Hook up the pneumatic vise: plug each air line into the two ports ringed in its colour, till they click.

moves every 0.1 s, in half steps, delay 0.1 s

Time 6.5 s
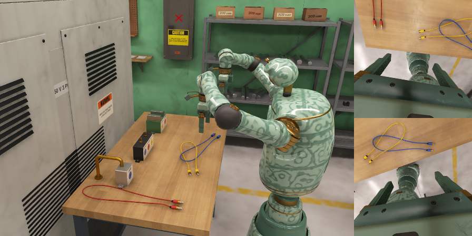C523 R568639660501600500532500595110e617604708 L534648573501600500533500594110e547605502

hold
B501499503
B504497509
R500500500 L500500500 B508494518
B511491527
B515489536
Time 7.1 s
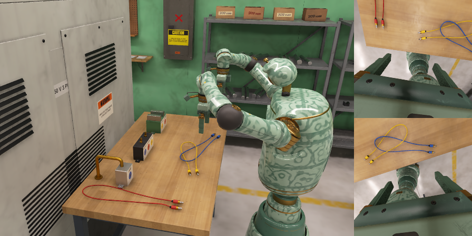C523 R563639659501600500528500596110e613604709 L533648571501600500529500596110e548605501

B518487543
B521485549
B523483554
B524483558
B525482560
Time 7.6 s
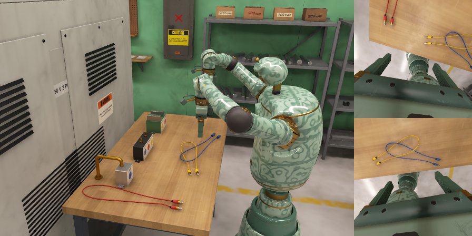C523 R542639653501600500510500599110e584604711 L529648561501600500511500599110e556605495

B526481562
B527481562
B526482560
B524483557
B522484553
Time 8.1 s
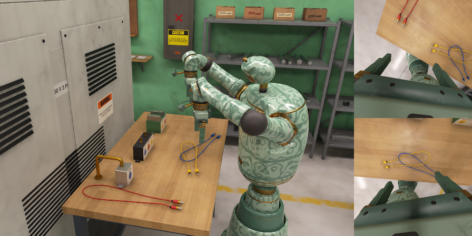C523 R518639640501600500487500599110e545604706 L526648547501600500488500599110e568605490

B520486547
B517488540
B514490532
B510492524
B506495515
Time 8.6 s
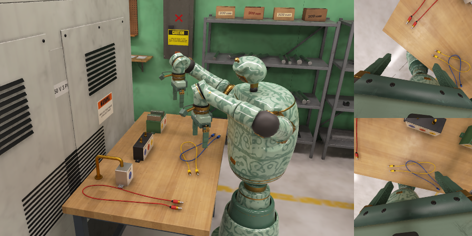C523 R503639628501600501471500596110e517604697 L526648538501600500472500596110e577605488

B503498507
hold
hold
hold
hold
R506524489496488503460
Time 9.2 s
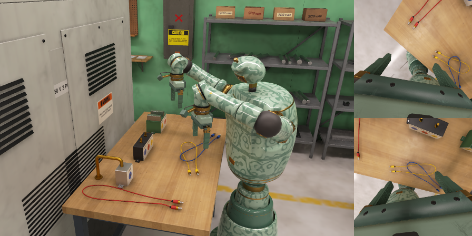C523 R502639626501600500470500595110e513604695 L527648537501600500470500596110e579605487

R514550473493474505460
R517568467491464506460
R518578462491460506463
R521584458489456508500
R523584455487454508500
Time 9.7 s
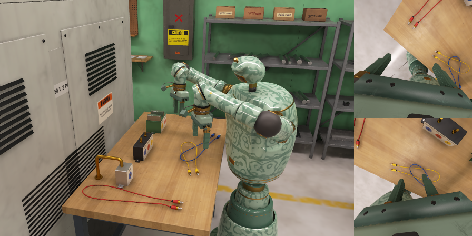C523 R505654619497600494447503585035e509612694 L526648537501600500470500596110e579605487

R523584457487456508500
R523586457489456508500
R521586458489456508500
R523586457487454508500
R523584457487454508500
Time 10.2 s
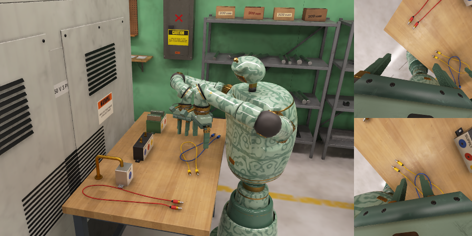C523 R511678607495598482416506554035e503626689 L527648537501600500470500596110e579605487

R523586457489456508500
R521582460489458508500
R520576464489460508500e494540477
R515562471491468508500e494512479
R512550476493474505500e495494472
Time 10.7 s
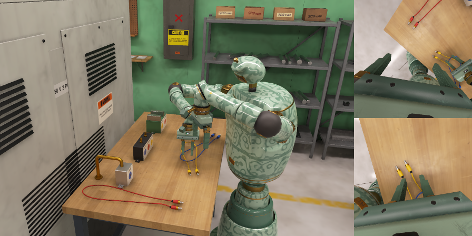C523 R518703595499595469401503512035e500639680 L526648537501600500470500596110e579605487

R509536482494480503500e496488478
R506524489496486503500e497490484
R503512495e499494492
hold
hold
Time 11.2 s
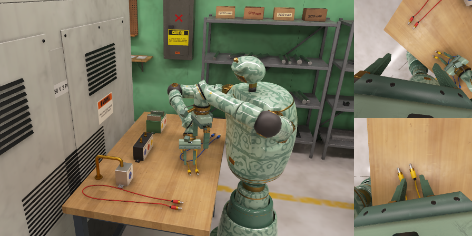C523 R519710591501594466400500498035e499637677 L526648537501600500470500596110e579605487

hold
hold
R501508492500494500500e497486484
R501518484500488500500e496470466
R501522484500488500500e498468464
R500522488500490500500e499474470
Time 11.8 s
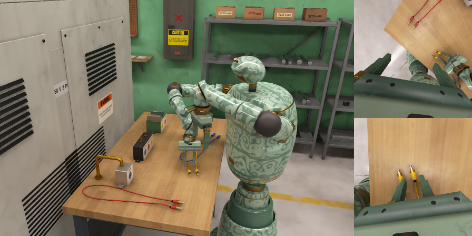C523 R519712590502594466400500494035e499634673 L527648537501600500470500596110e579605487

R501522494500494500500e500490474
R499522496
R500522498
R500520500
R502516502
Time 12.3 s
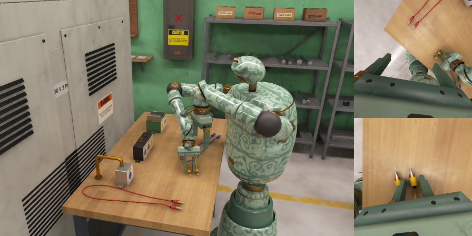C523 R519719588504594466401500489035e498634667 L526648537501600500470500596110e579605487

R502512502
hold
hold
R502508502
R502504502500500500466
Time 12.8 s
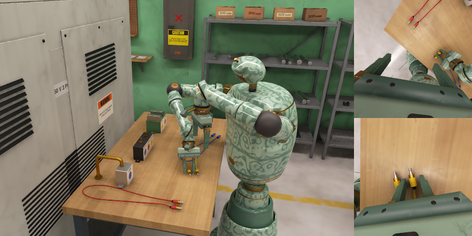C523 R519720588504594466401500489034e498634667 L527648537501600500470500596110e579605487

hold
hold
hold
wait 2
R497474505502506500500
R492444512502514500500
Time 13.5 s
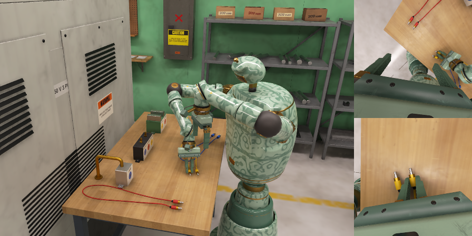C523 R519720588504594465401500489015e498634667 L527648537501600500470500596110e579605487

R489426520500520500500
R489424528500524500500
R484438535500534500500
R480456540500544500500
R477472545500552500500
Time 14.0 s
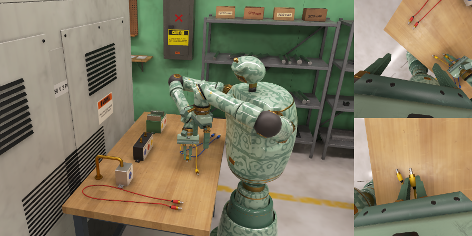C523 R515701595495594466401500516015e501622680 L527648537501600500470500596110e579605487

R474482549500558500500
R473490555500560500500
R472494560502562500500
R472496560502562500500
R472496560502560500500
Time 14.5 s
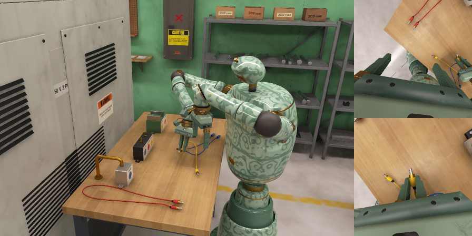C523 R508697610477594474425500567015e505621691 L527648537501600500470500596110e579605487

R474498559500560500500
R476502559500562500500
R475502557500562500500
R473506555502558500500
R465516569502550500500
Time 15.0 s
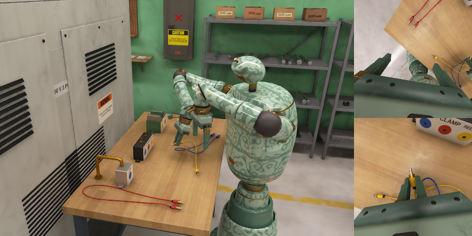C523 R501698625468594489470501595015e508622698 L527648537501600500470500596110e579605487

R457526582500542500500
R455534581500538502500
R457538570502534502500
R458534550502528500500
R461530533500520500500
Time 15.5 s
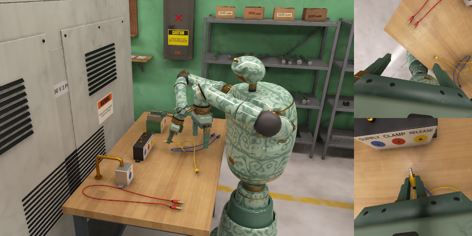C523 R490705645466594503510500599015e513628710 L527648537501600500470500596110e579605487

R469522520500512502500
R478514512500506502500
R489506504500502500500
hold
hold
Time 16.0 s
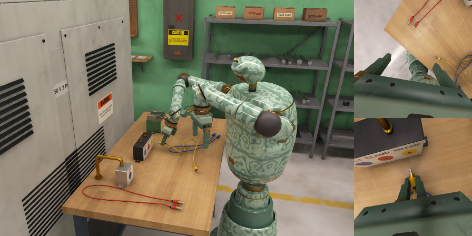C523 R482711650467594507522500598015e514631711 L526648537501600500470500596110e579605487

hold
hold
R500500500
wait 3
R503498493
R506498489
R507498491
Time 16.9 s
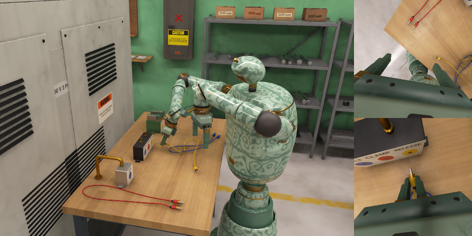C523 R482711649467594507522500598015e513631710 L527648537501600500470500596110e579605487

hold
hold
hold
hold
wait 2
R488502512
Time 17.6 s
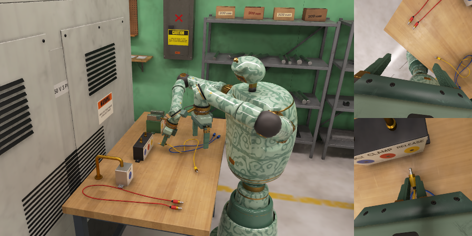C523 R483711648467594507522500598015e513631710 L526648537501600500470500596110e579605487

R478504524
R476502524
R476500516
R475500510
R477498506
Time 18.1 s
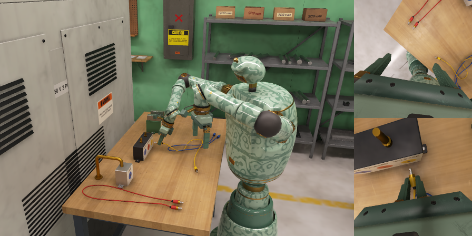C523 R476712653467594507522500598015e515632712 L527648537501600500470500596110e579605487

R478498504
R479498506
R481498505
R479498506500502502500
R475500506
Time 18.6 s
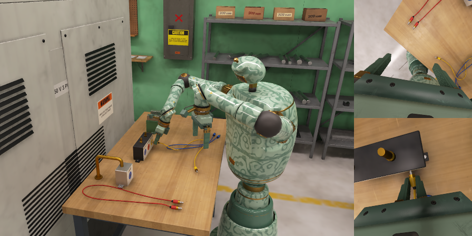C523 R471712654468594507522500598015e514632712 L527648537500600500470500596110e579605487

R475498506
hold
R483498505
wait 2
R492498503
R500498500
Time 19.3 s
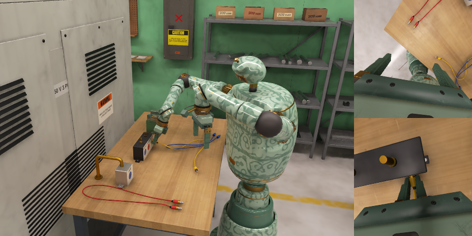C523 R469712654468594507522500598015e514632711 L527648536500600500470500596110e579605487

R504498499
R506498499
hold
hold
R506498499500500500519
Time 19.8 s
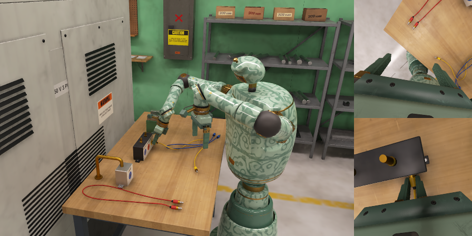C523 R469712654466594508522500597015e514632711 L526648537501600500470500595110e579605487

hold
hold
hold
R504482499
R511454496
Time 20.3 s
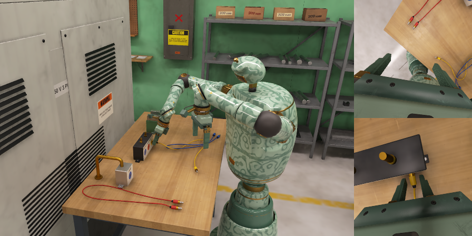C523 R470712654466594508522500597034e514632711 L527648537501600500470500596110e579605487

R524440486500490500500
R536444472500476500500
R549456457500460498500e507474503
R563466442500446498500e502478498
R574476433500438500500e496482490 Le500498502
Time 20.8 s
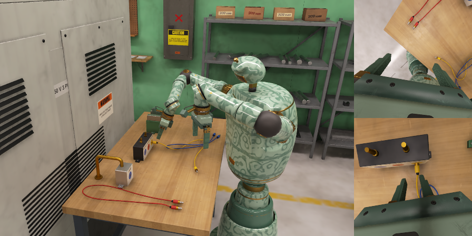C523 R478698648466594501504500600034e517626714 L526648537501600500470500595110e579605487

R573482429500436500500
R565488432500436500500
R554494438500434500500
R547500445500434498500
R544504448500434498500
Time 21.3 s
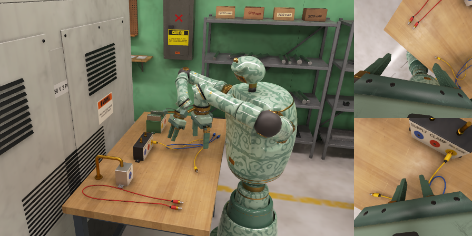C523 R497694628472594480441500581034e514622708 L527648537501600500470500595110e579605488

R542508448500436500500
R542510448500436500500
R544512450500436500500
R546516451498436498500
R550522451498440498500
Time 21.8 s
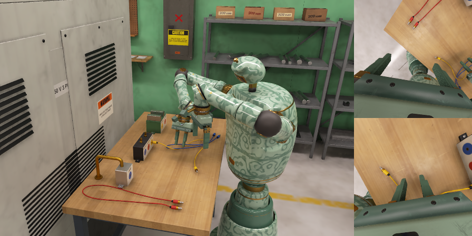C523 R508696616487594469407499537034e509621701 L527648537501600500470500596110e579605488

R560528447500446500500e471502436
R562530447500454500500e472492422
R557530454500464500500e479492423
R545526464500472500500e484500440
R532520476498480500500e491504457
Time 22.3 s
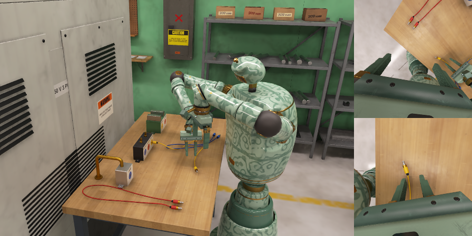C523 R523704602504594466401500490034e502621683 L526648536501600500470500595110e579605488

R520514486498490500500e495502472
R507504495500496500500e498500488
Re500500498
R500498500
hold
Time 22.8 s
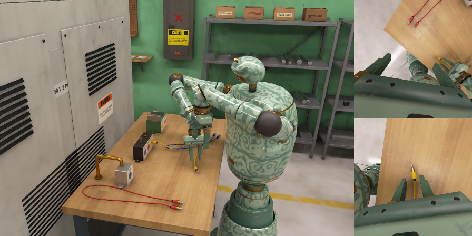C523 R528707598507594467402500479034e501621676 L526648537501600500470500595110e579605488

hold
hold
hold
R501514496500502500500
R503528491500504500500
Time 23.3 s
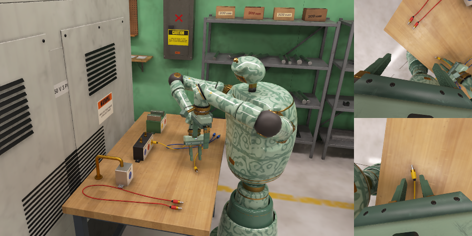C523 R528707598507594467402500480034e501621676 L526648537501600500470500596110e579605488

R503532491500504500500
R503530493500504500500
R501528496
R502524498
R502522500
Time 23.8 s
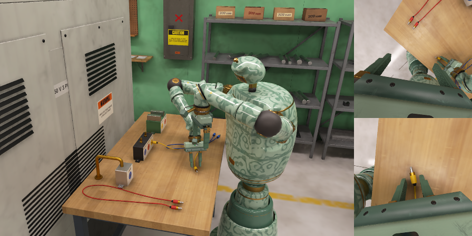C523 R528717596506594467401500483034e499629671 L527648537501600500470500596110e579605488

R500520500
R500514500
R500506500
R500504500
hold
R500504500500500500466
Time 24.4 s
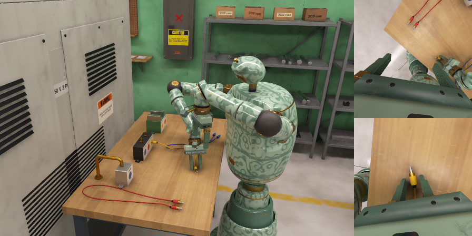C523 R528720596506594466402500483034e499631671 L527648537501600500470500596110e579605488

hold
hold
hold
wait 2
R491476506500508500500
R482446511500516500500
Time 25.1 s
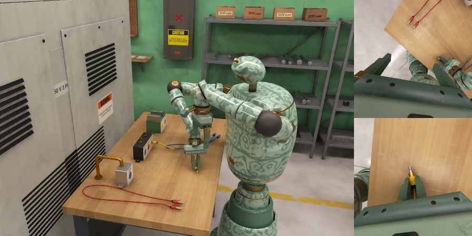C523 R528719596506594467401500483015e499630672 L527648537501600500470500595110e579605488

R474428517500518500500
R467426522500518500500
R463436531500522500500
R458448540500526500500
R456466550500530500500
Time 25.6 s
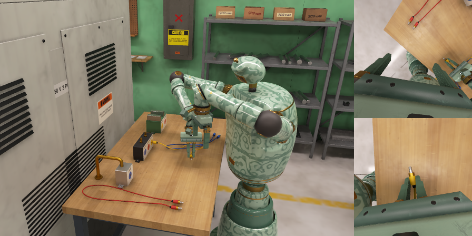C523 R520703601500594466400500500015e503620683 L527648537501600500470500595110e579605488

R453478559500532500500
R450488565502534500500
R449494570502536500500
R450496574500536502500
R452498575500536502500
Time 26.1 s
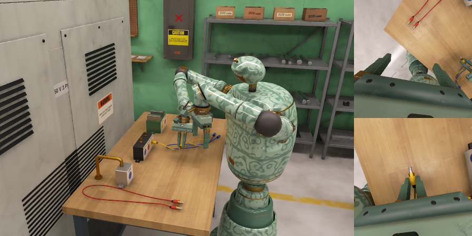C523 R506697620489594467406501534015e513619707 L526648537501600500470500596110e579605488

R454498577502536500500
R458498574502536500500
R464498575502536502500
R467498577500536502500
R472498576500534500500e549536548
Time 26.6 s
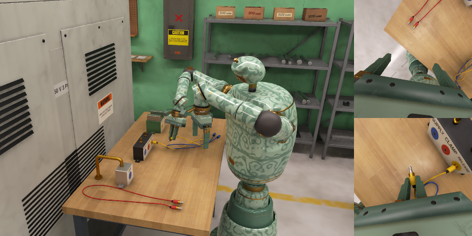C523 R494696640478594473423501564015e526626724 L526648537501600500470500596110e579605488

R476498575502534500500e548540544
R483498576502536502500
R491496577502536502500
R499496577502536500500
R505498576502536500500
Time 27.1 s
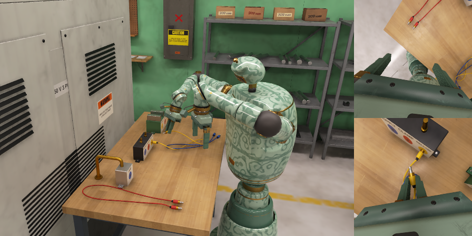C523 R489696659471594481446500584015e538634733 L526648537501600500470500595110e579605488

R511500573502536500500
R514504571500536500500e561530524
R518506572500536500500e562520518
R523512575502534500500
R526522579502534500500
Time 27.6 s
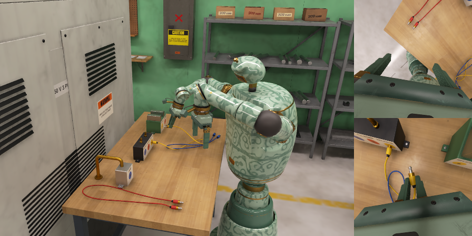C523 R492696679467594491477501597015e556644740 L526648537501600500470500596110e579605488

R526530581502536500500e571508512
R525536577502534500500e564494509
R517536566502530500500e543492505
R503534552500526502500e521490503
R492532538500522500500e500490500
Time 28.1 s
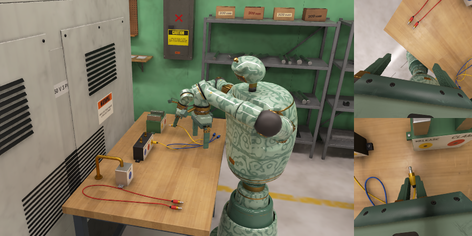C523 R499706702466594504512500599015e575645743 L527648537501600500470500595110e579605488

R486524523500514500500
R484516511500508500500
R490508504
hold
hold
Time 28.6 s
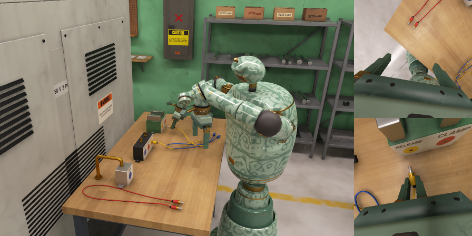C523 R495711706467594507522500598015e572644743 L526648537501600500470500596110e579605488

hold
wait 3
R490502512
R479504522
R475504521
R476500514
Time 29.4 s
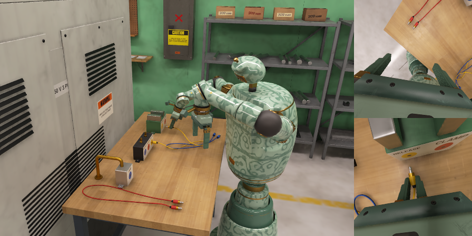C523 R492712709467594507522501598015e571644743 L527648537501600500470500596110e579605488

R477498508
R479498506
R479500506
R480500503
R481498505
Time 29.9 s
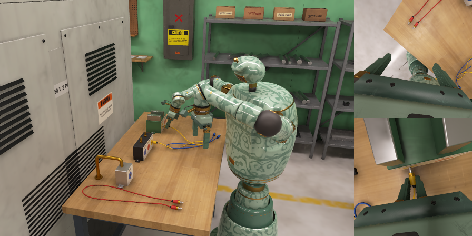C523 R486712711467594507522500598015e565643742 L527648537501600500470500596110e579605488

R477498506502500502500
R473500507
R475500506
R475500508
R475500508501500506500
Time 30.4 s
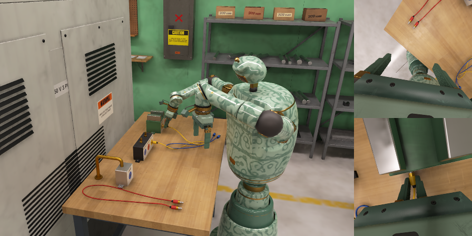C523 R484712712469595507522500598015e562642742 L527648536500600500470500596110e579605488

hold
hold
R490498504
R498498502
R502498500e512508500
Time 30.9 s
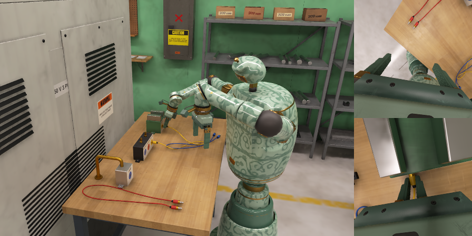C523 R483712712468595507522500598015e562642742 L527648537501600500470500595110e579605487

R504498499
hold
hold
R504498499500500500519
hold
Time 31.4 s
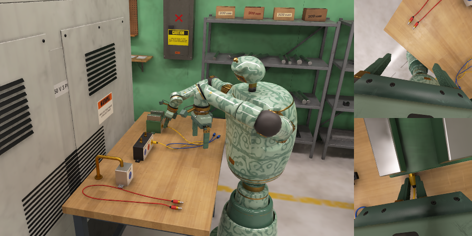C523 R483712712467594507522500598034e563643742 L526648537501600500470500595110e579605488

hold
hold
R504484499
R509456494
R513440482
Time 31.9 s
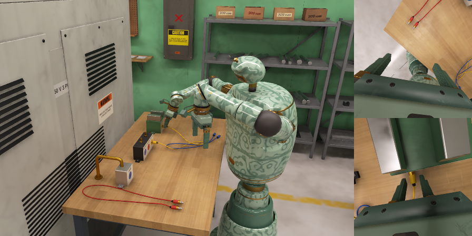C523 R484709711467594507522500598034e564643742 L526648537501600500470500596110e579605488

R514440463
R512448441
R508458419
R508464407
R508464405
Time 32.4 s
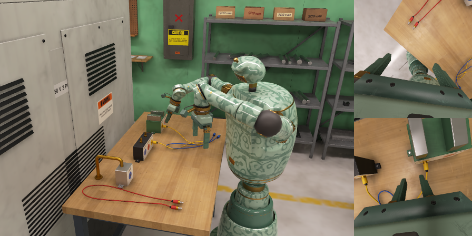C523 R488694693467594508522500598034e557640741 L527648537501600500470500595110e579605488

R510464405
R510464405498500500500
R512464405
R512464405e415468454
R514464404e415458444
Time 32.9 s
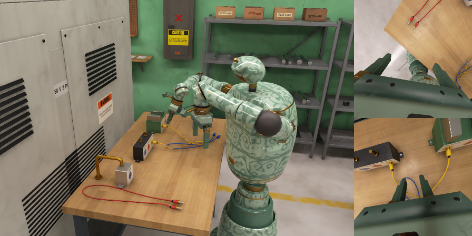C523 R490685670467594508522500597034e539636734 L526648537501600500470500595110e579605488

R516464406
R521464409
R523464409
R522468415
R522472427
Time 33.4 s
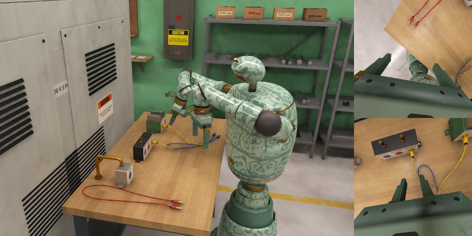C523 R496674642467594508522499597034e514623710 L526648537501600500470500596110e579605488

R516476440
R513482455
R507488470
hold
hold
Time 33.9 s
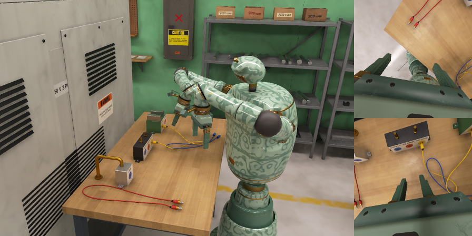C523 R499670631467594508522500598034e509619699 L527648537501600500470500596110e579605488

hold
hold
R502500500
B500499495
B499497487
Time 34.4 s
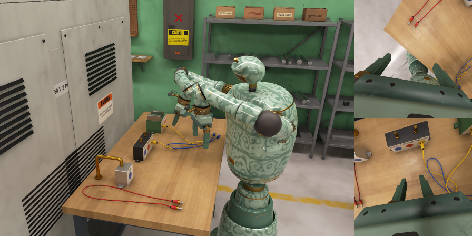C523 R499670632467594508523500597034e509619700 L526648537501600500471500596110e578605488

B498496478
B498494469
B498492460
B497490451
B496489445
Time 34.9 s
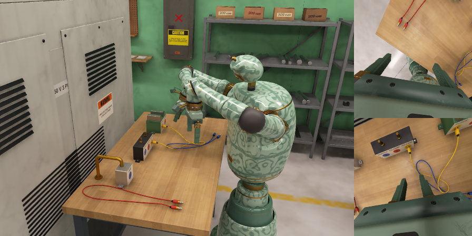C523 R502670648468594512533500594034e518619712 L518648550501600500482500598110e567605494

B495488439
B495487433
B495486428
B495486425
B494485422
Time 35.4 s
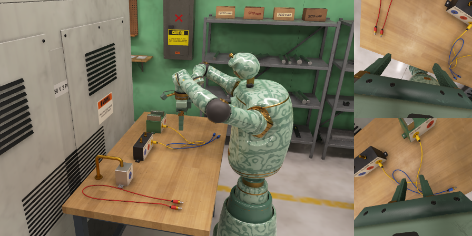C523 R517670686472594520559500581034e553620744 L505648588501600500510500599110e534605522

B494485422
B494485422
B494485421
B495485422
B495486427
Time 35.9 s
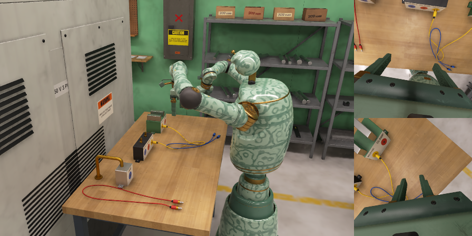C523 R542670717479594527578500562034e588620762 L504648626501600500537500593110e516605551

B495486431
B495487436
B496489442
B497490449
B497492457
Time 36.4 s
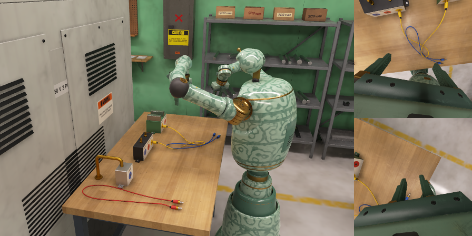C523 R571670738486594531591500541034e628620771 L512648660501600500559500581110e504605585

B498493465
B498495474
B499496483
hold
hold
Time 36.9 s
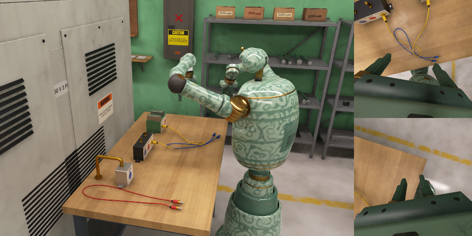C523 R585670745489594533595500531034e647620771 L517648673500600500567500574110e502605602

hold
hold
hold
hold
hold
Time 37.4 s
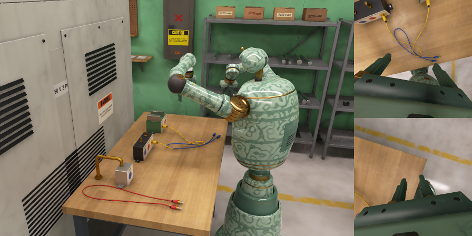C523 R584670745489594533595500531034e647619771 L517648673501600500567500574110e502605603

L514520508504516501460
L529540515509534503460
L540554521513546504460
L545562525515552504464
L547566526515554504500
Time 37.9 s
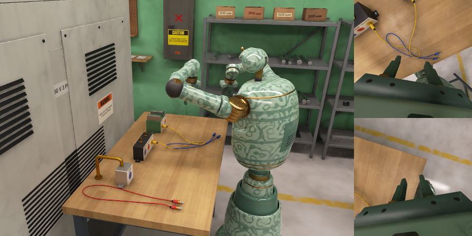C523 R584670745489594533595500531034e647619771 L524658677499600507585497553046e499611605

L549568528515556504500
L549568528515558504500
L551568528515558504500
L551568526515556504500
L551570526515556504500
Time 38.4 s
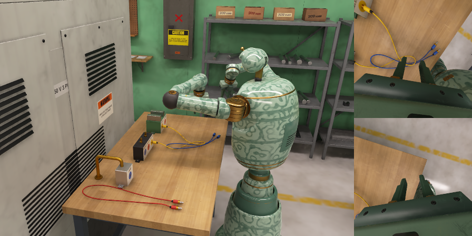C523 R584670745489594533595500531034e647619771 L537677684504598520600496501034e495629612

L551570526514552502500e505588528
L553570525513548502500
L553568523510538500500
L551568524508528499500
L544560521506520497500
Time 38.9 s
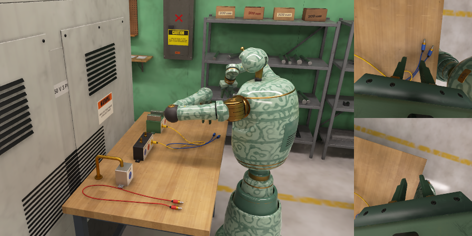C523 R584670745489594533595500531034e647619771 L553698692514595528590500456034e498654622

L535550516504516497500
L524536512502512500500
L519524507502508500500
L511512502
hold
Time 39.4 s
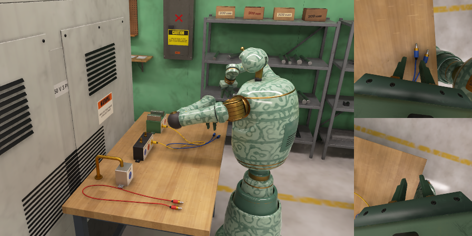C523 R584670745489594533595500531034e647619771 L560707695518594529585500447034e501663626

hold
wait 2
L502504498500494500500
L503512495500488500500
L507516495500482500500
L507518493500480500500
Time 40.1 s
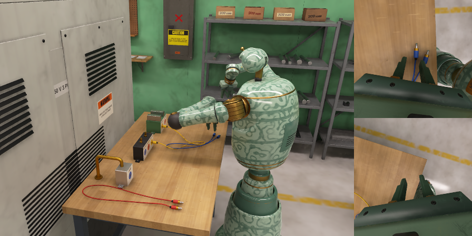C523 R584670745489594533595500531034e647620771 L560709695517594530587500451034e501663626

L507518495500482500500
L506516499502484500500
L507516503502488500500
L507518505500494500500
L506518509
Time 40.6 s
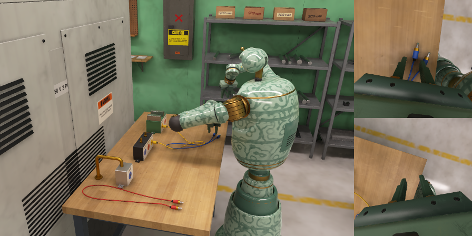C523 R584670745489594533595500531034e647619771 L562714694512594532594500466034e503668627

L506518513
L507518515
L507518515
L506516513
L504512511
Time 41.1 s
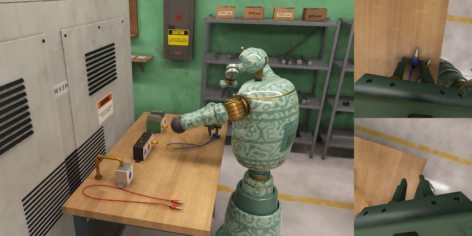C523 R584670745489594533595500531034e647619771 L564719698512594532594500466034e506671630

hold
L501506506
hold
hold
L501502506
L501498504
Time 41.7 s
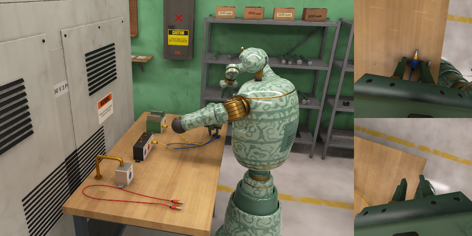C523 R584670745489594533595500531034e647620771 L564720699512594532594499465034e506671630

L500498500
L499498496
L499500496
L498504498
hold
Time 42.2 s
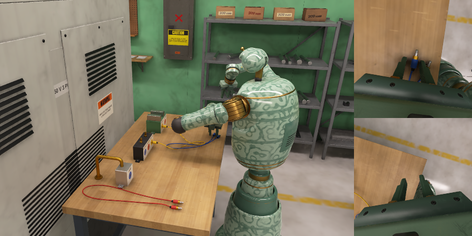C523 R584670745489594533595500531034e647619771 L564720699512594532594500466034e506671630

hold
L500504498500500502466
hold
hold
hold
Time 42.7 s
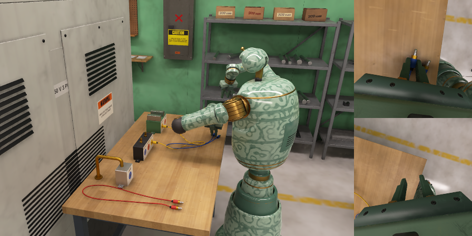C523 R584670745489594533595500531034e647620771 L565720699512594533594500466015e506671630

hold
hold
L488474500498492502500e492486501
L479442497500486502500
L475424494500484500500
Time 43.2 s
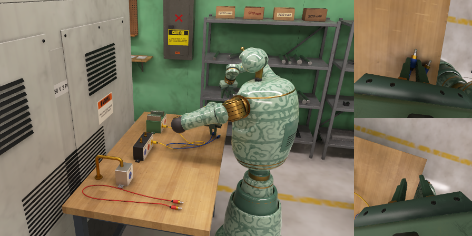C523 R584670745489594533595500531034e647620771 L562716699510594533595500469015e505670630

L468422491500482500500
L458434483500476500500
L449450474500472500500
L439468466500470500500
L432482459500466500500
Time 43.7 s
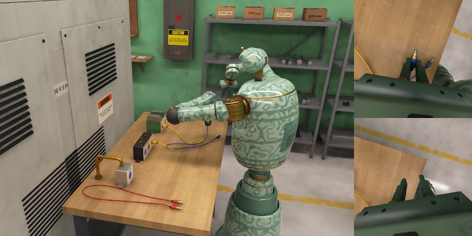C523 R584670745489594533595500531034e647620771 L551699694503594535600500491015e499655625

L427492456498464500500
L425496452498464500500
L425496452500464500500
L426496450500464500500
L428496447500464500500
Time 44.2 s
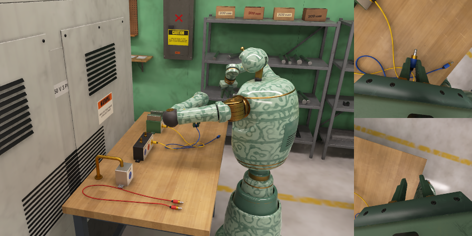C523 R584670745489594532595500531034e647620771 L530697681492594534597499525015e495650605

L430496445500464502500
L433498443498464502500
L435498442498464500500
L437496440500464500500
L442496435500464500500
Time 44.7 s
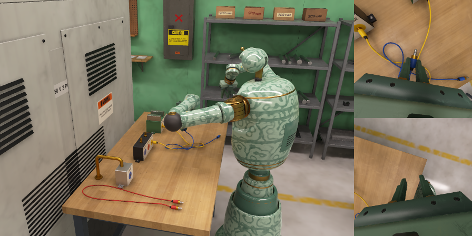C523 R584670745489594532595500531034e647620771 L511696666481594528582500557015e498646584

L448498432500464500500
L454500433498464502500
L460504432498464502500
L461508430500466500500
L462518419500466500500
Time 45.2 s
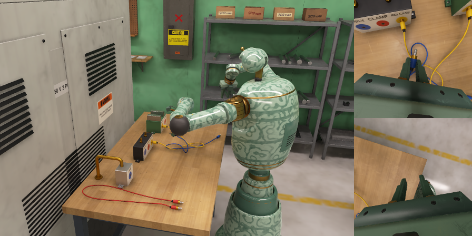C523 R584670745489594532595500531034e647620771 L497697645472594519555500583015e507642562

L461528413500468500500
L463536417500468500500
L463542425498468500500
L465540447498474500500
L466534467500482500500
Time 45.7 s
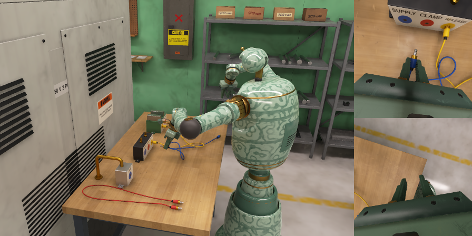C523 R584670745489594533595500531034e647620771 L486707625467594510528500596015e517639550

L471524485500488500500
L479516497500492500500
L488506502
L496500501
hold
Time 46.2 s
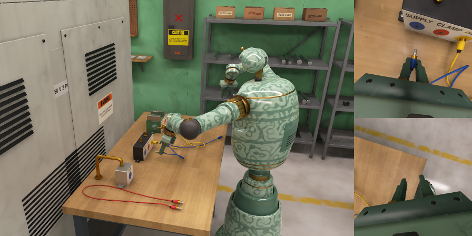C523 R584670745489594533595500531034e647619771 L481711623467594508522500598015e516640551

hold
hold
hold
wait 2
L484502499
L467504498
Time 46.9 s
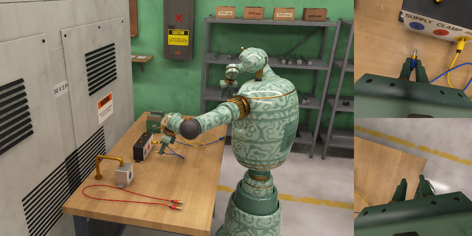C523 R584670745489594533595500531034e647619771 L481711623467594508522500598015e516640551

L463504498
L465502500
L472500501
L474498502
L476498504
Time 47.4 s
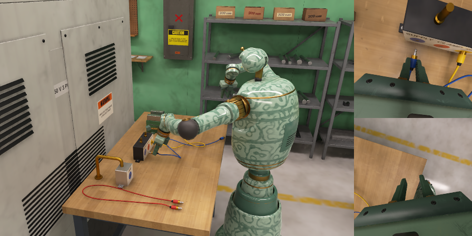C523 R584670745489594533595500531034e647619771 L472712623467594508522500598015e514641553

L479498506
L479498506
L480500503
L480500503
L479500506
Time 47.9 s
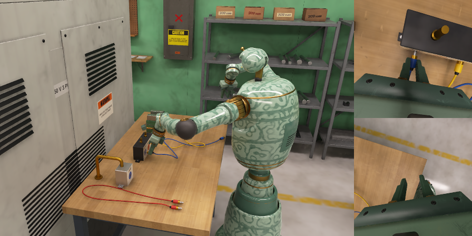C523 R584670745489594533595500531034e647619771 L465712624467594508522500598015e512642556

L477500506
L475500506
L475500506
hold
hold
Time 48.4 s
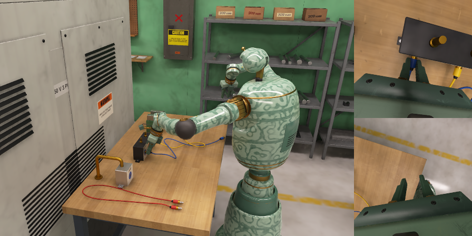C523 R585670745489594533595500531034e647620771 L463712625468595507522500598015e511643557

L490500502
L498498498
L502498500
L504498499
L504498499500500502500
hold
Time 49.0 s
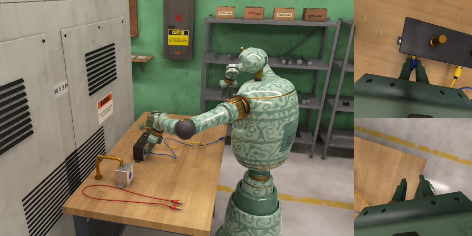C523 R584670745490594533595500531034e647619771 L463712625467594508522500598015e511643556

hold
L504498499500500500519
hold
hold
hold
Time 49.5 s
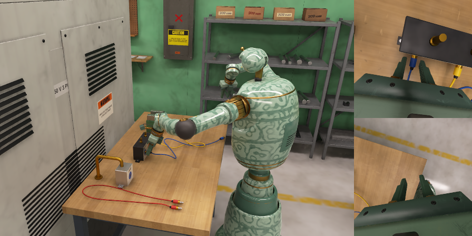C523 R584670745489594533595500531034e647619771 L464712624466594508522500598034e512643556

L504484501
L509454505
L521440517500508500500
L538444534500524500500
L554456554500540498500
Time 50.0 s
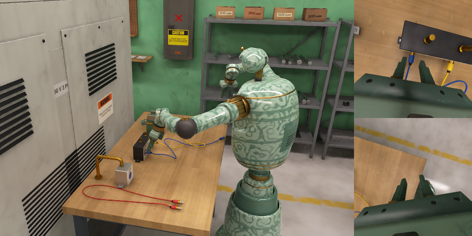C523 R584670745489594533595500531034e647619771 L467702627467594509527500596034e512641555

L566470568500550498500
L574478578500556500500
L575482582500556500500
L575486582500558500500e471504544
L575490582500558498500
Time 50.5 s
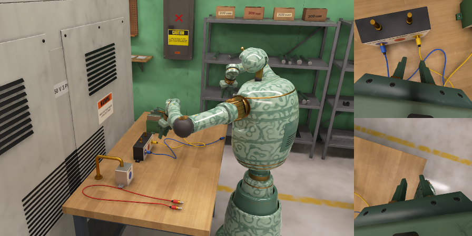C523 R584670745490594533595500531034e647619771 L484695645474594522566500575034e508642561

L577494582500558498500
L581500581500560500500
L582502577500560500500
L588506572500560498500
L592508563502558498500
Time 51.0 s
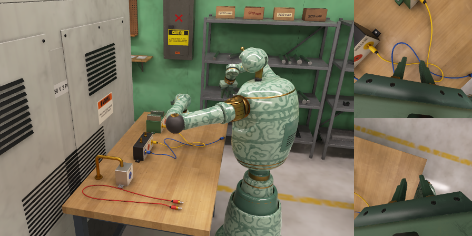C523 R584670745490594533595500531034e647619771 L508694669492594533597501522034e498647582

L598508552502556500500
L602508539500554500500
L606510528500552500500
L609512518500548498500
L610516512500544498500
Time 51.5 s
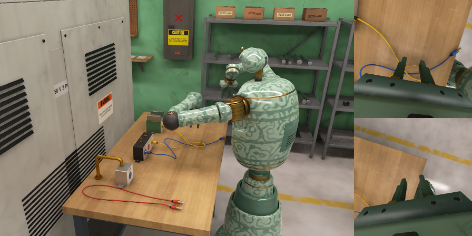C523 R584670745490594533595500531034e647619771 L534697681508594533597501475034e496651598

L605522508502540500500
L600526505502538500500
L592526504500534498500
L578524505500530498500
L560522506500524500500
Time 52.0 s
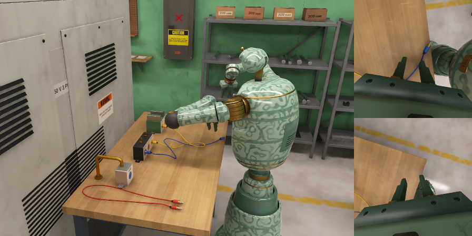C523 R584670745490594533595500531034e647619771 L562703683520594527580500440034e498658618

L542518507500518500500
L523512506500512500500
hold
L502500500
hold
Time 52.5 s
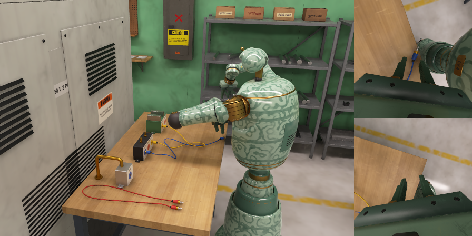C523 R584670745489594533595500531034e647619771 L572707684524594524570500429034e501663627

hold
hold
L506510501500506500500
L513522502500512500500
L515528504500514500500
L515530504500514500500
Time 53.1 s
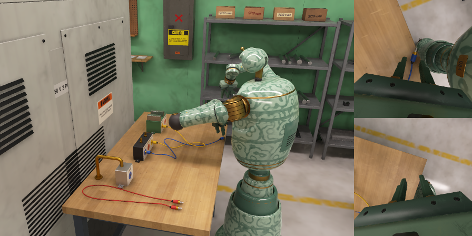C523 R584670745489594533595500531034e647619771 L574712685526594522565500424034e503666628

L511528502500510500500
L506526501
L502524500
L500522498
L500516498
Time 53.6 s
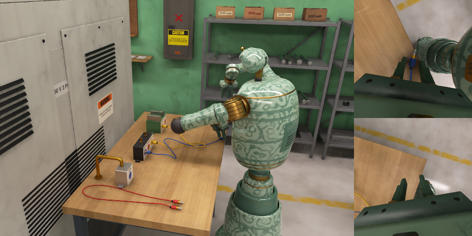C523 R584670745489594533595500531034e647619771 L576718685527594521561500421034e505671628

L500508500
hold
L500504500500500500466
hold
hold
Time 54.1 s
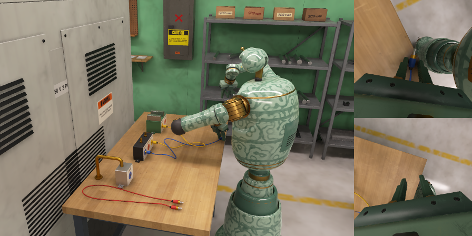C523 R584670745489594533595500531034e647619771 L576720685528594521561499421015e505672627

hold
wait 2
L488474502500492502500
L474444500500484500500
L464428500500480500500
L453426498500476500500
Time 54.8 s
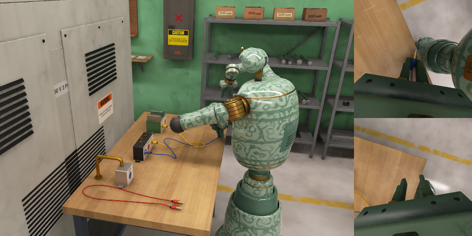C523 R584670745489594533595500531034e647619771 L573714685526594522566500425015e503668626

L442434492500474500500
L430448484500474500500
L416464472500472500500
L406480463500470500500
L404490460500470500500
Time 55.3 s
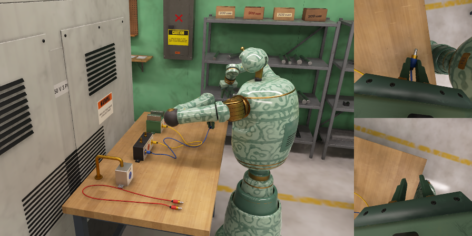C523 R584670745489594532595500531034e647620771 L555698682520594528583500443015e496653612

L401496458500470502500
L403498454498470502500
L406498449498468500500
L409498445500468500500
L412498438500466500500
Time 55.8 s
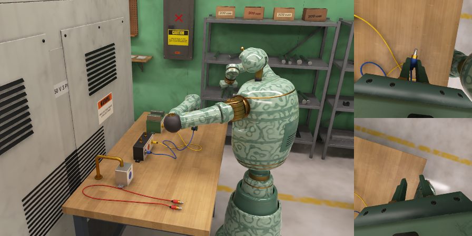C523 R584670745489594532595500531034e647620771 L528697670511594533595500470015e498648583

L419498431500466500500
L428498423498466502500
L435498418498464502500
L441498415500462500500
L448498412500464500500
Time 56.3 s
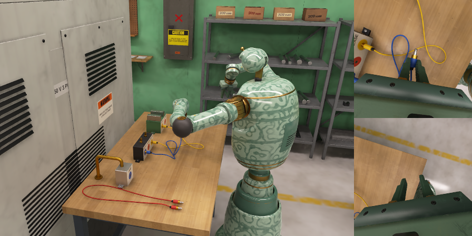C523 R584670745489594532595500531034e647620771 L506696650499594534600500503015e510642559

L452496409500464500500
L457496404498464500500
L463498403498464500500
L467498400500464500500
L471498400500464500500e572476459
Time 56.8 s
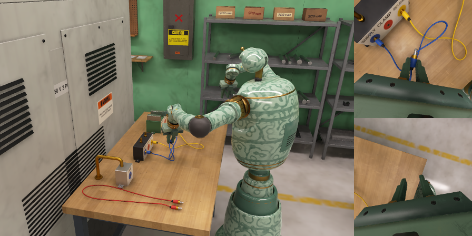C523 R584670745489594533595500531034e647620771 L492696622486594532591500541015e532630538

L472496397500462500500e571482465
L474498397498464500500e566482472
L476500399498464500500e559482480
L477504402500464500500e554486483
L476508409500464500500e539490489
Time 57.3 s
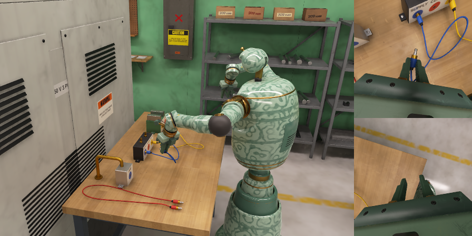C523 R584670745490594532595500531034e647620771 L485696596477594526574500567015e547626532

L476516417498464500500e525494494
L474526421498464500500
L473530427500464500500
L473532438500464500500
L473534448498466500500
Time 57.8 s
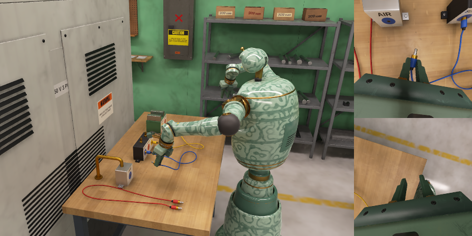C523 R584670745489594533595500531034e647620771 L477702572470594516544499590015e553625530

L469532463498472502500e478512504
L468528477500478502500e476516504
L472522491500486500500e473512507
L479516497498490500500
L488508502
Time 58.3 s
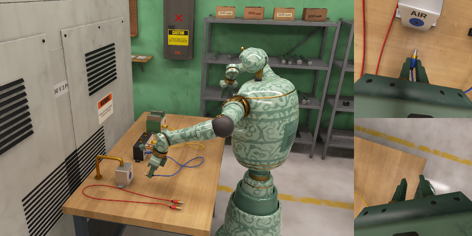C523 R584670745489594533595500531034e647619771 L469710564467594509524499597015e547628532

hold
hold
hold
hold
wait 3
L484500499
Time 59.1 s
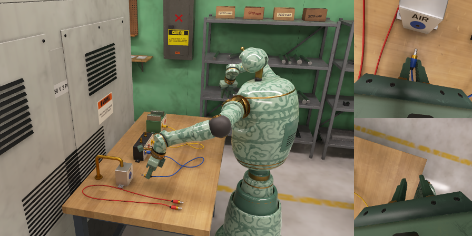C523 R584670745489594533595500531034e647619771 L468711565467594507522500598015e546628532

L465502500
L462504501
L464502500
L470500503
L474500504
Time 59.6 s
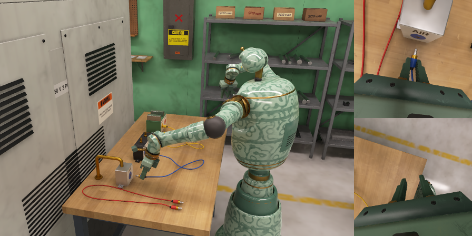C523 R584670745489594533595500531034e647619771 L460712565467594507522500598015e539630534

L476500504
L478498504
L481498505
L480498503
L481498505
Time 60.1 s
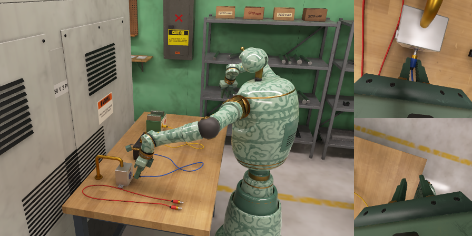C523 R584670745489594533595500531034e647619771 L453712566467594507522500598015e534632537

L479498506
L477498506
L475498506
L479498506
L483498505
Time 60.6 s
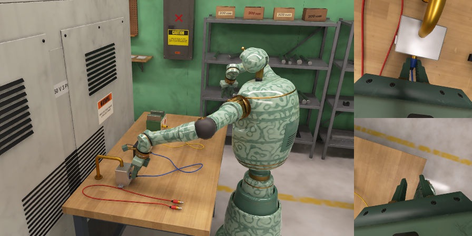C523 R585670745489594533595500531034e647619771 L450712566468595507522501598015e530634539

hold
hold
L490498502
L498500498
L502500500
L504498499
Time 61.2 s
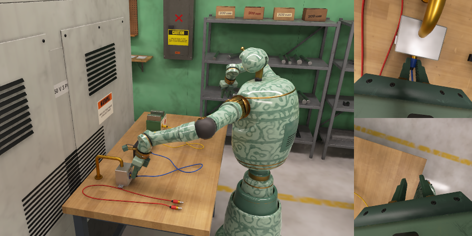C523 R584670745490594533595500531034e647619771 L450712566467594507522501598015e531633539

L504498499
hold
hold
L504498499502500500519
hold
hold
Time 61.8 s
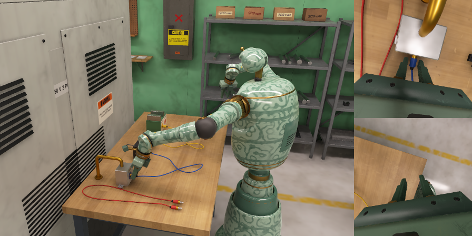C523 R584670745489594533595500531034e647619771 L451712566467594508522500598034e532633538

hold
L504486499
L511458496e520496488
L521444492500506500500e533494482
L527450489500518500500
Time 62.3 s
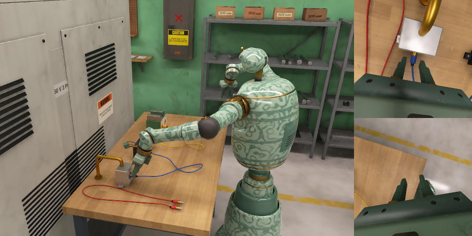C523 R584670745490594533595500531034e647620771 L452706566467594508523500597034e534632537

L532462486500534500500
L536474484500550500500
L541480481500558500500
L545482478500560498500e536512486
L545484476500562498500e529514489
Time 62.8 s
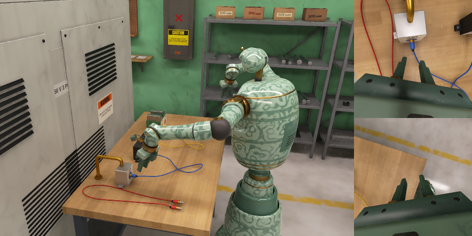C523 R584670745489594533595500531034e647619771 L462698561472594520560500580034e545631532

L543486476500562500500e525512492
L541488477500562500500e517516493
L539492477500562498500
L533496478500560498500
L527498481500560500500
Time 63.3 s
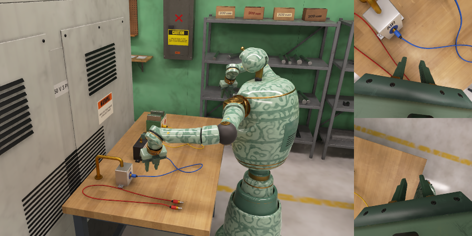C523 R584670745489594533595500531034e647619771 L473694555489594532594500533034e552635530

L522498484500562500500
L519500482500562500500
L519502482500562500500e479508508
L517504483500560498500e475512508
L515504481498562498500
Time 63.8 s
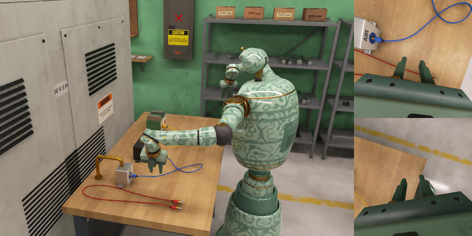C523 R584670745490594533595500531034e647620771 L479695549511594533595500469034e546637531

L517504479498562500500
L517506479500560500500
L515508479500560500500
L517510479500560500500
L518510477500560500500e496512503
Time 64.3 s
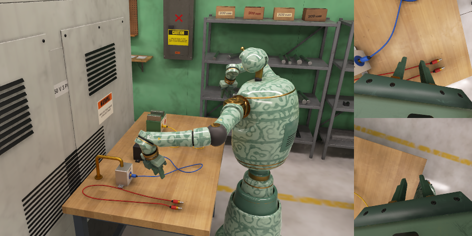C523 R584670745489594533595500531034e647619771 L483696544525594523567500425034e542638533

L520510474500562500500e496514501
L522512472500560500500e506512499
L529518467498558500500e513516494
L536526459498556500500
L539528457500552500500
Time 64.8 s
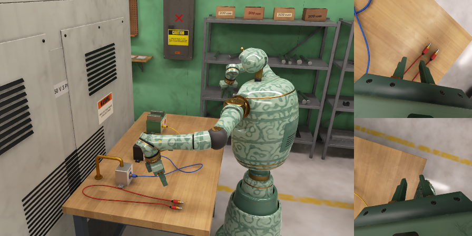C523 R584670745489594533595500531034e647619771 L491701535534594503509500400034e545643532

L538528461500544498500
L529522471500534500500
L521516478500524500500
L514510485500514500500
L507504495
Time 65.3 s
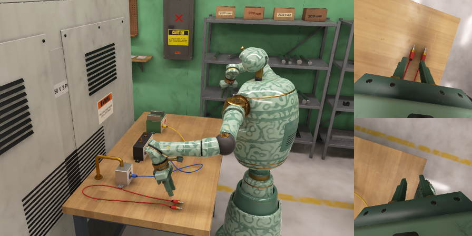C523 R584670745489594533595500531034e647619771 L498707527534594493481500402034e551647530

hold
hold
L500498500500500500500
hold
L500500500
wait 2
L506514501
L513528504e508520501
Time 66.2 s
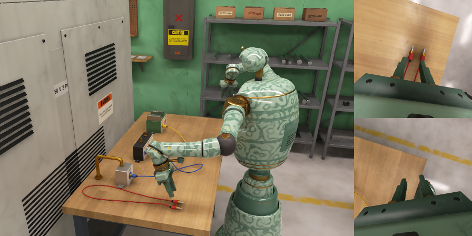C523 R584670745489594533595500531034e647619771 L498708527533594493479500402034e553648530

L515532504500498500500e510522500
L513532502e511524502
L508528501e504516501
L504524501e502510502
L502522502e498514502
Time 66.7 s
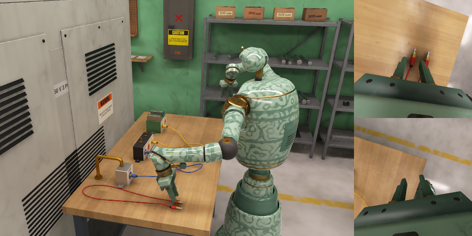C523 R584670745490594533595500531034e647620771 L502716528534594493480500402034e555654530

L500520502e503516504
L502514500e498510502
L502508498
hold
hold
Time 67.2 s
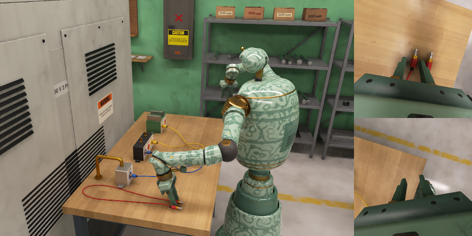C523 R584670745489594533595500531034e647619771 L501720528534594493480500402034e554655531

L500504498500500500467
hold
hold
hold
hold
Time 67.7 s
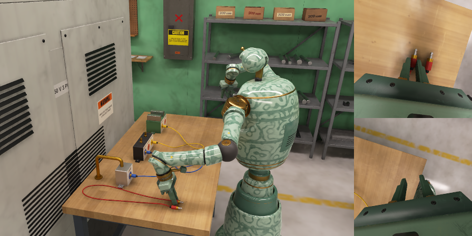C523 R584670745489594533595500531034e647619771 L501720528534594493480500402015e554655531

hold
L501474506500486500500
L500442514500474500500
Re500500498 L498422525500468500500e499448492
L498416533500464500500e499446494
L496432545500456500500e497450496
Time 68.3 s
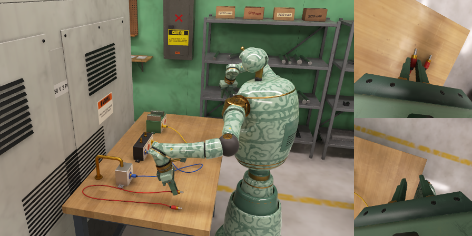C523 R584670745489594533595500531034e647620771 L501705533533594501504500400015e555645529

L496452560500448498500e494458499
L494468572502440498500e498468500
L494484582502436500500e502478500
L493492588500436500500e502486500
L493494590500436502500e504492499
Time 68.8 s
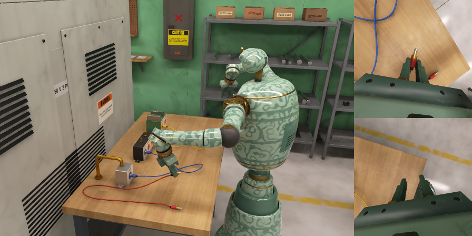C523 R584670745489594533595500531034e647620771 L500697551530594517551499414015e555638529

L491498591502434502500e506496499
L491498591502432502500e504496499
L491496589502434500500e500496500
L491496589502436502500e498496500
L489496589500434502500e494494501
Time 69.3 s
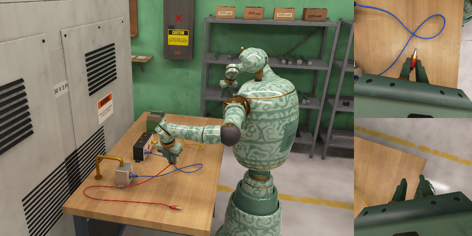C523 R584670745490594533595500531034e647620771 L497696578512594532594499466015e555635529

L489496589500434502500e487492504
L489496587502436502500e481492505
L489496587502434502500e469490509
L490498585500434502500e458490513
L490500583500434502500e445494520
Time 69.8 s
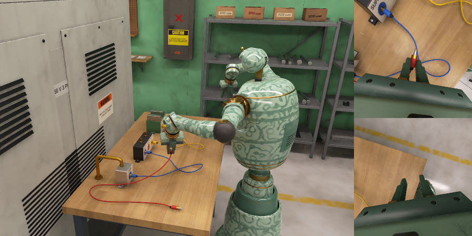C523 R584670745489594533595500531034e647620771 L494696600493594533598500522015e550633530

L489502579502434502500e437500525
L489506575502436502500e427504535
L488516581502434502500e407518550
L487526588502434502500
L486534584502438502500
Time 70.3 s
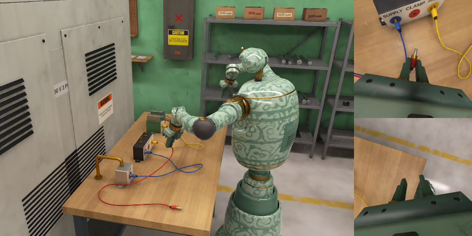C523 R584670745489594533595500531034e647620771 L491699622475594523567500575015e530634539

L488542573500440500500
L483540556500450500500
L478534538502462502500
L477524520502474502500
L479516508500484500500
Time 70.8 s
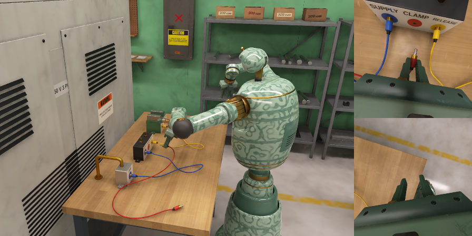C523 R584670745489594533595500531034e647620771 L487709638467594509527500596015e508644560

L488508502
L498502500500498500500
hold
hold
hold
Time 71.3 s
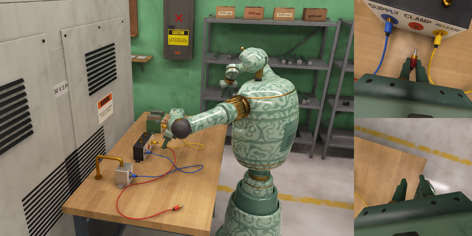C523 R584670745489594533595500531034e647620771 L484711639467594507522500598015e507646563

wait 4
L500498498
hold
hold
hold
L485500496
L469502495
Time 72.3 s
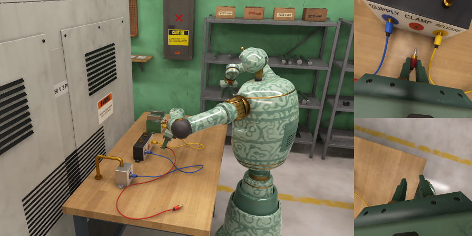C523 R584670745489594533595500531034e647620771 L484711639467594507522500598015e507645563

L464504494
L467504498
L469500499
L474498502
L476498504
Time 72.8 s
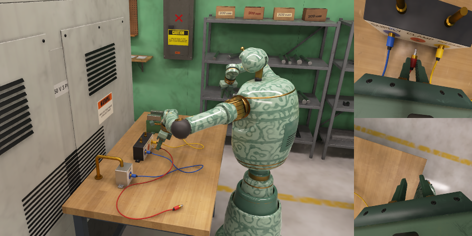C523 R584670745489594533595500531034e647620771 L475712638467594507522500598015e506646564

L479498506
L481498505
L482498503
L480498503
L478498504
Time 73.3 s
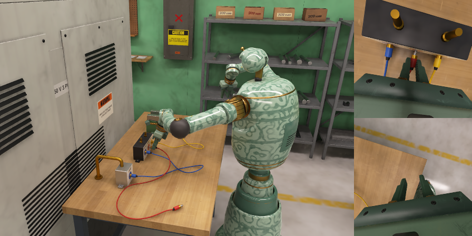C523 R584670745489594533595500531034e647620771 L470712639467594507522500598015e505646566

L476498504
L474498504
L474498504
hold
hold
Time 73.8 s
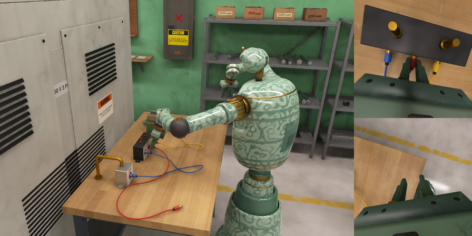C523 R585670745489594533595500531034e647620771 L467712640468595507522500598015e504647567

hold
L492498499
L500498498
L504496499
L506496499
hold
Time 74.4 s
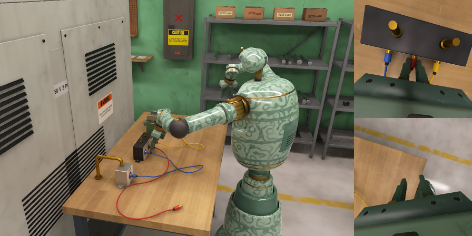C523 R584670745490594533595500531034e647620771 L467712640467594507522500598015e505647567

hold
L506496499500500500519
hold
hold
hold
L504486497
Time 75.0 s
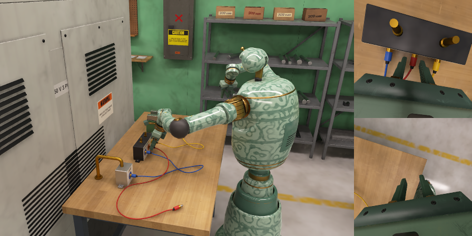C523 R584670745489594533595500531034e647620771 L468712639467594507522500598034e505647566

L511458494
L519442482500506500500
L526444465500520500500
L533458444500534500500
L537472423500546498500
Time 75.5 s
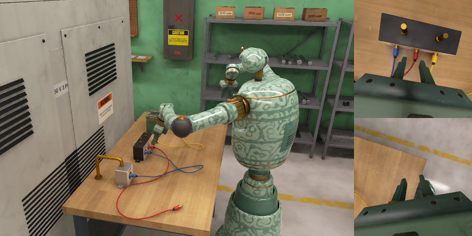C523 R584670745489594533595500531034e647620771 L472700634467594511532500595034e512641556

L542480412500552498500
L541482410500554500500e599470418
L541484406500554498500
L537488406500554498500
L532490403500556498500e599490452
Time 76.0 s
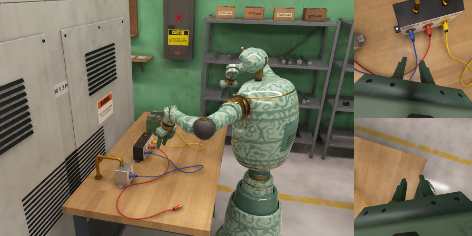C523 R584670745489594532595500531034e647620771 L483695609477594525573500568034e539632534

L530494402500556498500e586500467
L525498400500556498500e575506475
L519502399498554500500e558510484
L517504398498554500500e541514491
L515506396498554498500e529514493
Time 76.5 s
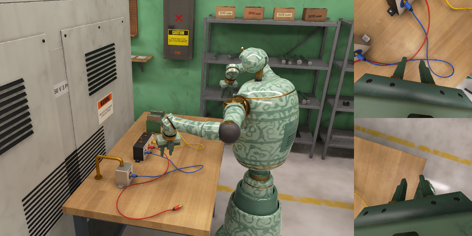C523 R584670745489594532595500531034e647620771 L490694582492594534597500523034e558634528

L515508396500554498500
L513508396500554500500
L513508396498554500500
L512508394496554499500e488510502
L513512396498554498500e482514503
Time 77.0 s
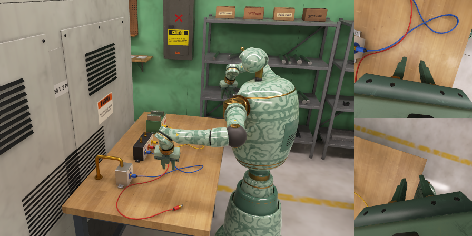C523 R584670745489594533595500531034e647620771 L493695556508594534597501477034e561636528

L515518396498554500500e480514503
L517522398498554500500e476518504
L518528404498552498500
L516532416496548499500
L514530429496540501500
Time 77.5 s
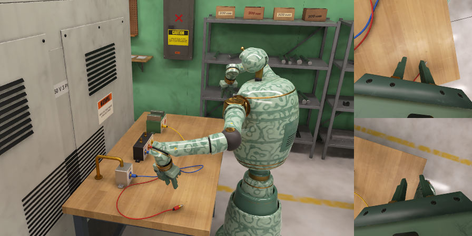C523 R584670745489594533595500531034e647620771 L498701529523593527574501433034e556641529

L511524445496530501500
L509520460496522499500
L504512475498514498500
L500504490498506500500
hold
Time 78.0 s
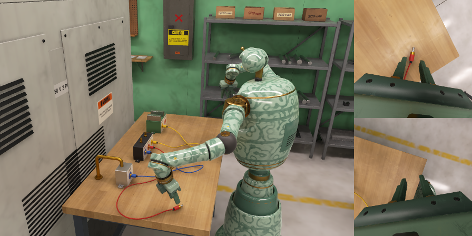C523 R584670745489594533595500531034e647620771 L500707515529594519554501416034e552646530

hold
hold
hold
L503514506500498500500
L508528509500496500500
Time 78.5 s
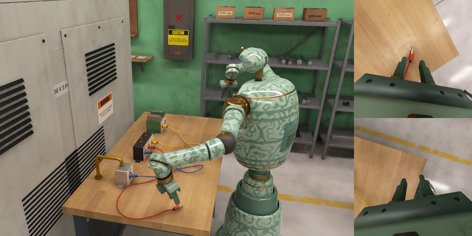C523 R584670745489594533595500531034e647620771 L500708515529594518553500415034e552646530

L508532509500496500500
L505530507500496500500
L503528504e503520504
L502524502e503522504
L502522502
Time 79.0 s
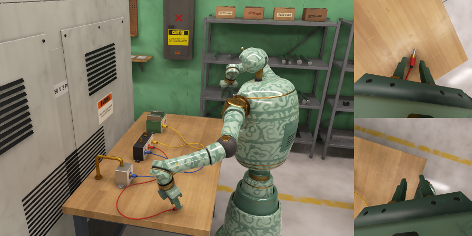C523 R584670745489594533595500531034e647620771 L502716517529594519556500417034e553650530

L500520500
L500514500
L500506500
hold
L502504500
L502504500500500500467
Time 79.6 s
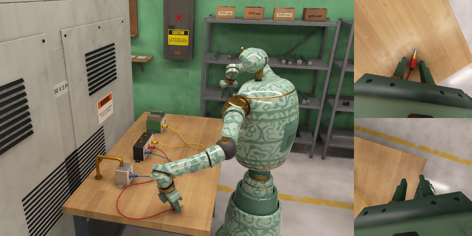C523 R584670745489594533595500531034e647620771 L502720517528594519556500417034e553653531

hold
L502504500
hold
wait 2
L501474506500492500500
L500442514500482500500
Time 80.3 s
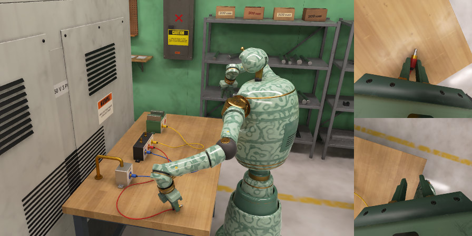C523 R584670745489594533595500531034e647620771 L502719517528594519557500418015e553653531

L500422522500476500500
L498420533500474498500
L497430551502472498500
L496446572502470500500e525468494
L498466592502470500500e528482495
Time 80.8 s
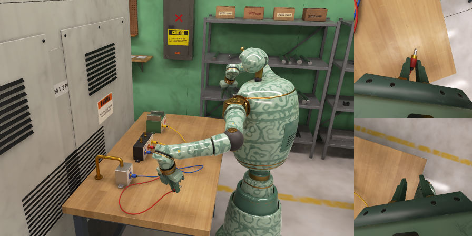C523 R584670745490594533595500531034e647620771 L501699530522594526577500436015e560640528

L499484602502472500500e520488497
L500494608502474500500e512492498
L499498610502474500500e508496499
L498498606502474500500e500498500
L498498608502474502500
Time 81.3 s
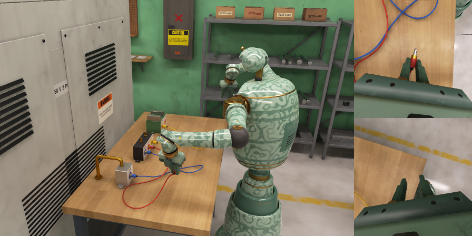C523 R584670745490594533595500531034e647620771 L501697559515594530590499457015e563637527

L498498608502474502500
L496496608502474500500
L498496608500474500500e466498506
L498498608500474500500e463502506
L498498608502474502500e455500510
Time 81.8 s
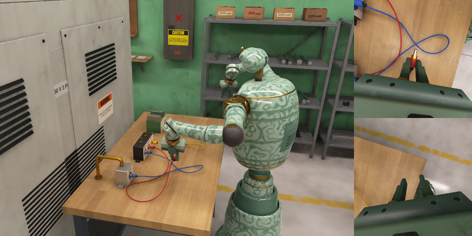C523 R584670745490594533595500531034e647620771 L500697585508594533598500478015e558636528

L500496606502474502500e442498518
L500496606502474500500e433498522
L502498607502474500500e424500529
L502498605500474502500e419502536
L502496607500472502500e413508548
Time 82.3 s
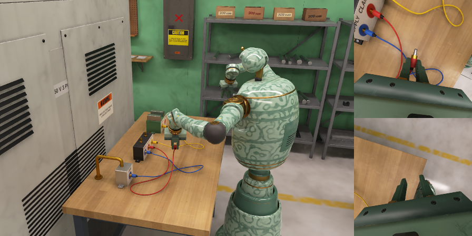C523 R584670745489594533595500531034e647620771 L501696614499594534600499503015e541636533

L504496607502472502500
L506498606502474502500
L506496605502474500500
L508496604502474500500
L508496604502474502500
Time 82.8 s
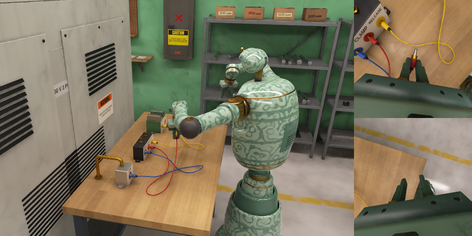C523 R584670745489594533595500531034e647620771 L502696643491594533596500528015e516639551

L510496604500474502500e430510610
L514496603500472500500e439504618
L516496603502472500500e452500622
L516498603502474502500e463498626
L515498601502474502500
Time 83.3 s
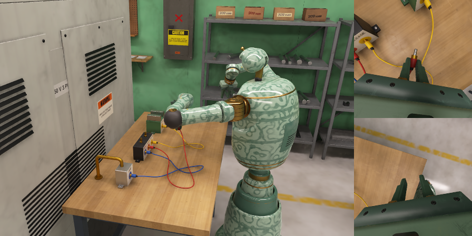C523 R584670745490594533595500531034e647620771 L505696672483594529586500551015e498642582

L516496603502474500500
L517496601502474500500
L519500598500472500500
L517504601500470500500
L512510595502468500500
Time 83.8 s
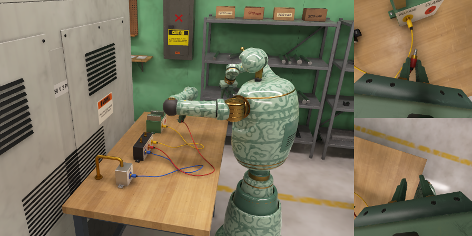C523 R584670745490594533595500531034e647620771 L510696700475594523570501572015e495640617

L509518586502466500500
L504526572502466500500
L501530565502466500500
L496534558502466502500
L490534548502468502500
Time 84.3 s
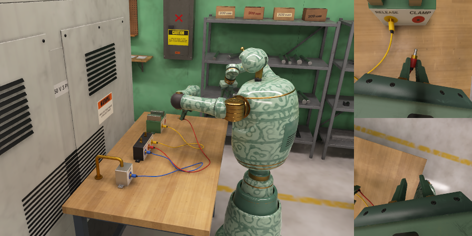C523 R584670745490594533595500531034e647620771 L511702722469594514543500590015e505641644

L482532538502472500500
L476530524500478500500
L474524513500484500500
L477518506500490500500
L484508503
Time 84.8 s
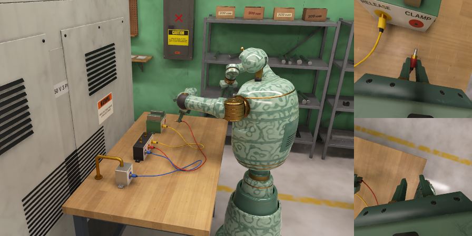C523 R584670745489594533595500531034e647620771 L506710731467594507523501597015e513646655

hold
hold
hold
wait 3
L483502497
L467504496
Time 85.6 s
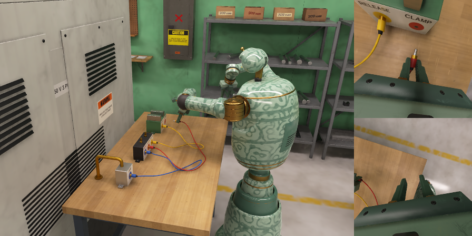C523 R584670745489594533595500531034e647620771 L505711731466594507522500597015e513647656

L465504496
L469504497502498500500
L472502501
L474500502
L478498504
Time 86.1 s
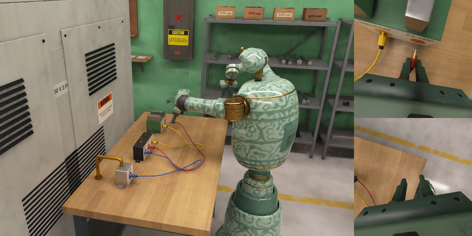C523 R584670745489594533595500531034e647620771 L495712731467594507521500598015e513648655

L480498503
L480498503
L480498503
L480498503
L478498504
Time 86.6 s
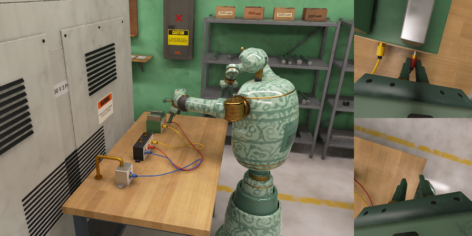C523 R584670745489594533595500531034e647620771 L490712732467594507522500598015e514649656

L476500504
L476500504
L476500504
hold
hold
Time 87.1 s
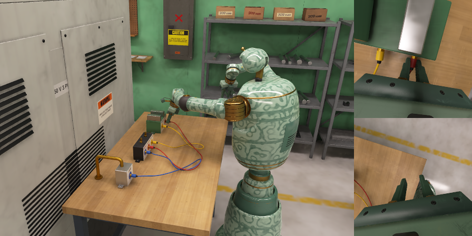C523 R585670745489594533595500531034e647620771 L488712732468594507522500598015e515649657

L492498501
L500498500
L504498499
L506496499
hold
hold
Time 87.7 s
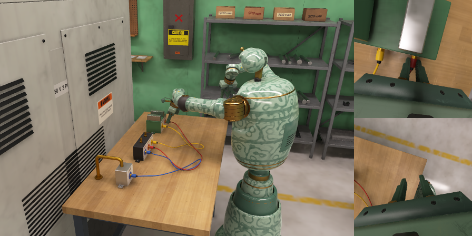C523 R584670745490594532595500531034e647620771 L488712732467594508521500598015e514649657

L506496499500500500519
hold
hold
hold
L500496498
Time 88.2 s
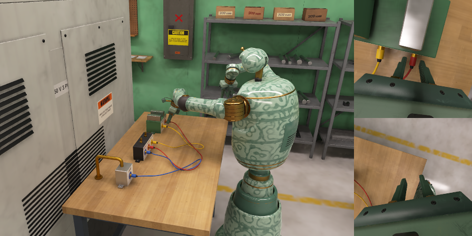C523 R584670745489594533595500531034e647620771 L488712732467594508522500598034e514649657

L506474497
L514452498
L523440494
L531440493500500500540
L545440490500500500540
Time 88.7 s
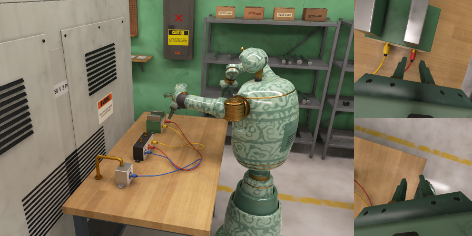C523 R584670745489594533595500531034e647620771 L493700731466594508522499598051e512643654

L556440486498500500540e494452491
L562442485498500500536
L563444487
L557452488500500498500
L547460490
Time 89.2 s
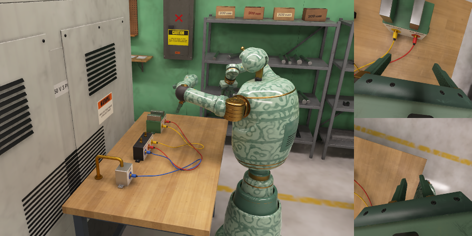C523 R584670745489594533595500531034e647620771 L509685728466594508522500598110e511630653

L539466491
L531474493
L517486495
hold
hold
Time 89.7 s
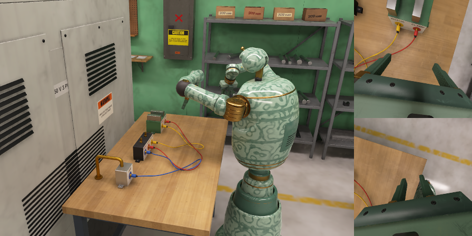C523 R584670745489594533595500531034e647620771 L515679726467594507522500598110e512626653

hold
hold
hold
hold
hold
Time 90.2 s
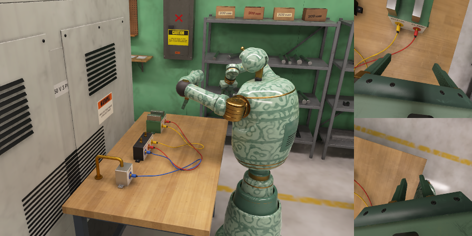C523 R584670745489594533595500531034e647620771 L515679726467594507522500598110e512626653

hold
hold
hold
hold
hold
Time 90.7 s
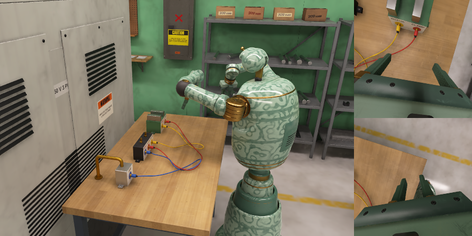C523 R584670745489594533595500531034e647620771 L515679726467594507522500598110e512626653

done
